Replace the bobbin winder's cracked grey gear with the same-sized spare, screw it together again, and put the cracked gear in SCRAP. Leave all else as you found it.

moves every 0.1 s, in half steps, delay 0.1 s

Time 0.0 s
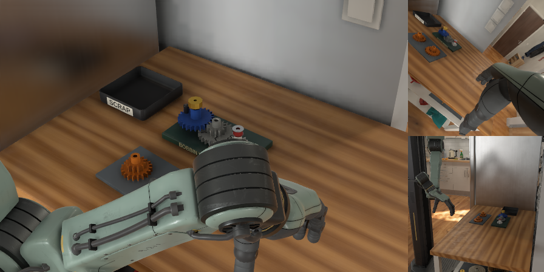C537 R516652386500600500552500585115t519487648i527625649m505626650r484626645e438642383

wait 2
Ri501500500m501500500r500488501
Ri502500500m502500500r500451492
Ri503500500m502500500r502431465
Rm502500500r503443438
Rr504475447
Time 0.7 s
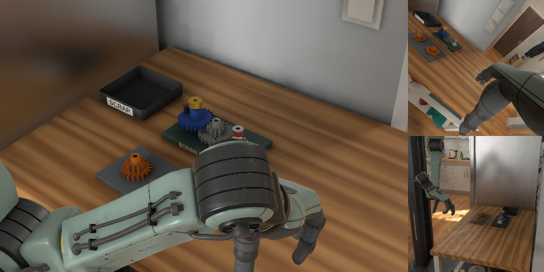C537 R516652386500600500552500585115t519487647i530625649m507626650r486553608e438642383

Rr501495472
Rr500500492
Ri500499500
R498500511500502500500t500504501i500494501m500496500
R494500530500504500500t500507501i500491501m500493500
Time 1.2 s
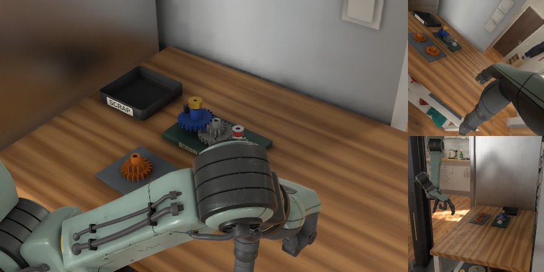C537 R516652386500600500553500585115t519487647i530624649m508626650r487548580e438642383

R488502555500508500500t500509501i500489500m500490500
R484502580500514500500t500510500i500490500m500490500
R481502596500516500500t500510500i500490500m500490500
R480502600500518500500t500510500i500490500m500490500
R480502600502518499500t500510500i500490500m500489500
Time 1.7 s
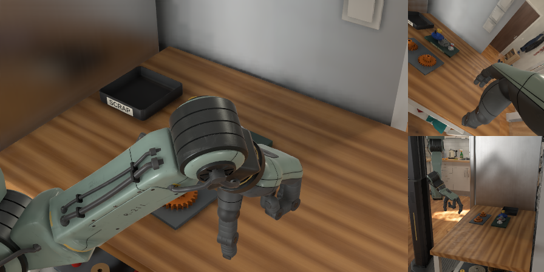C537 R512653408500600499563501577083t520504649i530604650m508608650r487548580e429646393

R480502600502518499500t500511500i500496500m500489500
R480502600502520499500t500509500i500496500m500495500
R479504603502520499500t500503500i500496500m500495500
R479504603502520499500t500503500
R481504602502520499500t500507499i500497499m500495499r500500498
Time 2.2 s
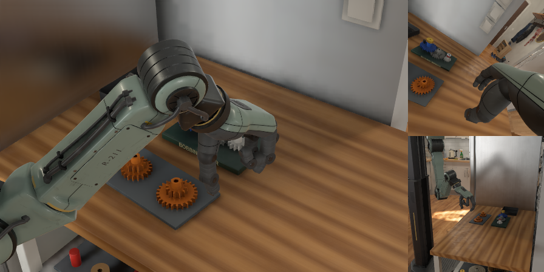C537 R506654437500600500577500564063t520515649i530596650m508597650r487548580e420649402

R480504600502522499500t499500500i501499500m500499500r500500499
R480504600500522500500t500502500i500498500m500498500
R480506600500520500500t500498500i500501500m500501500r500500501
R481506602502520499500i500501500
R481508602502520499500t500499500
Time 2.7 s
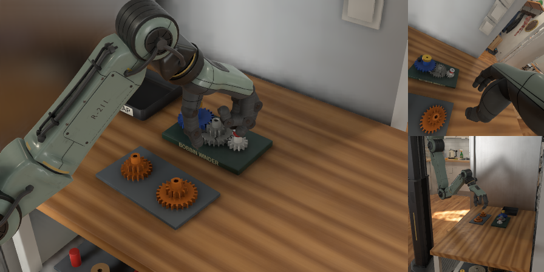C537 R502655462499600499588501548059t519517648i530595650m508595650r487548579e418649409

R478508601502520499500
R478508601502520499500
R480512600502520499500
R480514600502518499500
R480518600500518500500
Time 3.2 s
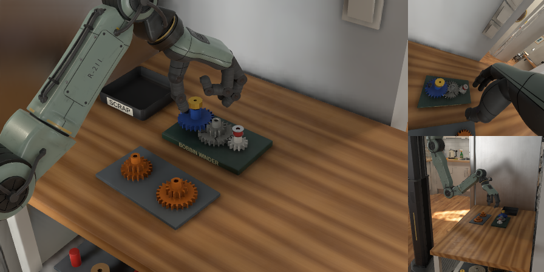C537 R496658490500600500595500530060t519517648i531596650m508596649r487549580e419646421

R483524595500518500500
R483530589502516499500
R487532566502512499500
R492532537502508499500
R496524514
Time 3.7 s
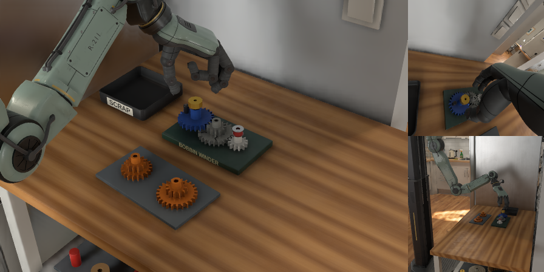C537 R491666513500600500599500515060t519517648i531596650m508596649r487549580e421641436

hold
R501502497500500500500
hold
R500500500
R501506502t500504500i500496500m500497500
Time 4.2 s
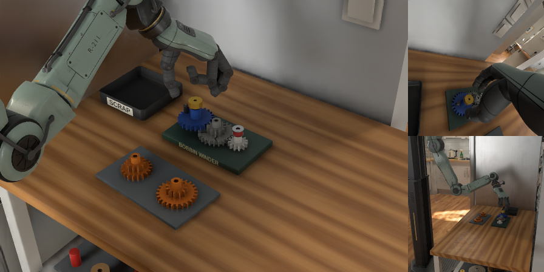C537 R491668513500600500599500515060t519517648i531596650m508596649r487549580e420641436

R501516504t500505500i500495500m500496500
R501524502t500505500i500495500m500496500
R500528500t500504500i500495500m500496500
R500526500t500504500i500495500m500496500
R500518500i500495500m500496500
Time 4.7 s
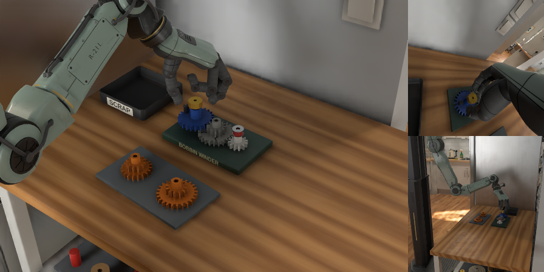C537 R491674514500600500599500515046t520523649i531588650m508590649r487549580e420642434

R500510500t500503500i500495500m500496500
R500504500t500504500i500495500m500496500
Rt500504500i500495500m500496500
Rt500504500i500495500m500496500
Rt500504500i500495500m500496500
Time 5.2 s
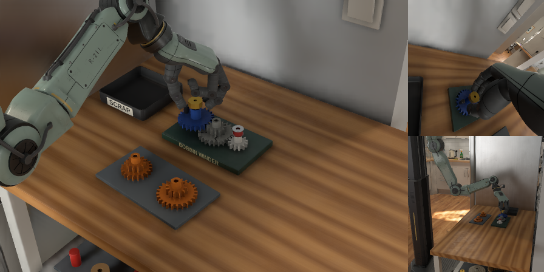C537 R492675514500600500599500515034t520529649i531580650m508583649r487549580e419642434

Rt500504500i500495500m500496500
Rt500504500i500495500m500496500
Rt500504500i500499500m500496500
Rt500504500i500501500m500496501
Rt499500500m500496501
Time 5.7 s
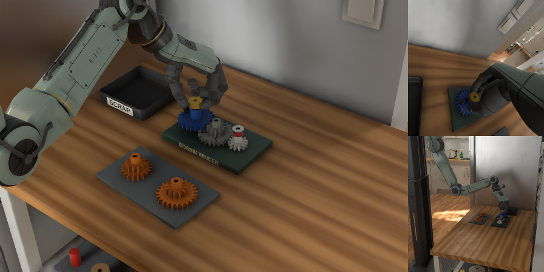C537 R492675514500600500599500515024t520533649i531577650m508577650r487549580e419642434

Rm500495500
Rt500502499i500497499m500499499
Rt501516496i499491498m500493497r500500498
Rt502527492i498486496m500488495r500500496
Rm500488495
R500500500500494500500t503526492i498487496m499488495r500500496
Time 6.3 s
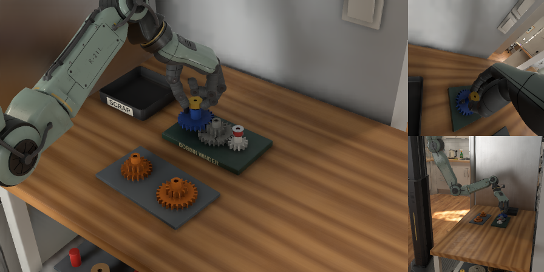C537 R491675514500600500599500515020t519536648i531575650m508574650r487549577e419642434

R500500500500486500500t503525492r500500497
R500500500500476500500r500500497
R500500500500468500500r500501497
R500500500502458499500
R501500502502448499500t500526491i497486496r500501497
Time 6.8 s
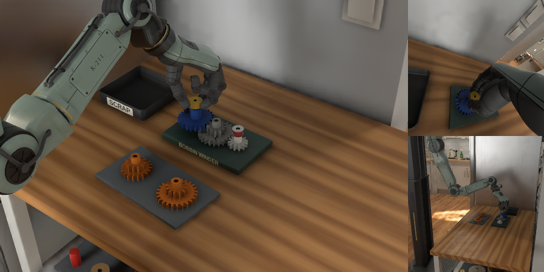C537 R492675513500600500592500540018t523536649i531575650m507572649r487549571e419644430

R501500502500440500500t498530488i497484494m500488494r500501497
R501500502500436500500t497533487i497482494m500487494
R501500502500434500500t497534486i497481493m500486493r500501498
R501500502501436502500r499501499
R500500500501450502500t498531488i498483494m501487494
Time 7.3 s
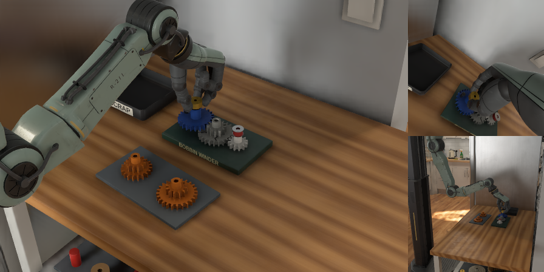C537 R492675514500600500554500584018t521537648i531575650m507573649r486551568e423644426

R502500499502476499500t500534486i497482493m501485493
Rt500534486
R500500500500500500500
Rt500532487i497484494m499485493
Rt500518494i499491497m499492496
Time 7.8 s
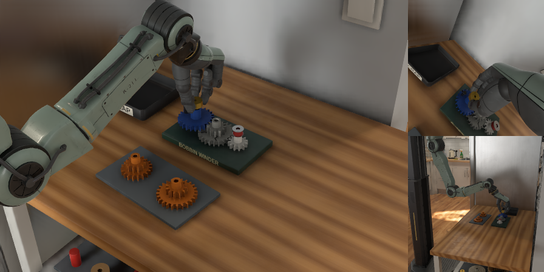C537 R492675513500600500544499590018t520537648i531574650m508574650r486551568e425644426

R500498500t500502500i500499500m500499500
Rt501500500i500501500m501500500
R501498502t500499500m501500500
R500498500i499501500m500501500
Rt500500499
Rt500497499i500504499m500504499
Rt499493499i500509499m500509499r500498505
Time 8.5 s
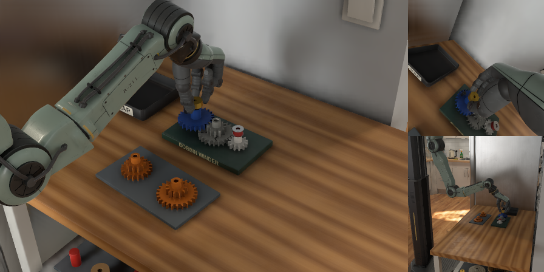C537 R492675514500600500545499589024t521533648i531577650m508576650r486551568e425644426

Rt499491500i500512499m500512499r501497508
Rt499490500i500511500m500511500r501497508
Rt500493501i500507501m500508501r500499506
Rr500500504
hold
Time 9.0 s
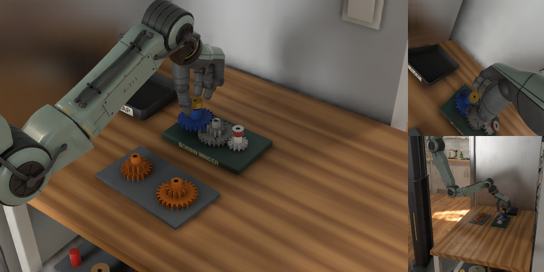C537 R492675514500600500545499589050t519522648i531591650m508591650r487548577e425644426

R498500507
R497502522498500501500
R501502527r500500501
R512500517
R525500506
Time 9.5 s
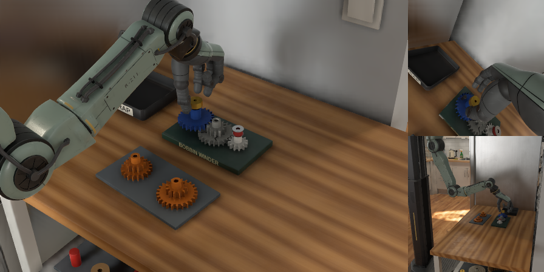C537 R492675517500600499545501590053t520520649i531592650m508592650r487548579e426642428

R537500502
R539498509
R532498525t498508499
R519498536t499509499
R499500539t502510499
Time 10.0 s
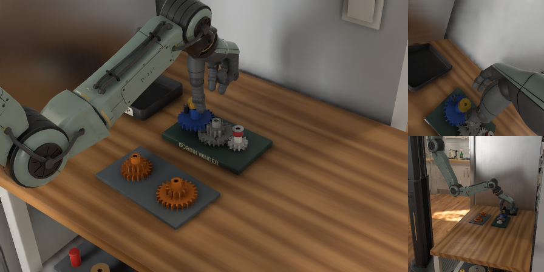C537 R500675520500600499545501590057t516516649i531592650m508592650r487548580e433638434

R480500535t504508500
R467498522t506504500
R462500505
R464502487t505496501
R473502471t504494501
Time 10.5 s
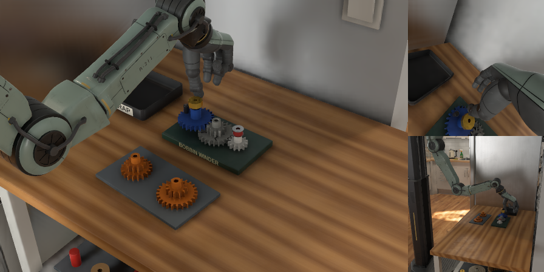C537 R495675527500600499544500590045t519528648i531592650m508592650r487548580e431638435

R489504462t501491501
R508504461t498489501
R525502468t494489501
R538502480t491492501
R542500500t489499500
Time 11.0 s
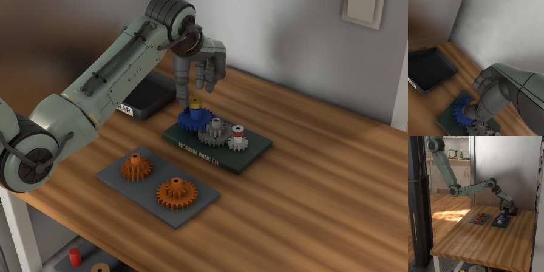C537 R494675518500600500545500589059t526514649i531592650m508592650r487548580e429641430

R535500520t491505500
R520500533t495508499
R501498538t499509499
R482498534t502507500
R468498524t505505500
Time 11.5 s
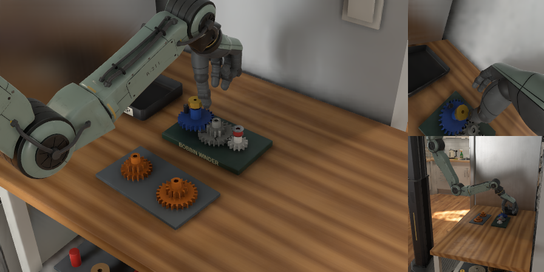C537 R500675524500600499545501590054t512519648i531592650m508592650r487548580e433638435

R462500505t508502501
R461502486t508498501
R470504470t507493501
R486504460t504489501
R506506458t500485501
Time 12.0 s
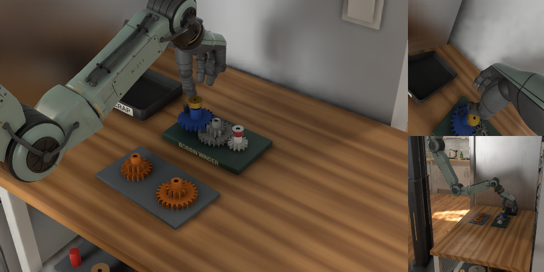C537 R492674524500600500544500590043t524530648i531592650m508592650r487548580e428641432

R526504465t496486501
R538502482t492491501
R542502500t491498500
R535500520t492504500
R518498532t495508500
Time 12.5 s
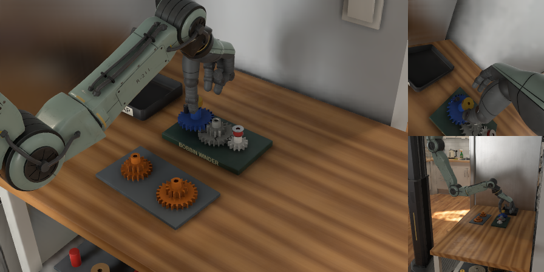C537 R499675519500600499545501589063t519510649i531592650m508592650r487548580e432639432

R501498538t499509500
R484500533t502510500
R468500524t506508500
R460502506t509505500
R459502487t510499500
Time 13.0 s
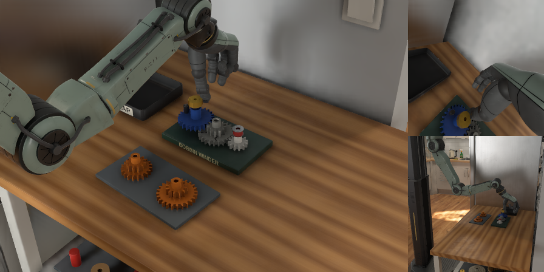C537 R497674527500600500544500590047t513526648i531592650m508592650r487548580e431638435

R468504471t508494501
R486504460t504490501
R507504459t500488501
R527502467t496488501
R538502480t492492501
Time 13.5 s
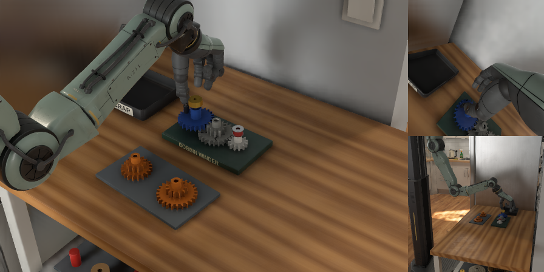C537 R492675520500600500545500590053t529520648i531592650m508592650r487548580e428641430

R542502498t491498500
R534500518t491505500
R520498533t494508500
R501498538t497510500
R483498536t501510500
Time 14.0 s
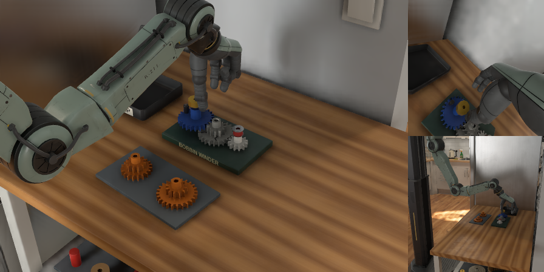C537 R501675522500600499545501589060t514513649i531592650m508592650r487548580e433638435

R468500524t505508500
R460502506t509505500
R460504489t509499500
R470504470t508493501
R486504460t505490501
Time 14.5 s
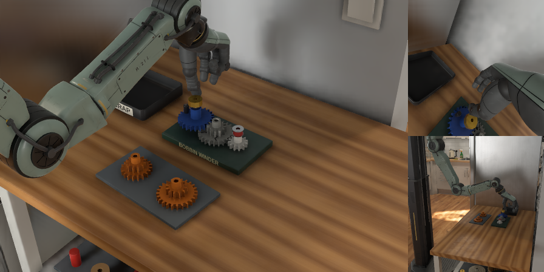C537 R493674526500600500544500590043t520531647i531592650m508592650r487548580e428640433

R506504458t500488502
R524502466t496488501
R538502480t492491501
R542502500t491498500
R535502520t493504500
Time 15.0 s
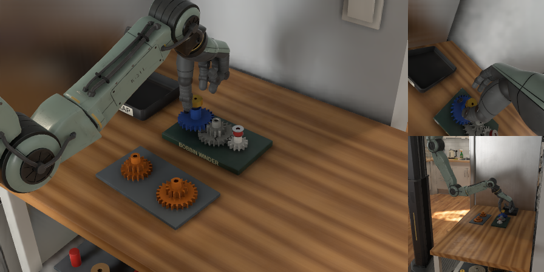C537 R495674518500600500545500589061t524512649i531592650m508592650r487548580e429641430

R518500532t496507500
R498500537t500507500
R482500532t503506500
R469498521t504504500
R463500504t507500500
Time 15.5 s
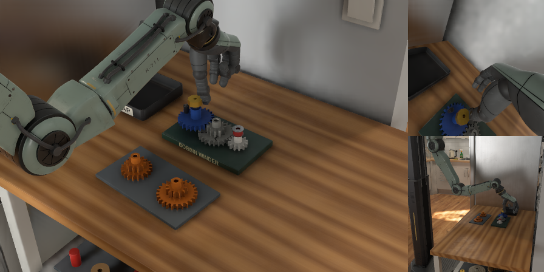C537 R499675525500600499544501590052t513522648i531592650m508592650r487548580e433637436

R463502485t506496501
R470504470t504492501
R486504460t501491501
R499504460t498492500
R501502468t496495500
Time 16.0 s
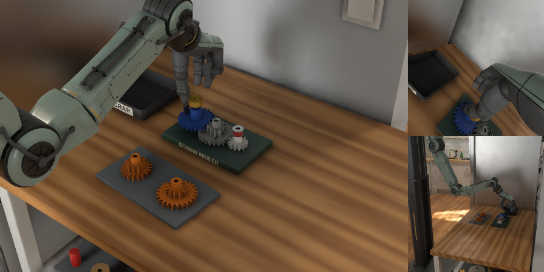C537 R491674521500600500545500589054t524520649i531592650m508592650r487548580e427642430

R499502473t495498500
R501500472t497501500
R501500474t499503500
R501500485
hold
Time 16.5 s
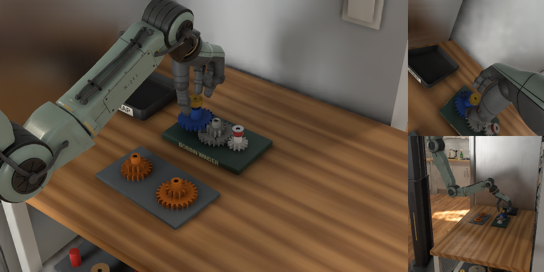C537 R492675514500600500545500589055t519518649i531592650m508592650r487548580e425643426

hold
hold
hold
R500496500t500502500i500498500m500498500
R500494500500504500500t500505500i500494500m500494500
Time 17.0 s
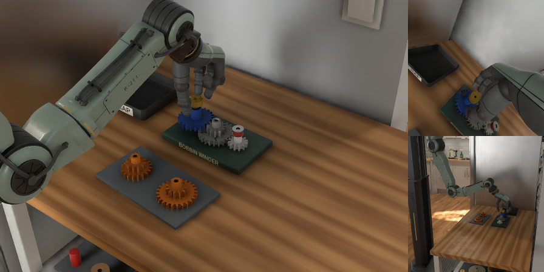C537 R492675514500600500545500589054t520520649i531592650m508592650r487548580e425643426

R500494500500520500500t500505500
R500498500502538499500t500505500i500494500m500494500
R500500500502552499500t500504500i500494500m500494500
R497502499500562500500t500504500i500494500m500494500
R500500500498564501500t500505500i500494500m500494500
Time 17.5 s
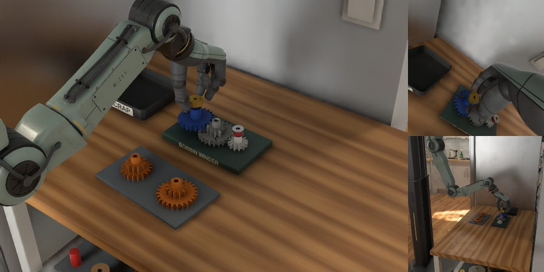C537 R492674514500600501566500575039t520526649i531584650m508584650r487548580e422644426

R500500500498560501500t500505500i500494500m500494500
R500500500499542498500t500505500i500494500m500494500
R500500500499518498500t500505500i500494500m500494500
Rt500506500i500494500m500494500
Rt500504499i499497499m500498499
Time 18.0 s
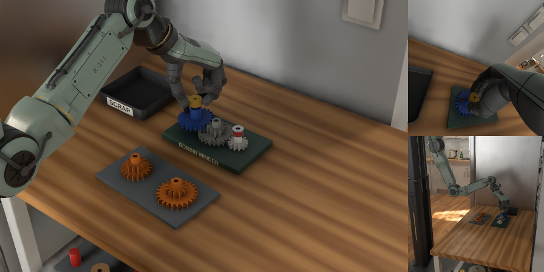C537 R492674514500600500592500539023t520532649i531575651m508575651r487548580e420644430

Rt500511497i498495498m500495497r500501497
Rt501517495i498493497m499493496r500500496
Rt501517495i499492497m499492496
Rr500500497
Rr500500497
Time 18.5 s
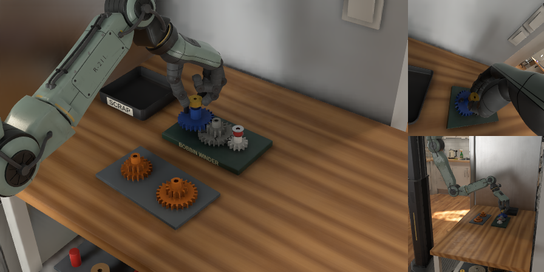C537 R492674514500600500592500540020t520534649i531574650m508574650r487548576e420644430

Rt500515496r500500497
Rr500501497
R500500500500484500500r500501497
R500500500500460500500
R499498498500444500500r500501497
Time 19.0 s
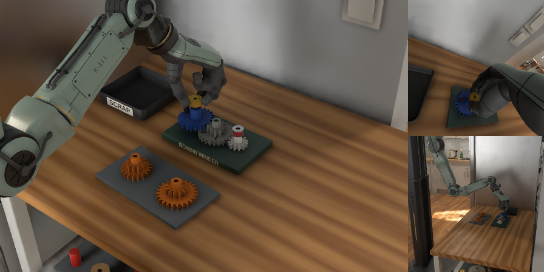C537 R492674514500600500588500548020t520534649i531573650m507574650r487549571e420644428

R499496498500438500500
R502496499502442499500
R502496499503452501500r500501498
R502496499501468502500
hold
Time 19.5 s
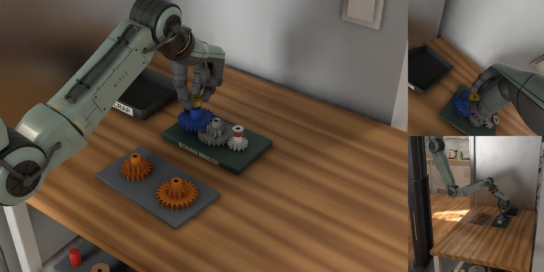C537 R492673514500600500553500585020t520534649i531573650m507574650r487551568e424644426

R500500500500498500500
hold
hold
R504486505
R509476514
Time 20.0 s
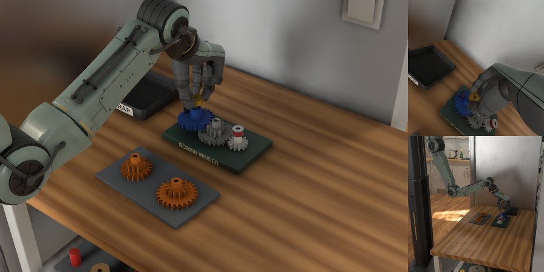C537 R492673514500600500551500586020t520534649i531573650m507574650r487551567e425643427

R524484538500502500500
R537504563
R546524577500504500500
R548540576
R540552566501504497500
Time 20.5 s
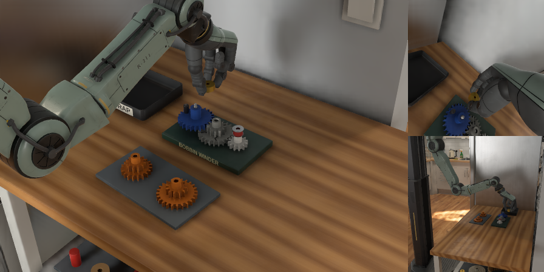C537 R500673526500600499553501585020t520534649i531573650m507574650r487551567e432637436

R535560556
R522560537
R510548518502502499500t499515496r500501500
R501536504
R498526501
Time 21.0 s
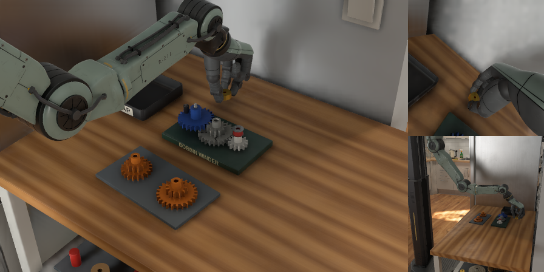C537 R508688539499600499555501584020t520535649i531573650m507574650r487552567e439629446

R497514499
R500504500
R500500500501500497500
hold
Rt500514496m500493497
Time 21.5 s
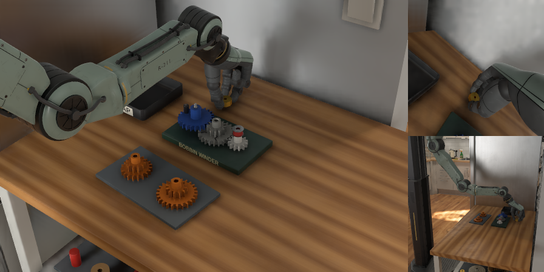C537 R507691539501600500555500584020t519535648i531573650m507574650r487552567e438630445

Rt500506498i499497499m500497499
R500498500t500499500i500501500m499500500
Rm500501500
R500498500i500501500
R500498500t500500499i500501500m500501500
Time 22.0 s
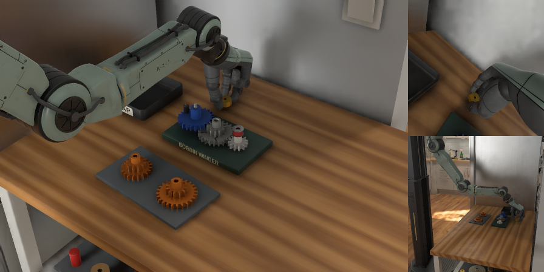C537 R507691539501600500555499584023t519532649i531575650m507575650r487552567e438630445

Rt500499500i500502500m500502500
R500486500t500495500i500507500m500507500r500499502
R499468498t500492500i500510500m501510500r500498506
R493446487500502500500t500490500i500512500m501511500r500499506
R484428472t500492500i499509500m501509500r500499507
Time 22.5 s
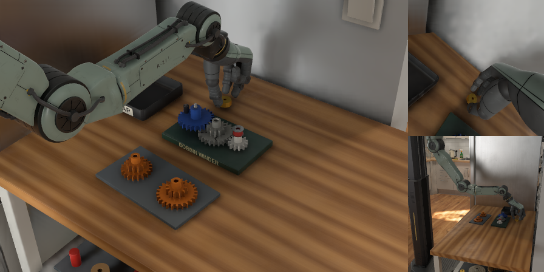C537 R507686538501600500555499584039t519526648i531584650m508584650r487550571e438631444

R471428455501502502500t500496500r500499506
R461442437499504503500r500498505
R455458427i500501500r500499503
R451474422499502503500
R456490429499502503500r500500501
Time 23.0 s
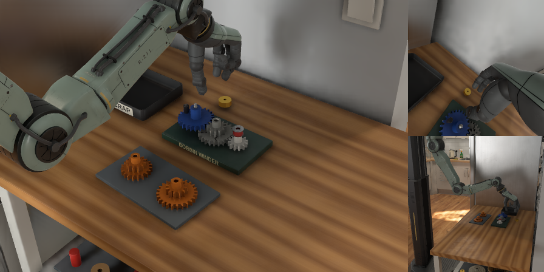C537 R498670523501600501557499582052t519521648i530591650m508591650r487548579e428640432

R469506449
R484514474
R494510489
R499504498
hold
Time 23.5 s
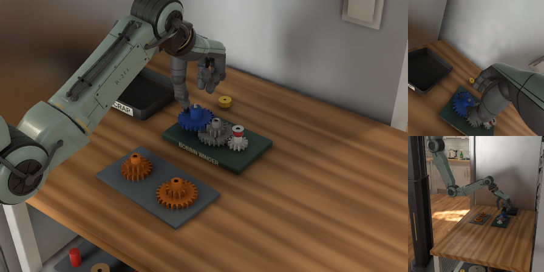C537 R492671514500600501558499582052t519521648i531591650m508591650r487548580e424644426

hold
R498512501t500503500i500497500m500496500
R498526501498502501500t500505500i500495500m500495500
R500534500i500495500m500495500
R500534500t500504500i500495500m500495500
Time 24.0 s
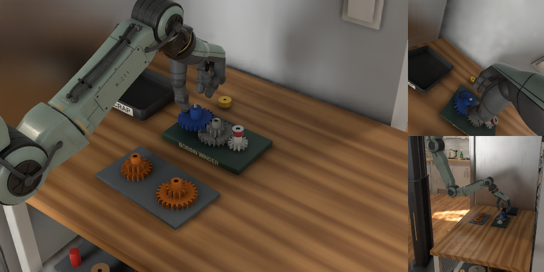C537 R492674514500600500558500581046t519523648i531589650m508588650r487548580e423644426

R499530498t500503500i500495500m500495500
R499520498t500503500i500495500m500495500
R500508500t500503500i500495500m500495500
Rt500504500i500495500m500495500
Rt500504500i500495500m500494500
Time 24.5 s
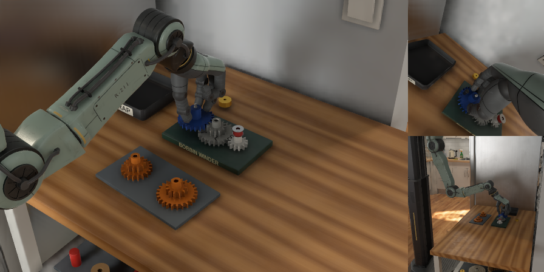C537 R492680514500600500558501581032t519529648i531580650m508579650r487548580e422645425

R500500500t500504500i500495500m500494500
Rt500504500i500495500m500494500
Rt500504500i500495500m500494500
Rt500504500i500495500m500494500
Rt500504500i500494500m500499499
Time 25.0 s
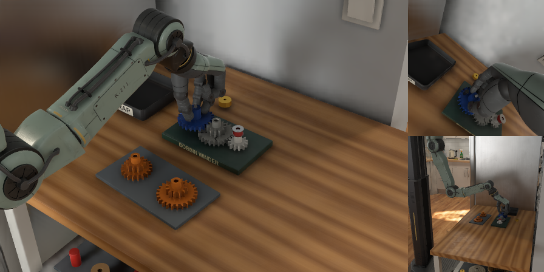C537 R492680514500600500558500581018t520535649i531572650m508571651r487548580e422645425

Rt500505500i500500499
Rt500502500i500498499m500496499
Rt501507498i499495498m499493498r500500498
Rt501509497i499492498m499491497r500500496
Rt501511497
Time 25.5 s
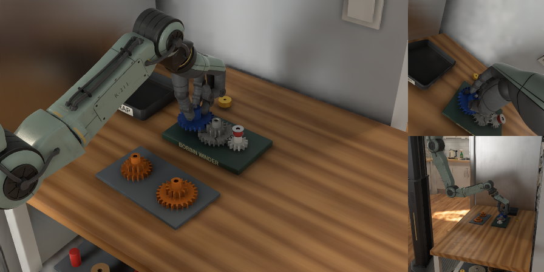C537 R492680514500600500558500581014t520537649i531571650m508570651r487548579e422645425

Rt501512497i498492498r500500496
R500496500t501514496i498492497m500492497r500500497
R500480500r500500497
R500462500r500501497
R500442500r500501497
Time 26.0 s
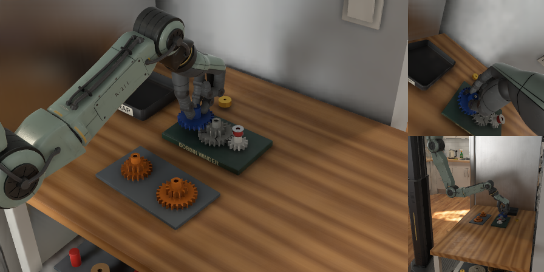C537 R492678514500600500558500581012t520538648i531570650m508568650r487549573e423644426

R504434501
R526450508r500501497
R553474517
R574502525
R588524528m500493497r500502499
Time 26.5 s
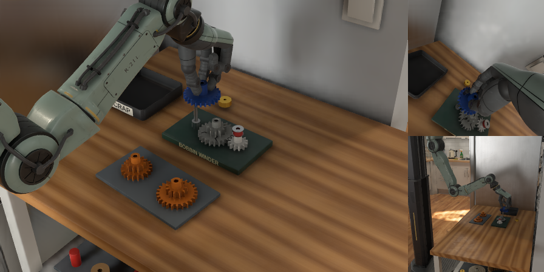C537 R497666516500600500558500581012t520538648i531570650m508568650r487550569e429641431

R590538528
R587546524
R573556521
R559562517502500499500
R536556511
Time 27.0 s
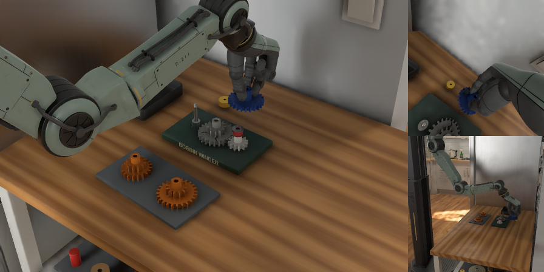C537 R520677523499600499558502581012t520538648i531570650m509568650r487552568e444631439

R515544505
R500532500
R497522499
hold
R500504500
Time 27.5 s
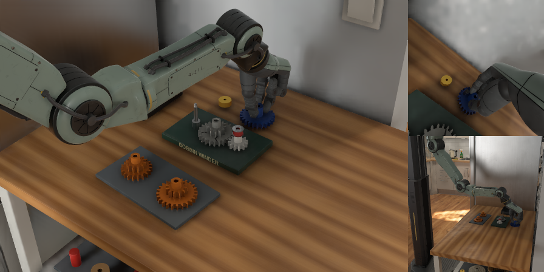C537 R525688524499600500558501581012t520538648i531570650m509568650r487552568e447628441

hold
hold
Rt501511496i499494498m499495497
R500498500t500504499i500498499m500498499
Rt500499500i500501500m500501500
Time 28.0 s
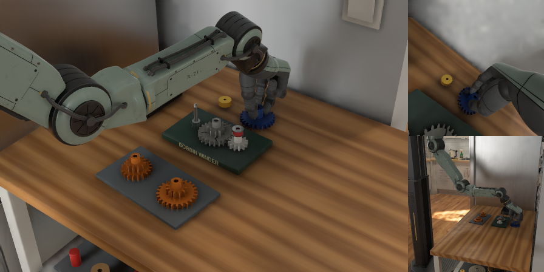C537 R525688524499600500558501581013t520537648i531570650m508568650r487552568e447628441

hold
Ri500501500m500501500
R500496500t500499500i500501500m500501500
R500480500t500498500i500503500m500503500
R497464499t500494500i500508500m500508500r500499503
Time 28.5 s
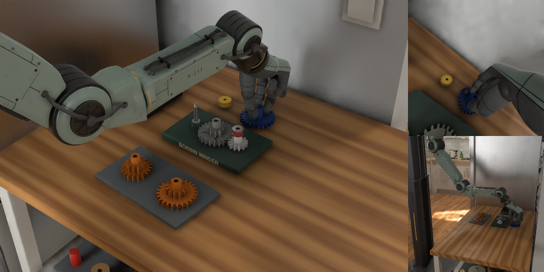C537 R525686524499600500558501581018t520535649i531572650m508571650r487552568e447628441

R485454488t500491500i499510500m500513499r500498506
R468452475t500490500i499511500m500513499r500499506
R453456462t500490500i500511500m500512500r500499506
R440466451t500494500i500507500r500498505
R431476444498500501500t500498500r500498505
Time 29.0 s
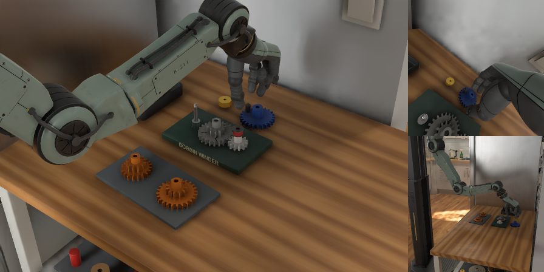C537 R516675516500600500558500581048t520521649i531589650m508589650r487550577e439636434

R428486441t500501500
R440498449500500500500
R458510466
R479514482
hold
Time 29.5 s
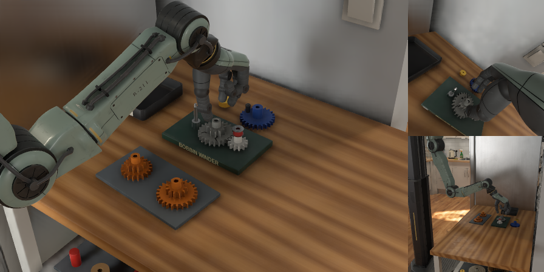C537 R502674505501600501558499581048t520522649i531589650m508590650r487548580e427643424

R500502500
hold
Rm500499500
R500510500t500504500i500496500m500496500
R500526500t500505500i500495500m500495500
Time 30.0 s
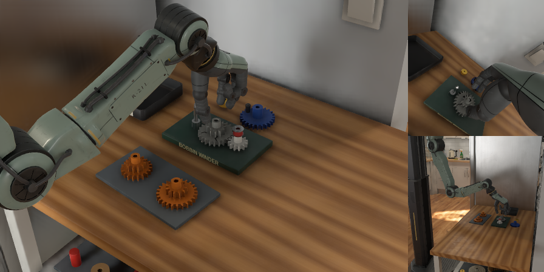C537 R502675505500600500558500581046t520523649i531588650m508588650r487548580e427644424

R500532500t500505500i500495500m500495500
R500526500t500504500i500495500m500495500
R500516500t500504500i500495500m500495500
Rt500504500i500495500m500495500
Rt500504500i500495500m500495500
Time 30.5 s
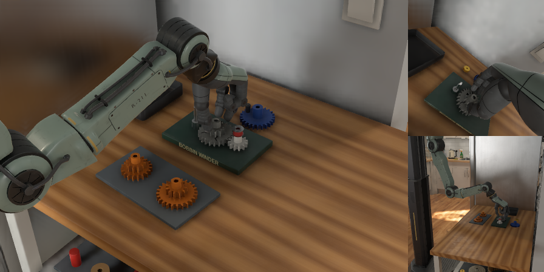C537 R502681505500600500558500581032t520530649i531581650m508581650r487548580e426644423

Rt500504500i500495500m500495500
Rt500504500i500495500m500495500
Rt500504500i500495500m500494500
Rt499504500i500495500m500494500
Rt499504500i500495500m500494500
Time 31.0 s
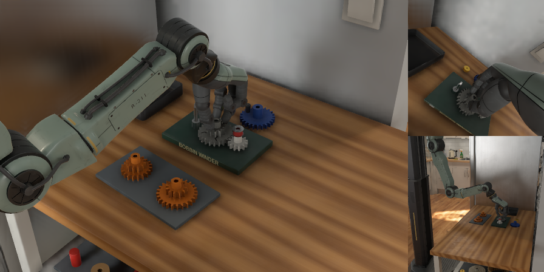C537 R502681505500600500558500581016t520536649i531572650m508571650r487548580e426644423

Rt500505500i500495500m500494500
Rt500505500i500494500m500499500
Rt500501500i500499500m500498499
Rt501506498i499498499m499496498r500500499
Rt501509497i499497498m499494497r500500496
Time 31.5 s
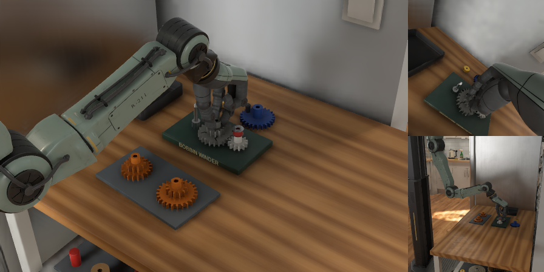C537 R502681505500600500558500581011t519539649i531568651m508568651r487548580e426644423

Ri499496498
Ri499494498m500495498r500500496
Rr500500497
Rt500508498r500500497
R500488500r500501497
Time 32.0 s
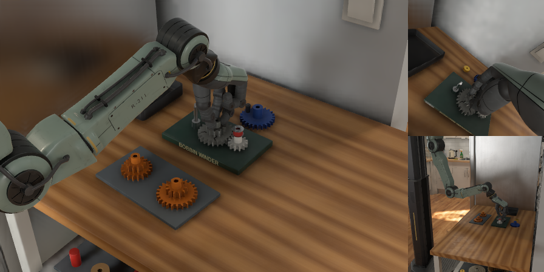C537 R502681505500600500558500581008t520540648i531568650m508567650r487548573e426644423

R498468501
R496442499r500501497
R494422500
R473426503t501509498r500501497
R443446507t501511497m500495498
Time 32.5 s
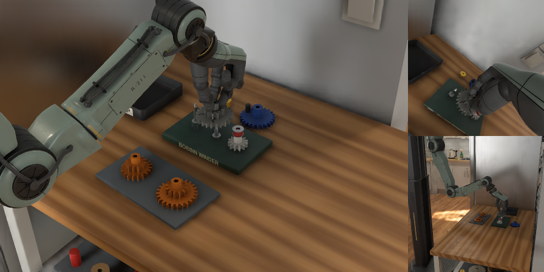C537 R501667505501600500558499581008t519540649i531568650m508566650r487550569e427643424

R415476511498498501500t501512497i499494498r500502498
R400500512
R396520511
R397532509i498493498m499494498
R401540509
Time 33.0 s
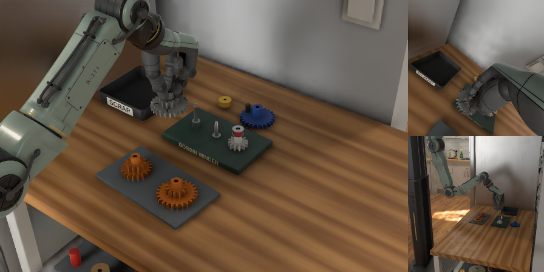C537 R476665508501600500558500581008t519540649i531568650m508567650r487552567e417647421

R404544511
R408550509
R414554509
R434550506501500502500
R457540505
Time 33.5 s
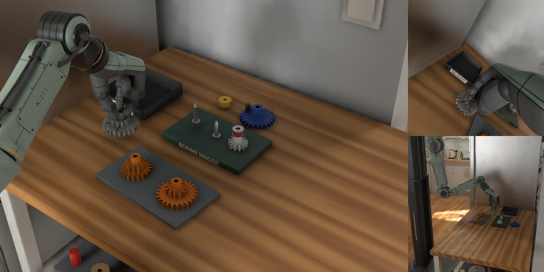C537 R451679510501600499558500582008t519540649i531568650m508566650r487552567e404650411

R477532502
R492524501t500508498i499495498m500497498
R498514501
hold
hold
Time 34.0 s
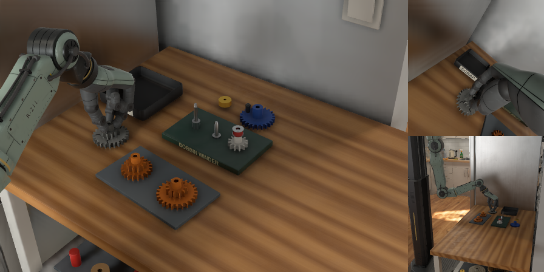C537 R447685511500600500558500581009t519539649i531568650m508567650r487552567e401651407

Rt500506498i499497499m500497499
Rt500502500i500499500m500499500
R502498499t500499500i500501500m500501500
hold
Rt500499500i500501500m500501500
R500496500i500501500m500501500
R498484501t500497500i500503500m500504500
R501470497t500494499i500508499m500509499r500498504
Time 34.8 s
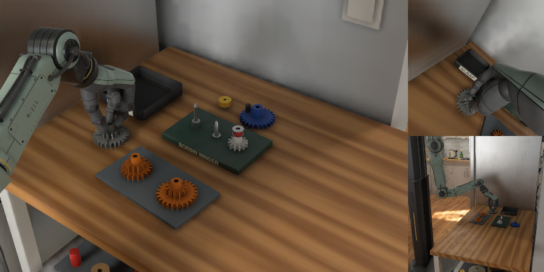C537 R447684511500600500558500581013t519537649i531570650m508569650r487552567e402651407

R513464483t500492500i500511500m500512500r500498506
R526464465t500491500i500512500m500512500r500499506
R542470445t500490500i500511500m500511500r500499507
R553476428t501491500i500509500m500509500r500499506
R557480422t501495500r500499505
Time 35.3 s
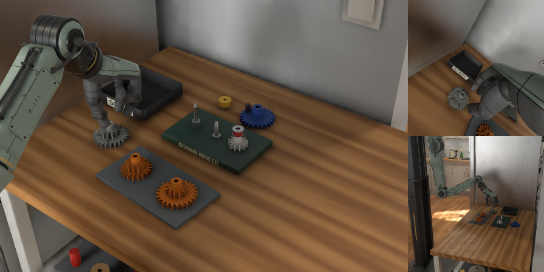C537 R452676503500600500558500582039t519526649i531584650m508584650r487550575e402651405

R557486422t500499500
R557492422t500501500
R557496422
R557498422
R559500422
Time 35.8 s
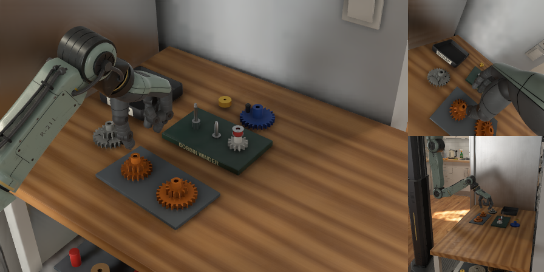C537 R468673482499600500558500582048t520522649i531590650m508590650r487549580e399651400

R555506428
R549514434
R535518454
R520520474
hold
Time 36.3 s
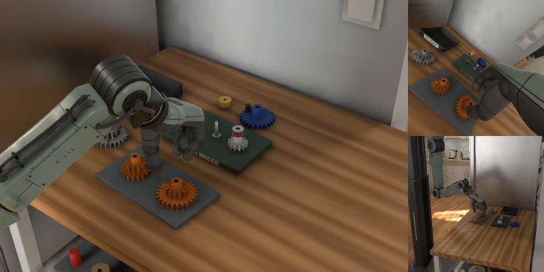C537 R482675464499600500558500582048t520523649i531590650m508590650r487549580e399651399

R501504497
hold
hold
R500516500t500502500i500498500m500498500
R502532499t500505500i500494500m500495500
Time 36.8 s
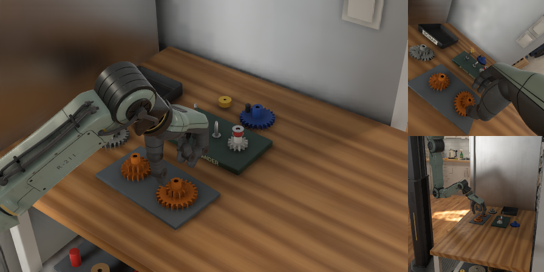C537 R483678462500600500558500582047t520523649i531589650m508589650r487549580e398651398

R502532499t500505500m500495500
R500524500t500505500i500494500m500495500
Rt500504500i500494500m500495500
R500504500t500504500i500494500m500495500
R500500500t500504500i500494500m500495500
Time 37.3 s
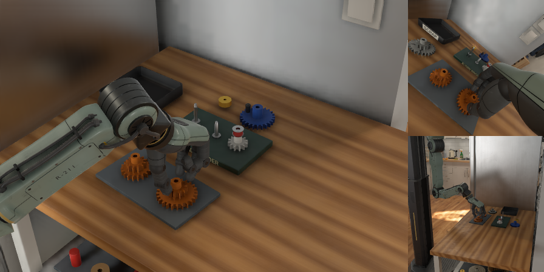C537 R483683462500600500558500582031t520530649i531579650m508581650r487549580e396651398

Rt500505500i500494500m500495500
Rt500505500i500494500m500495500
Rt500505500i500494500m500494500
Rt499505500i500494500m500494500
Rt499505500i500494500m500494500
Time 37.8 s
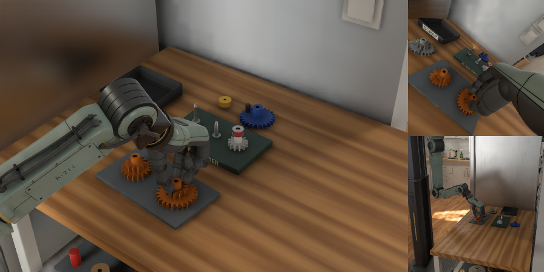C537 R483683462500600500558500582014t520538649i531570650m508572650r487549580e396651398

Rt500505500i500494500m500494500
Rt500501499i500499499m500494499
Rt500503499i499496499m500499499
Rt501508498i499495498m500498498r500500499
Rt501513497i499493498m500497498r500500496
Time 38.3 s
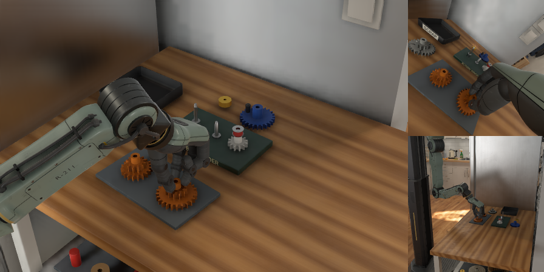C537 R483683462500600500558500582010t519538649i531567651m508567650r487549580e396651398

Rt501513497
Ri498493498r500500496
Rm500495498r500500497
R501498502i498492497r500500497
R503484509t502512497r500501497
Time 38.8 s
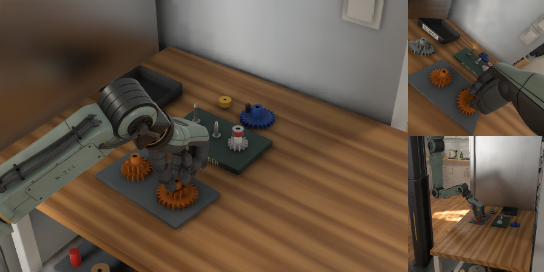C537 R483683462500600500558500581008t519540649i531567651m508567650r487549573e397651398

R510468522t502512496r500501497
R523458547t502513496r500501497
R532454572r500501497
R539458586
R541464592t503513496r500501498
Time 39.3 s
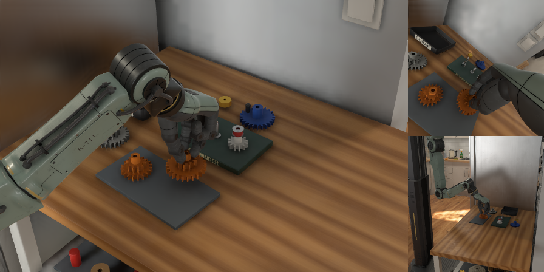C537 R489674474500600499558501581007t519541649i532567650m508567650r487551569e406651404

R540470594
R541476594
R540486588503502501500
R533496575
R522506551502500499500
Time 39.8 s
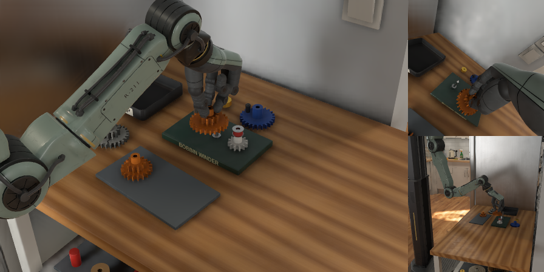C537 R500668501498600499559502581007t519541649i532567651m508567650r487551567e427644423

R512512528
R505508509
hold
hold
R500502500
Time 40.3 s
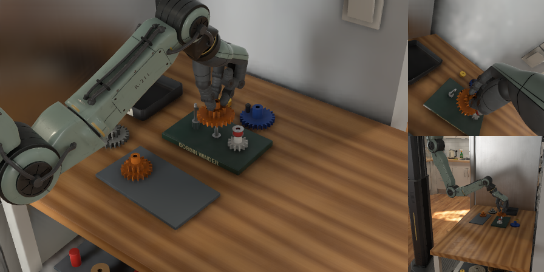C537 R502669505499600500558501581007t519541649i532567651m508567650r487551567e429643425

hold
R499500498504498499500
R499502496506496498500
R499506498506496498500
R500508500
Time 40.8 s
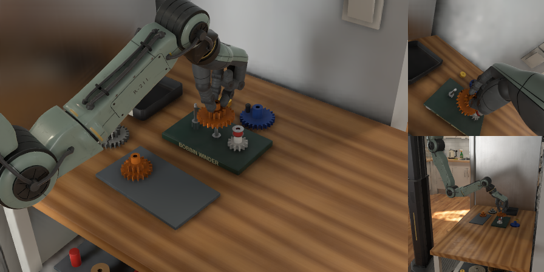C537 R502670505500600503557498582007t519541649i532567651m508567650r487551567e428643424

R500510500
R500510500
R500510500
R500510500
R500510500
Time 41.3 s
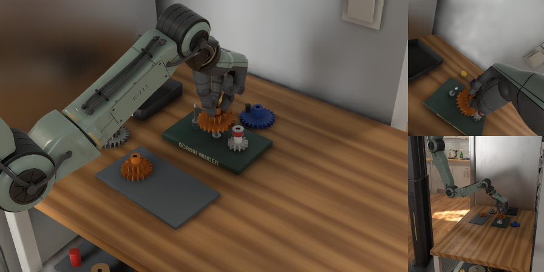C537 R502673505500600503556497582007t519541649i532567651m508567650r487551567e427644423

R500510500
R500510500
R497510499
R497510499
R500510500
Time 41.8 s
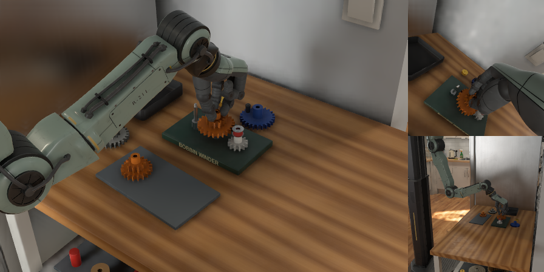C537 R502676505500600503556497582007t519541649i532567651m508567650r487551567e426644422

R501508502
R500508500
R500510500
R500510500
R500510500
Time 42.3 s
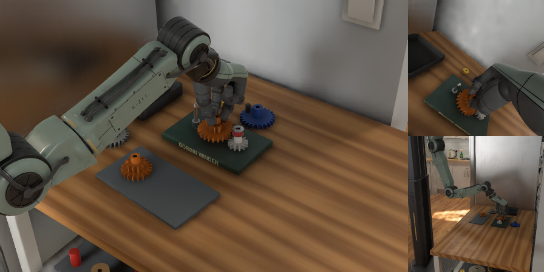C537 R502679505500600503556497582007t519541649i532567651m508567650r487551567e426645422

R500510500
R500510500
R500508500
Rt503512497i497491497
hold
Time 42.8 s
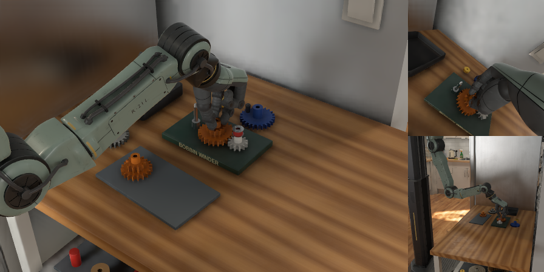C537 R502681505500600503556497582007t520541649i532567651m508567650r487551567e425645421

hold
Rt501506498i499495498m500498499
Rt500501500i501500500m500501500
Rt500500499
R500500500t500499500i500501500m500501500
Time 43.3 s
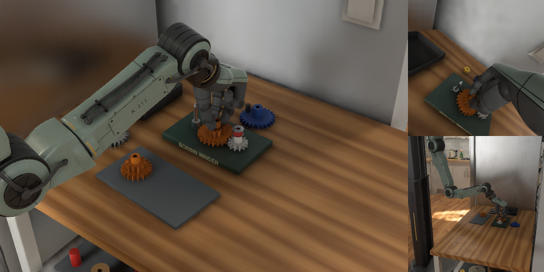C537 R502681505500600503556497582010t520540649i532568651m508568650r487551567e425645421

Rm500501500
R500496500t500499500i499501500m500501500
R500482500t500496500i499505500m500506500r500500501
R503468501t500493500i501514500m500511500r500498506
R515464514497500499500t500491500i500513499m500513500r500499506
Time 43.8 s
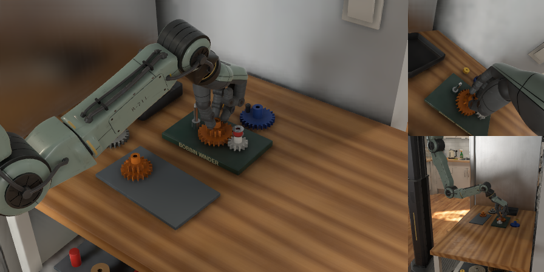C537 R502679505500600503556497582017t520536649i531572651m508573650r487551568e425645422

R533472529498502501500t500490500i499511499m500511500r500499507
R557488548498504501500t500489500i499508499m500509500r500499506
R573506561497504499500t500490500i500508500m500508500r500499505
R573518563497504499500t500494500m500506500r500499503
R566524555497504499500t500499500i500503500
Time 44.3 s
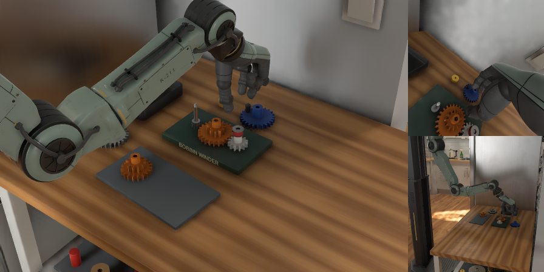C537 R518676518500600500559500581051t519520649i531590650m508591650r487549579e440635435

R548526540499504498500r500500501
R530526524
R514520510501502497500
hold
hold
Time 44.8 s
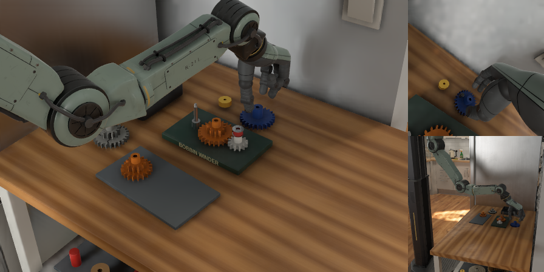C537 R525681524500600500560500580052t519521649i531591650m508592650r487549580e446629441

hold
R498516501t500503500i500497500m500497500
R498532501500498500500t500506500i500495500m500495500
R498534501i500495500m500495500
R500524500t500505500i500495500m500495500
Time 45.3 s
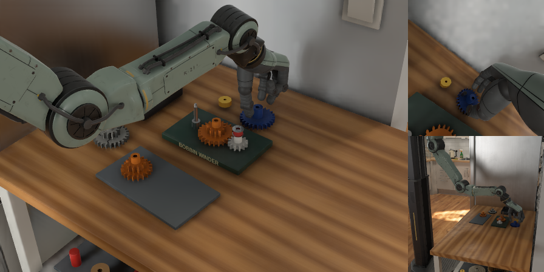C537 R525686524500600500560500580044t519525649i531588650m508588650r487549580e446629440

R500512500t500504500i500495500m500495500
R500504500t500504500i500495500m500495500
Rt500504500i500495500m500495500
Rt500505500i500495500m500495500
Rt500505500i500495500m500495500
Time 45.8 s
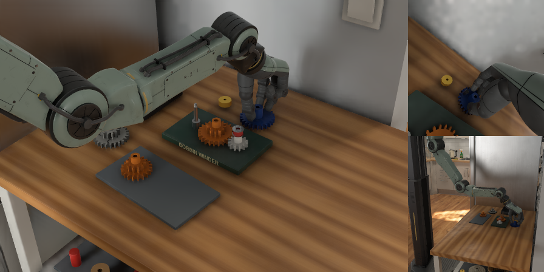C537 R525688524500600500560500580028t520532649i531579650m508579650r487549580e446629440

Rt500505500i500495500m500495500
Rt500505500i500495500m500495500
Rt500505500i500495500m500495500
Rt500505500i500495500m500495500
Rt500500499i500499500m500498500
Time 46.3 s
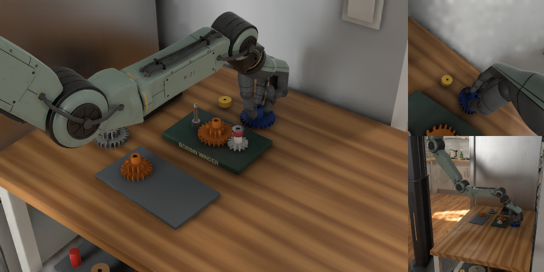C537 R525688524500600500560500580015t520538649i531572650m508572650r487549580e446629440

Rt500506498i499498499m500498499r500500499
Rt501513496i499495498m500496497r500500496
Rt501515496i499494498m500495497
Rt501511497i499495498m500496498r500500496
Rr500500497
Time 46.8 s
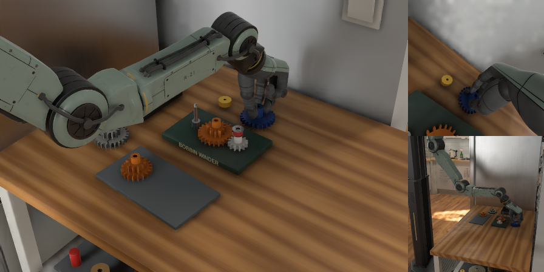C537 R525688524500600500560500580013t520540648i531572650m508572649r487549576e446629440

Rr500500497
R500496500r500501497
R500482500
R497464497t501509497r500501497
R478444493500498500500
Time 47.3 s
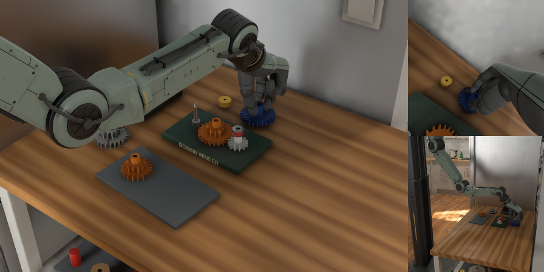C537 R525684524501600500560500580013t520540648i531572650m508572649r487550571e445629440

R457432487500496500500r500501497
R436434480500496500500t501510497
R422444477501496502500t501512497i499493498m499495498r500501498
R414456473501494502500t501513497m499494498
R412466472t501514497
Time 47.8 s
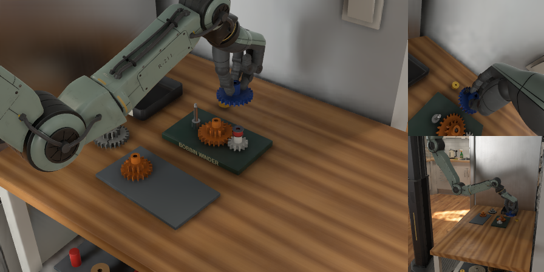C537 R507668518501600501557498582012t520540648i531572650m508571649r487551567e434638433

R417484474501496502500t501514496i498492498
R428498477
R452510485498498501500
R476516493498498501500
R491514499
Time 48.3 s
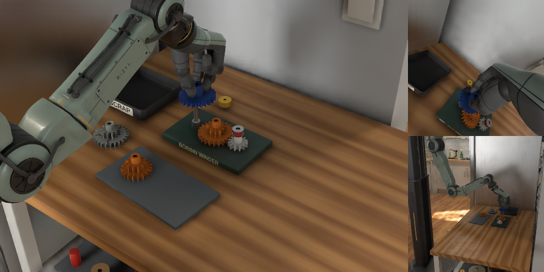C537 R492667513502600501555498583012t520541648i531573650m508571650r487551567e425643427

hold
hold
hold
hold
R501502497503498503500
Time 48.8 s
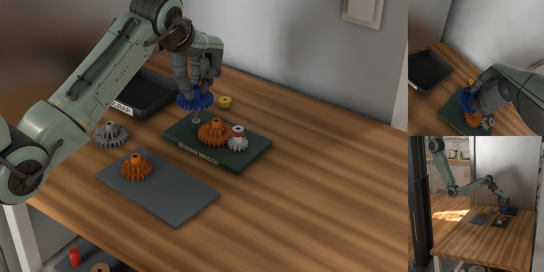C537 R491668513501600501555498584012t520541648i531573650m508571650r487551567e424644426

R502504495508498504500
R501506496
R499508498
R500510500
R501512502
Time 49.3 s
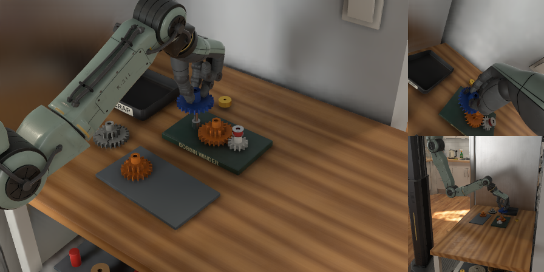C537 R491670513500600504554496584012t520541648i531573650m508571650r487551567e423644424

R500510500
R500510500t500512496i499491496
R500510500
R498510501
R498510501
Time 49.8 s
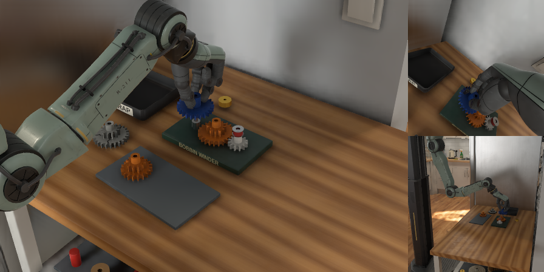C537 R492673513499600504554496584012t519540648i531571649m508571649r487551567e423645424

R500510500
R500510500
R500510500
R500510500
R499510498
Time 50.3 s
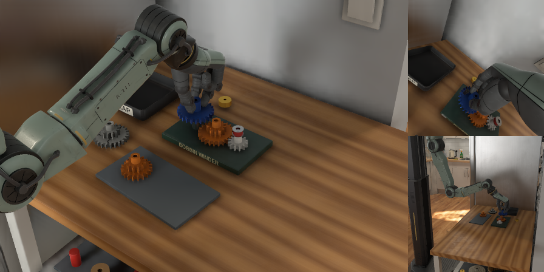C537 R492676513500600504554497584012t519540648i531571649m508571649r487551567e422645423

R499512498
R500512500
R500512500
R499510498
R499510498
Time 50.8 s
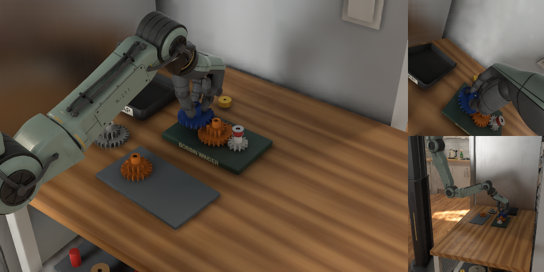C537 R491679513500600504554496584012t519541648i531572649m508571650r487551567e422645423

R500510500
R500506500t502513496i498492498m500494497
hold
hold
Rt501506499i499495499m500497499
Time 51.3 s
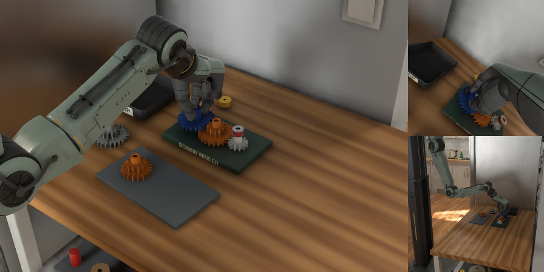C537 R491681513500600504554497584012t520541648i531572650m508571649r487551567e421645423

R500498500t499500500i500500499m500500501
Rt499500500i500500499m500501500
Rt500500499i500501500
Rt500499499i500501500m500501499
R500496500t500499500i500501500m500501500
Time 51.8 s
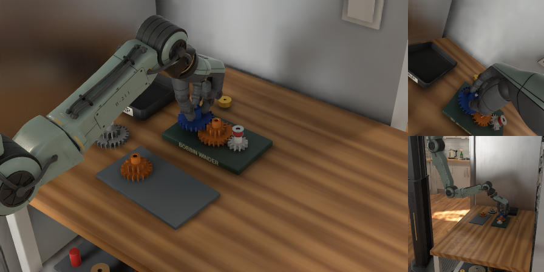C537 R491681513500600504554497584015t519539648i532574650m508573650r487551567e421645423

R500484500t500495500i500505500m500505500r500500501
R500468500t500492500i500509500m500510500r500498506
R501454502500496500500t500489500i499511500m500512500
R505450509500492500500t500489500i499511500m500511500r500499507
R519464529498484501500t500489500i500511500m500511500r500499507
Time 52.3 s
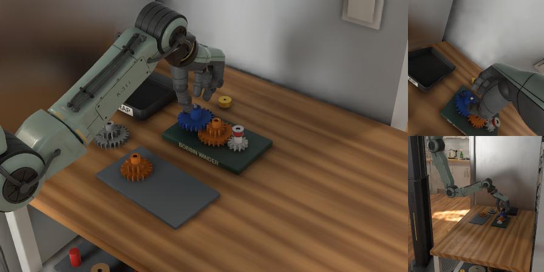C537 R492673513500600505552496585037t519529648i531585650m508584649r487549573e423645424

R532484548498476501500t500490500i500509500m500510500
R540504558497470499500
R540518560497468499500r500500501
R537526557497470499500
R533530552499470498500
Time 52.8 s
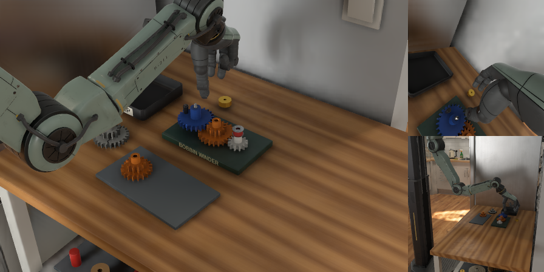C537 R501673529499600501527499596059t519517648i531595650m508596650r487548579e439634438

R529536545499472498500
R527540539499476498500
R522540533499480498500
R514536521502484499500
R505528509502488499500
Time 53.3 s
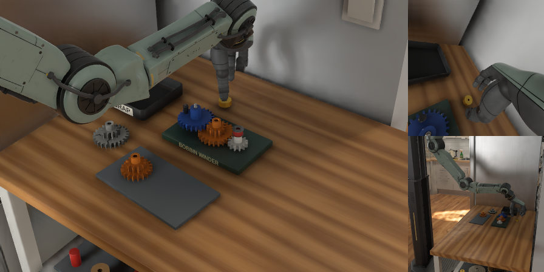C537 R508682538499600499506501600059t519517648i531595650m508596650r487548579e448623447

R501516502
hold
hold
hold
R500516500t500503500i500498500m500498500
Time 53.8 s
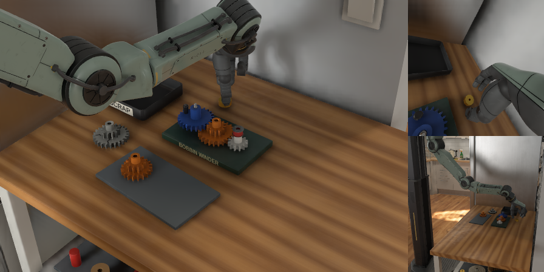C537 R508685539500600500502500600059t519517648i531595650m508596649r487548579e451620449

R498532501t500506500i500495500m500495500
R498532501
R500522500i500495500m500496500
R500512500t500503500i500495500m500496500
Ri500496500m500496500
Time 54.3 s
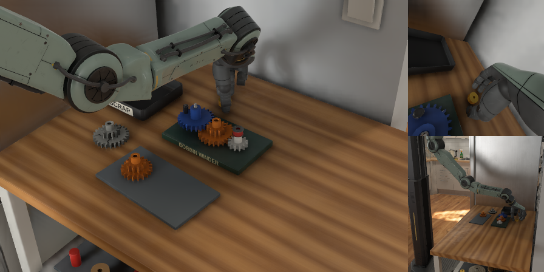C537 R508692539500600500502500600047t519523648i531588650m508590649r487548579e451620450

Rt500503500i500496500m500496500
Rt500503500i500496500m500496500
Ri500496500m500496500
Rt500503500i500496500m500496500
Rt500503500i500496500m501496500
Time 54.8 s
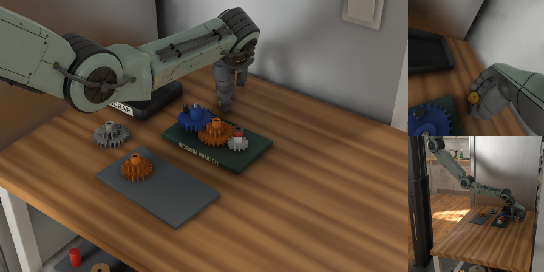C537 R508692539500600500502500600036t519527648i531582650m508583649r487548579e451620450

Rt500503500i500496500m501496500
Rt500503500i500496500m500496500
Rt500503500i500496500m500496500
Rt500504500i500496500m500496500
Ri500495500m500496500
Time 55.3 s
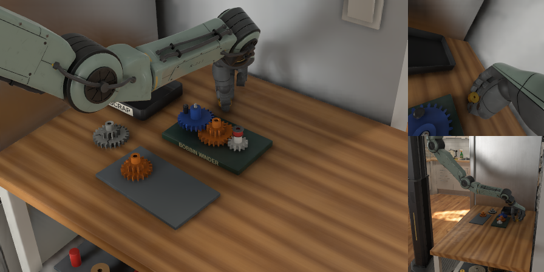C537 R508692539500600500502500600026t519532648i531576650m508577649r487548579e451620450

Rt500499500i499500500m500496500
Ri500501500m500496500
Rm500495500
Rt500507499i500496499m500499499
R499496498t501510499i499494499m500499499r500500496
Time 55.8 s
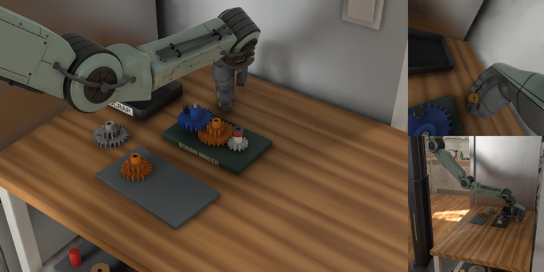C537 R508692539500600500502500600024t520531648i531575650m508572650r487548579e451620450

R499480498500498500500
R499460498500494500500m499497499
R494446489500482500500t500510498i499494498m499496498r500500497
R486442479500468500500t500511497i499493498m500495498r500500497
R481450471500462500500t501513497m500494498r500500497
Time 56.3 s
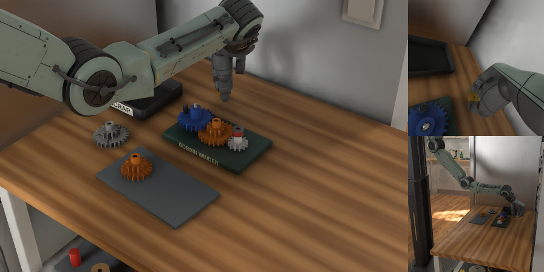C537 R506681536500600500489500599021t519533649i531574650m508573649r487548574e451620448

R477458464498462501500t501514496i499492497r500501497
R473466459498464501500t501516496i499491497m500493497r500501497
R472472457498462501500r500501497
R471478455499462503500t501515496r500501497
R471480453499462503500
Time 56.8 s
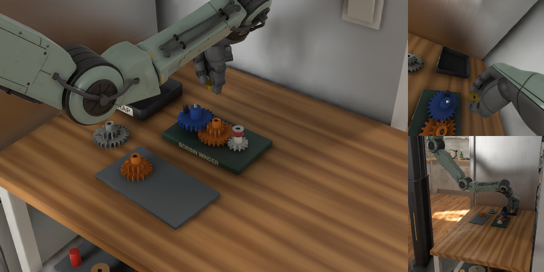C537 R500672527501600500458500591020t519534649i531574650m508573649r487550569e452622445

R469488449498462501500r500502499
R467494450498464501500
R473504461499474503500
R483510476499482503500
R494510489
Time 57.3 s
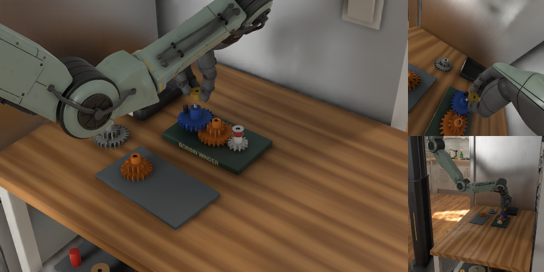C537 R492671515501600501433500575020t519534649i531574650m509573649r487552568e450625441

R499504498
R500500500498500501500
hold
hold
R499500498
R499502498
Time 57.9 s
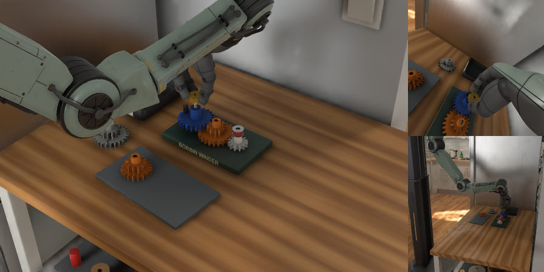C537 R492672514500600500431500573020t519534649i531574650m509573649r487552568e451625441

R497506499
R498508501500498500500
R500508500
R500506500
R500506500
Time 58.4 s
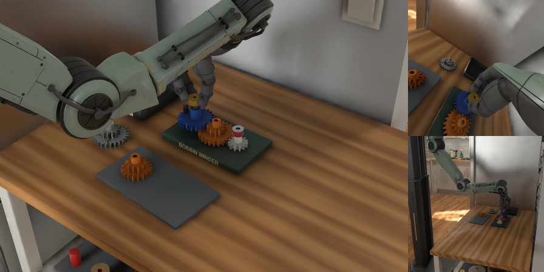C537 R491673514500600500431500572020t519534649i531574650m509573649r487552568e450625441

R500506500
R499504498
hold
hold
R499502498500524500500
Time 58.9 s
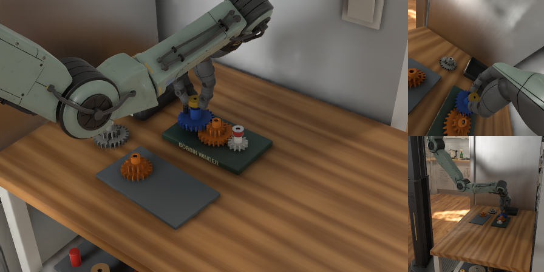C537 R491674514500600500431500572020t519534648i531574650m509573649r487552568e450625441

R499502498500550500500
R499502498500566500500
R500504500500578500500
R500504500500582500500
R499502498500580500500
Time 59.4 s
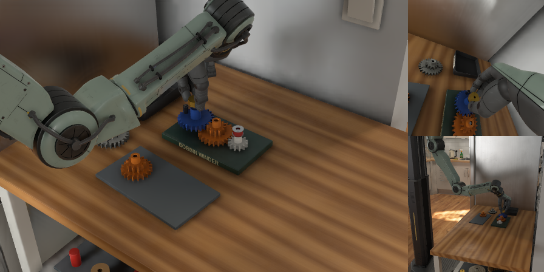C537 R492674514500600499479500598020t519534648i531573650m509573649r487552568e437637431

R499502498500576500500
R499504498499574498500
R497502499499566498500t503515496
R497502499501538497500
hold
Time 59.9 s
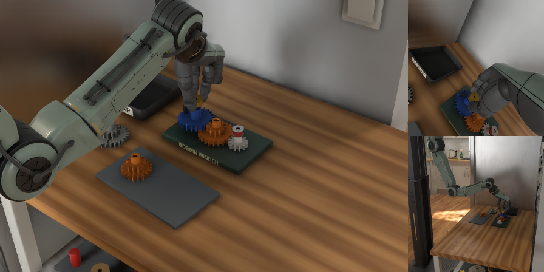C537 R492674514500600500542500591020t519534648i531574650m509574649r487552568e426643426

R500502500500502500500
hold
hold
Rt502511497i499494498m499495498
Rt501503499i500498499m500498499
R497500499t500499500i500501500m500501500
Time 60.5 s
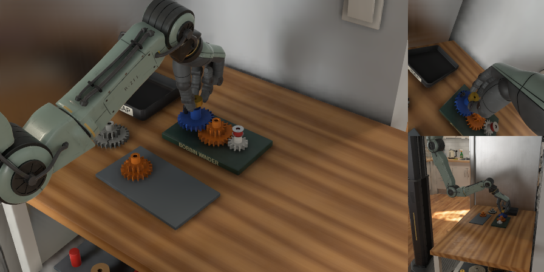C537 R492674514500600500544500590021t519534648i531574650m508573649r487552568e425643426

hold
R498500501t500499500i500501500m500501500
Rt500499500
Rt500496500i500503500m500503500
Rt500494500i499508500m500509500r500498504
Rt500491500i499511500m500514500r500497507
Rt500490500i499512500m500513500r500497508
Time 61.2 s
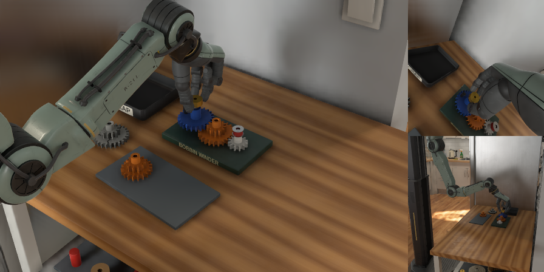C537 R492674514500600500544500590031t519529648i531579650m508579650r487551569e425643426

Ri500508500r500499507
Rt500497500
R503500501i500502500r500500503
R515502505
R526504512
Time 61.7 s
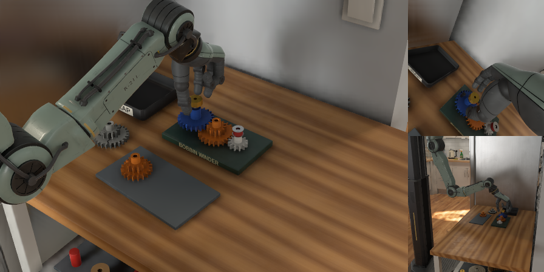C537 R492674514500600500544500590053t519520648i531592650m508592650r487548579e425643426

R515502518
R497502520
R483500525t501501500
R480498533
R491498539t503507500
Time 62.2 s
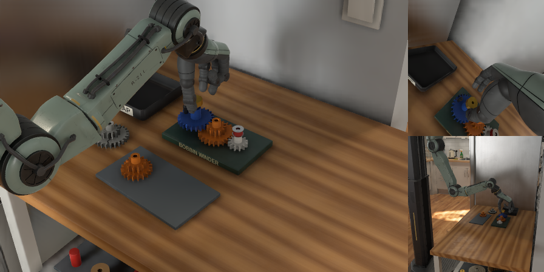C537 R493675519500600500544500590060t517513649i531592650m508592650r487548580e427641430

R508500540t503510500
R526500531t500513500
R538500516t497512499
R541500496t494508499
R534500477t493503499
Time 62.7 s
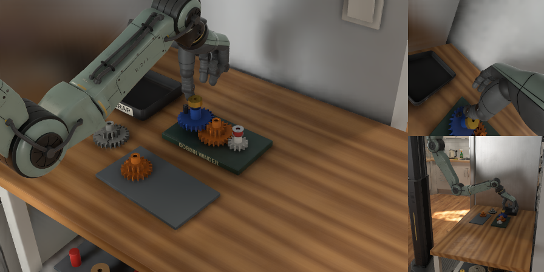C537 R497675527500600500545500589048t524525648i531592650m508592650r487548580e432638436

R520500465t493499500
R504502463t495495500
R484502467t498494501
R470502476t500492501
R466500493t503493501
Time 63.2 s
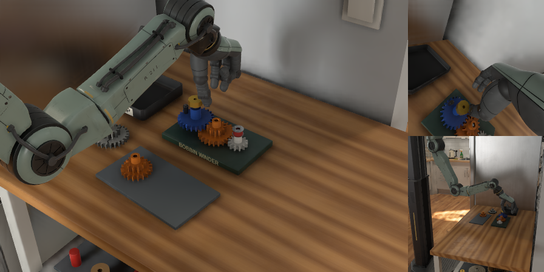C537 R499675519500600500544500590047t515526648i531592650m508592650r487548580e431640431

R463500509t506494501
R469500526t508497501
R482502538t510502501
R504500541t508507500
R521500535t504511500
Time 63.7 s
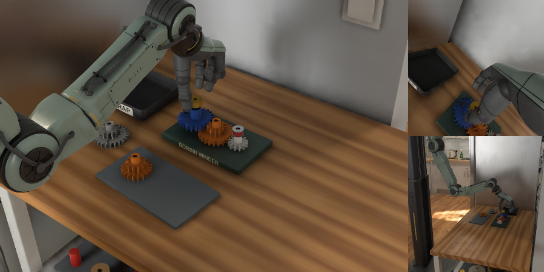C537 R492675523500600500544500590062t521511649i531592650m508592650r487548580e428640433

R535498520t500512499
R539498503t497509499
R537498485t493506499
R525500470t491501500
R508502463t491496501
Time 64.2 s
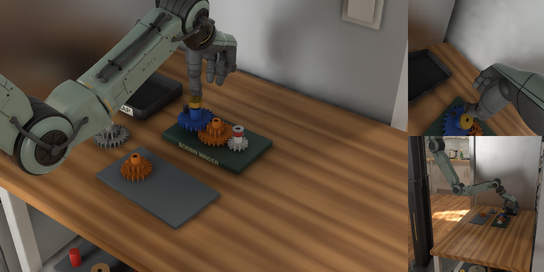C537 R499675526500600500545500589045t526528648i531592650m508592650r487548580e433638435

R491502463t493492501
R473502471t496489501
R463502485t500489501
R463502504t503491501
R468500524t506496501
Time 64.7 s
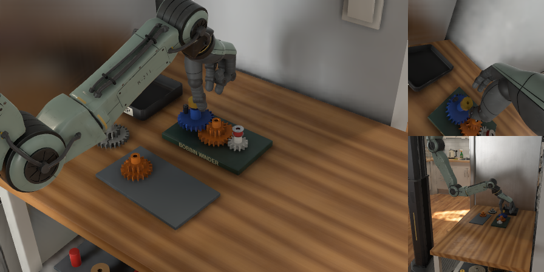C537 R496675518500600500544500590053t512520648i531592650m508592650r487548580e429641430

R480500535t508500500
R497500539t508506500
R517500536t506510500
R533498527t502513500
R539498508t497513499
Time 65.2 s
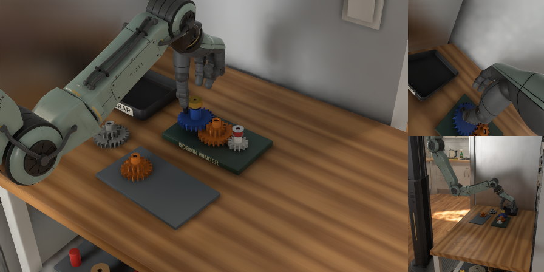C537 R493675526500600500544500590060t526513649i531592650m508592650r487548580e430639435

R539498490t493510499
R531500472t490505500
R516502462t490499500
R495502462t492494501
R477502470t495491501
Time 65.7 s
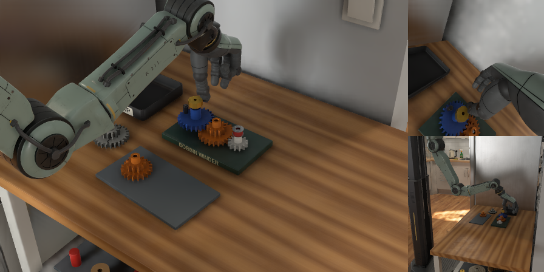C537 R501675521500600500545500589043t518530647i531592650m508592650r487548580e432639432

R467502484t499490501
R462502501t502490501
R466500518t506493501
R475500532t509498501
R493500541t509504500
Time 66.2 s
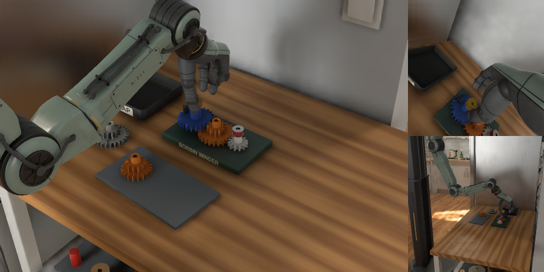C537 R493675520500600500544500590061t513512649i531592650m508592650r487548580e427641430

R512500540t507509500
R530498532t503512500
R542498517t498513499
R543498495t495510499
R537498474t492506499
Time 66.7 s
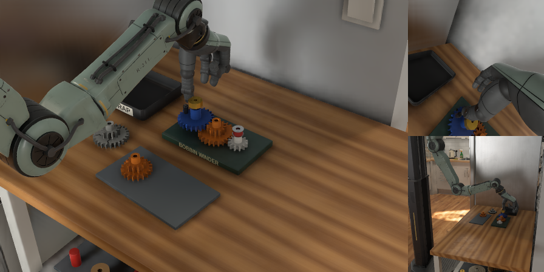C537 R496676527500600500545500590054t528519649i531592650m508592650r487548580e431638436

R518500462t492500500
R500500458t493496501
R479500465t496495501
R464500477t499494501
R459500498t501495500
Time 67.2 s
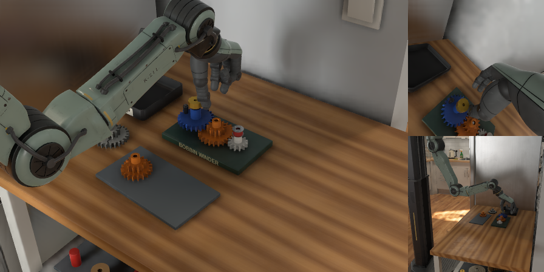C537 R499675518500600500544500590048t516525648i531592650m508592650r487548580e431640431

R461502516t504495500
R472502535t506498500
R489498546t507502500
R510498545t505506500
R528498537t502509500
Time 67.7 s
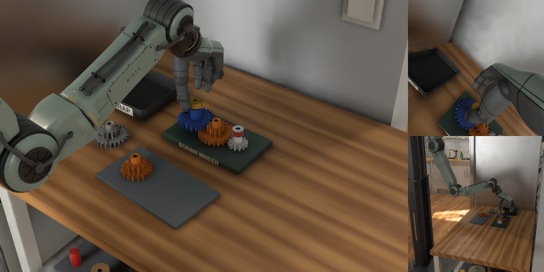C537 R491676524500600500544500590060t521513649i531592650m508592650r487548580e428640433

R542498517t499509500
R548498498t496508500
R541498477t493503500
R525500463t492499500
R504500456t494496500
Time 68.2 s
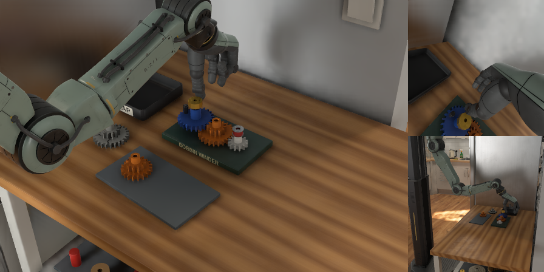C537 R500675525500600500545500589046t523527648i531592650m508592650r487548580e433637435

R487500458t496494500
R486500471t499494500
R488500483t501496500
R471500485t502498500
R455500482t503500500
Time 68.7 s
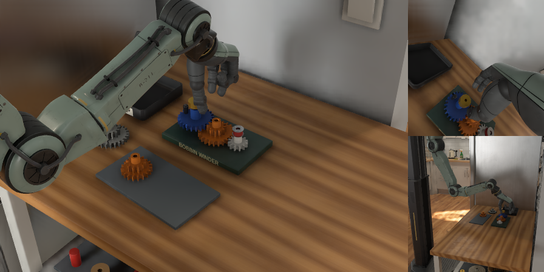C537 R498675516500600500544500590053t517520648i531592650m508592650r487548580e430641429

R464500487
hold
R501500502498500501500
hold
R501500502500498500500t500501500i500499500m500498500
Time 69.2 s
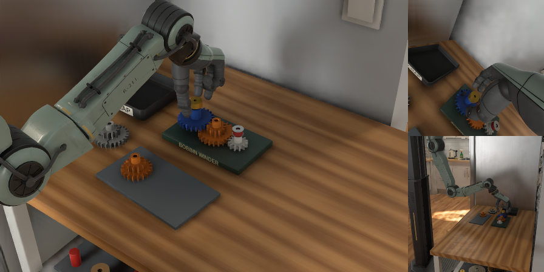C537 R492675513500600500545500590053t519520648i531592650m508592650r487548580e425644426

R498500501500490500500t500505500i500495500m500495500
R500500500500484500500
R502500499500482500500t500504500i500495500m500495500
R503502501500486500500t500503500i500496500m500495500
R501502502500492500500t500503500i500496500m500495500
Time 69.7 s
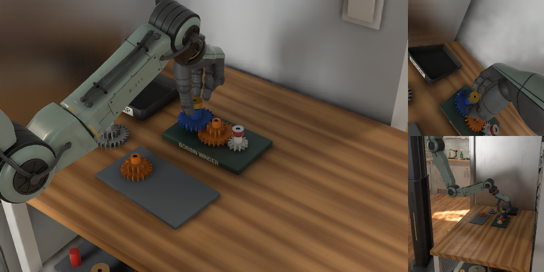C537 R492676514500600500535500594043t520525648i531587650m508587650r487548580e427643426

R500500500t500503500i500496500m500495500
Rt500503500i500496500m500495500
Rt500504500i500496500m500495500
Rt500504500i500496500m500495500
Rt500504500i500496500m500495500
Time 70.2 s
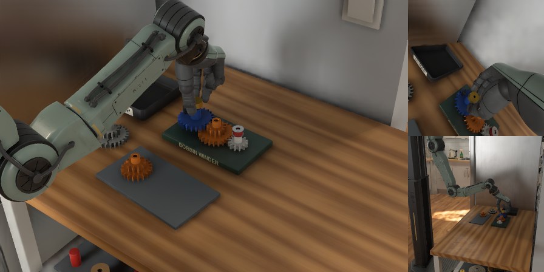C537 R492676514500600500532500595030t520530648i531580650m508578650r487548580e428643427

Rt500504500i500495500m500495500
Rt500504500i500495500m500495500
Rt500499500i500498500m499500500
Rt501513497i499495498m499494497r500500499
Rt502527492i498489496m499488494r500500496
Rt504536486i497484494m499484492
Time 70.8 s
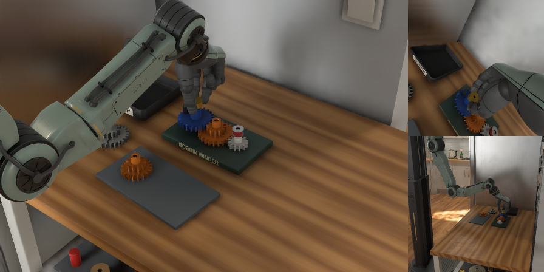C537 R492676514500600500532500595021t520533648i531575650m507572649r487548579e428643427

Ri498483494r500500496
Rt504535487i498481494m500485494r500500497
R499498503500502500500t504534487i497481493r500500497
R499498503500512500500m500487494r500501497
R496500501500526500500
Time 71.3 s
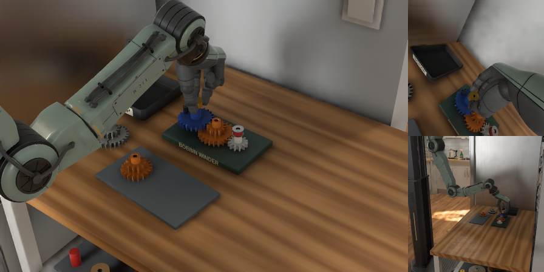C537 R492676514500600500533500595018t519535648i532575650m507569649r487548573e427643427

R498500501500540500500r500501497
R498500501500548500500
R499500503500550500500t507534486r500501497
R499500503500550500500
R501498502499552498500t510534487r500502498
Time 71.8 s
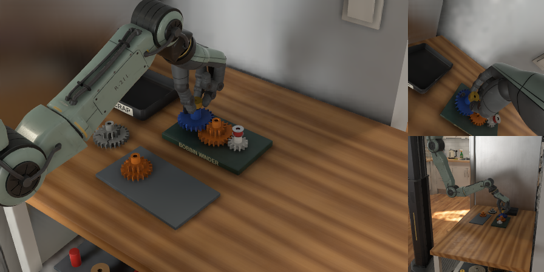C537 R492676514499600500567500574017t514536648i531574649m507571649r487550569e421644426

R501498502499552498500
R501498502500552500500
R501498502500550500500t513534487m500485493
R501498502499532498500
R500500500500490500500t517534487
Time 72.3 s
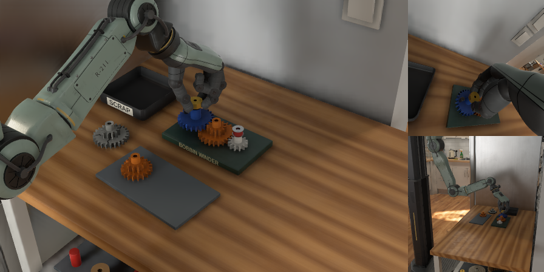C537 R492676514500600500592500540017t511536647i531573649m507572649r487552567e419644430

hold
Rt518534487m500483492
hold
Rt518535486m500484492
R501500502500504500500
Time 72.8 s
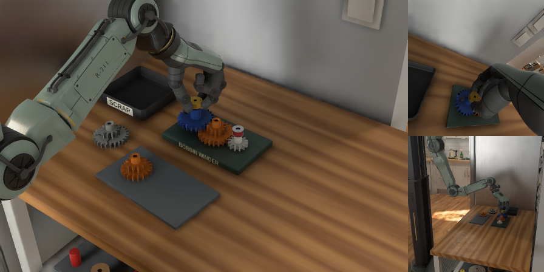C537 R492676513500600500589500545017t513536648i531573649m508571649r487552567e420644429

R499500503500516500500
R499500503500526500500t518536486
R499500503500532500500
R498500501500530500500t520536485i496482493m498483492
R500500500500520500500
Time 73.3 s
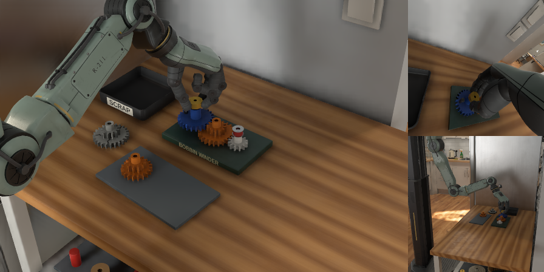C537 R492676514500600500595500531019t517535648i531573649m509573650r487552567e419643431

hold
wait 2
Rt516535487i497484494
Rt508517496i498492498m499491497
Rt500500499i499500500m500499500
R499498498t500499500i500501500m500501500
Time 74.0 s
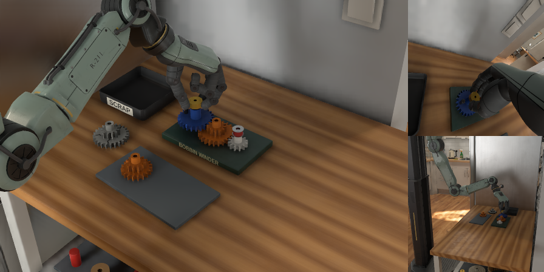C537 R492676514500600501597500524020t517534648i531573649m508574650r487552567e419643432

hold
Rt501500500i500500499m500501500
Rt501500500i499501500m500501500
R500498500t501496500i499505500m500506500r500499501
Rt502493500i499510500m500509499r500498506
Rt502492500i500513500m500511499r500497508
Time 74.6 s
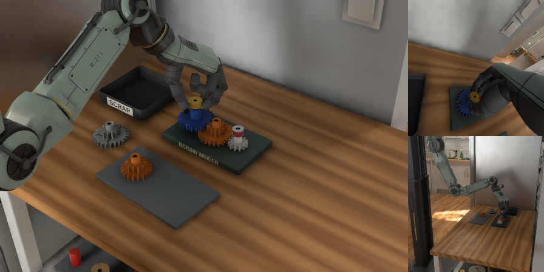C537 R492675514500600500597500522030t517530648i531579650m508579650r487551568e419643433

R500498500t501493500m500509500r500497508
R500484500t501496500i500504500r500499506
R498470501r500500504
R485466499500494500500
R466470499498486501500
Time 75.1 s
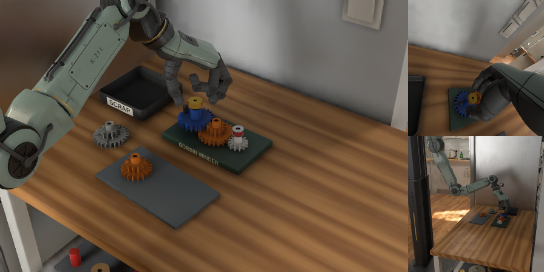C537 R491671514500600501597500523048t519522648i531590650m508590650r487548579e420643433

R438482499498478501500r500500501
R416496496500470500500
R409508496500466500500
R411514495500466500500
R411520495501464502500
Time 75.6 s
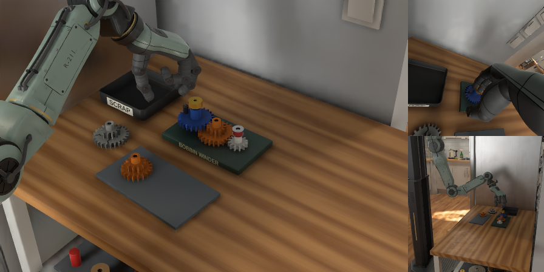C537 R472669513501600500588500547049t519522648i531590650m508590650r487548580e410647423

R411524495501464502500
R416528496499468503500
R423532498499470503500
R444532498501478502500
R470528498500486500500
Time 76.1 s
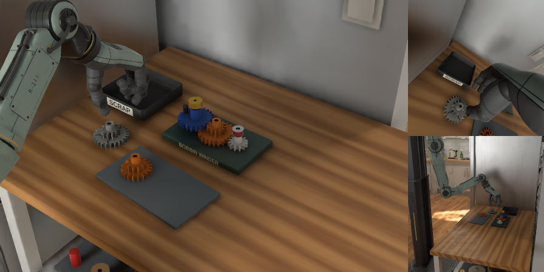C537 R449676512500600499570500571049t519522648i531590650m508590650r487548580e403650411

R487516500
R497506499501498502500
hold
hold
R501514497t500502500i500499500m500498500
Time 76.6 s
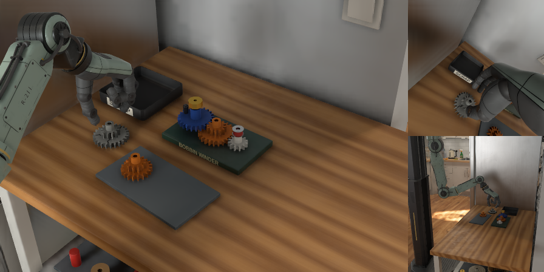C537 R447679511500600500567500574049t519522648i531590650m508590650r487548580e402650410

R501530496t500505500i500496500m500495500
R501532496m500495500
R500522500t500504500i500496500m500495500
R500512500t500503500i500496500m500495500
Rt500503500i500496500m500495500
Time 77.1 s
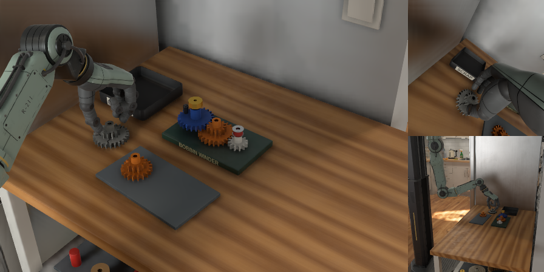C537 R447685511500600500567500574038t520527648i531585650m508584650r487548580e401651408

Rt500503500i500496500m500495500
Rt500504500i500496500m500495500
Rt500504500i500496500m500495500
Rt500504500i500496500m500495500
Rt500504500i500496500m500495500
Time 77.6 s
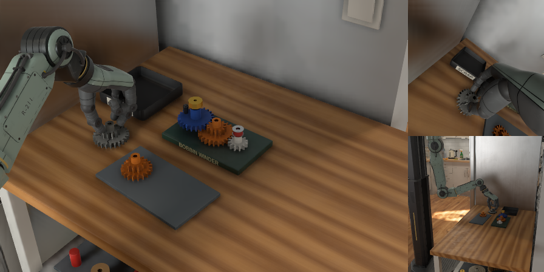C537 R447685511500600500567500574027t520532649i531579650m508576650r487548580e401651407

Rt500504500i500496500m500495500
Rt500504500i500496500m500495500
Rt500504500i500496500m500494500
Rt499504500i500496500m500494500
Rt499500500i500496500m500499499
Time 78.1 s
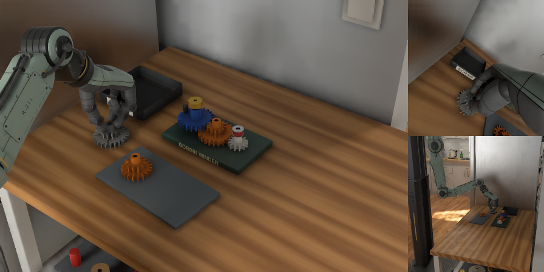C537 R447685511500600500567500574013t520538649i531572650m508568651r487548580e401651407

R500500500500498500500i500496500
Ri500496500
Ri500496500
Ri500495500
R500498500t500505499i500499499m500499499
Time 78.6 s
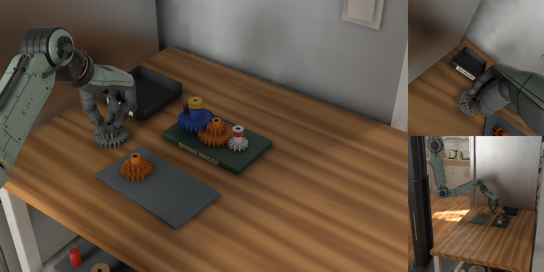C537 R447685511500600500566500575011t519537649i531567650m508568650r487548580e401651407

R501484502500496500500t501510498i499499499m500497499r500500497
R503466508500492500500t502513497i499498498m500496498r500500496
R511450530500484500500t501510497i499496498m500495498
R519442553500474500500t501507498r500500496
R525452572500468500500t500507498i499495499
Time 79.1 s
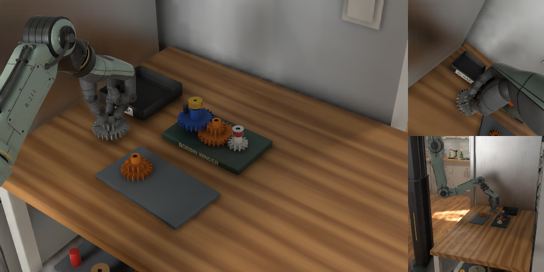C537 R448679514500600500561500579008t520540648i531567650m508568650r487548576e403650412

R529468581501466502500t501509498m499494498r500500497
R530480585501466502500t501510498r500501497
R531490587503466501500t501511497i499495498r500501497
R530500585502468499500r500501497
R528508579502472499500r500501497
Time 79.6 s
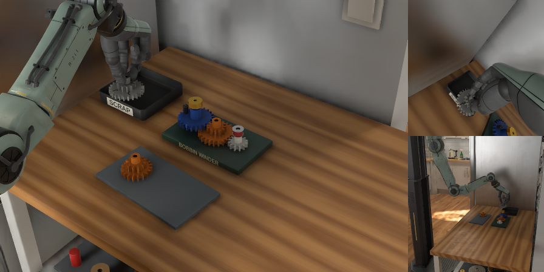C537 R455671536499600500533501594008t520540649i531566650m508567650r487549571e415643433

R518516557503480501500
R511520530503488501500
R504514511m500494497r499502499
hold
Rt500509498m500495498
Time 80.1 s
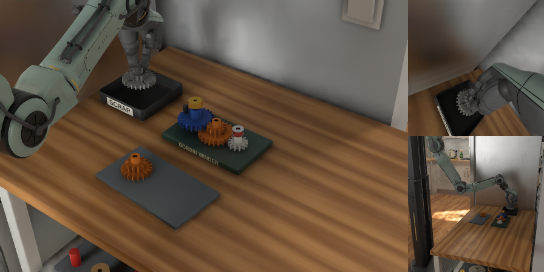C537 R460674549499600500517500599008t520540649i531566650m508567650r486551567e422637444

Rt500507498i499497499m500496498
R500504500
R501518497502500499500
R502532495
R503538497
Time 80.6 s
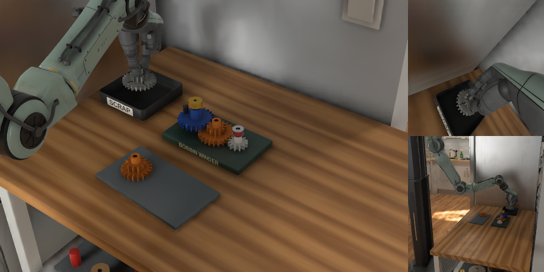C537 R460676549499600501517499599009t520539649i531566650m508567650r486552567e421638443

R500534500
R500528500
R500520500
hold
R500502500
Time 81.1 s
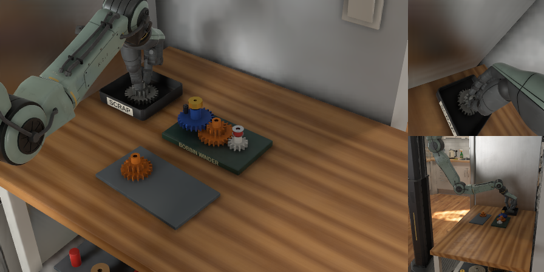C537 R460684548499600501517499599009t520539649i531566650m508567650r486552567e421639442

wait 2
Rt500506498m500497499
R498500501t500502500i500499500m500499500
Rt500499500i500501500m500501500
R500500500
Ri500501500m500501500
R500496500t500499500i500501500m500501500
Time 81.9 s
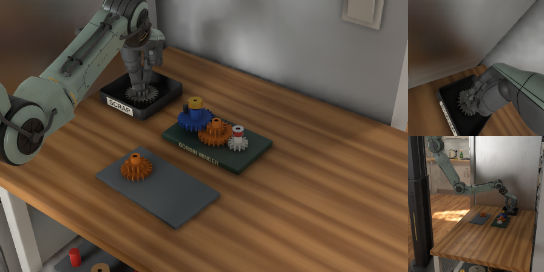C537 R460684548499600501517499599011t520537649i531568650m508568650r486552567e421639442

R500486500t500497500i500503500m500503500
R500472500t500493500i500510500m500510500r500498503
R500450500t500491500i500513500m500512500r501497507
R499434498t500491500i500513500m500512500r501497508
R498426488t500490500i500511500m500511500r500499507
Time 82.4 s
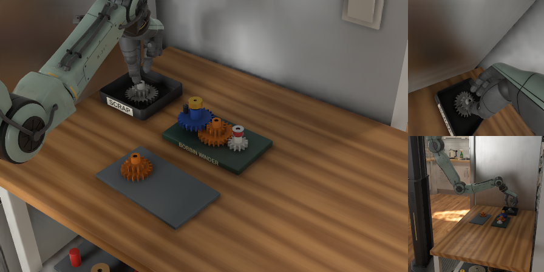C537 R460674548499600502517499599034t519528649i531581650m508581650r487549574e421638443

R496428476t500490500i500511500m500511500r500500505
R494442460t500489500i500511500m500511500
R492460448t500489500i500511500m500511500r500500502
R492478454t500490500i500510500m500510500
R493488468t500494500m500506500
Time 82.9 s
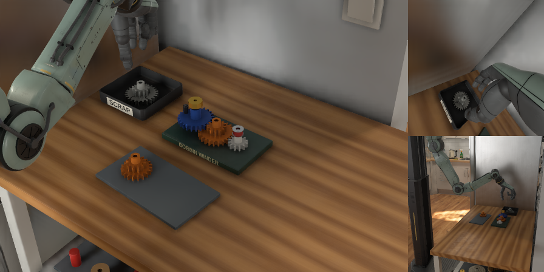C537 R458661539499600502517498599065t519513649i531597650m508597650r486549579e421640440

R497498484t500499500
hold
hold
hold
hold
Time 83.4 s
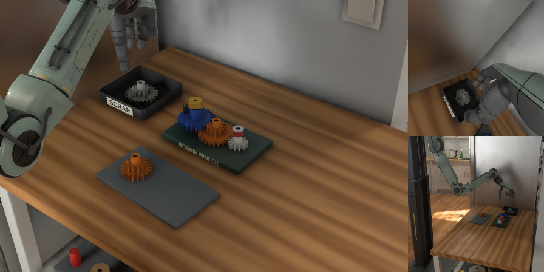C537 R458660536499600501517499599072t519510649i531602650m508601650r486549579e420641437

hold
hold
hold
hold
hold
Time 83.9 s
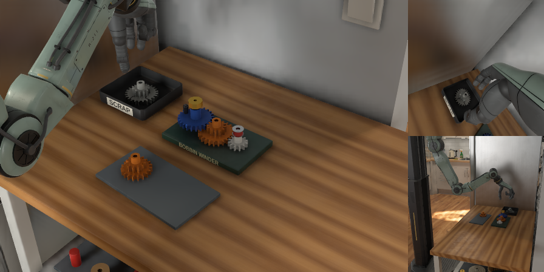C537 R458660536499600501517499599072t519510649i531602650m508601650r486549579e420641437

hold
hold
hold
hold
hold
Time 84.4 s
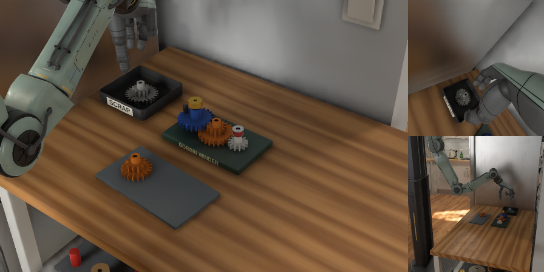C537 R458660536499600501517499599072t519510649i531602650m508601650r486549579e420641437

done
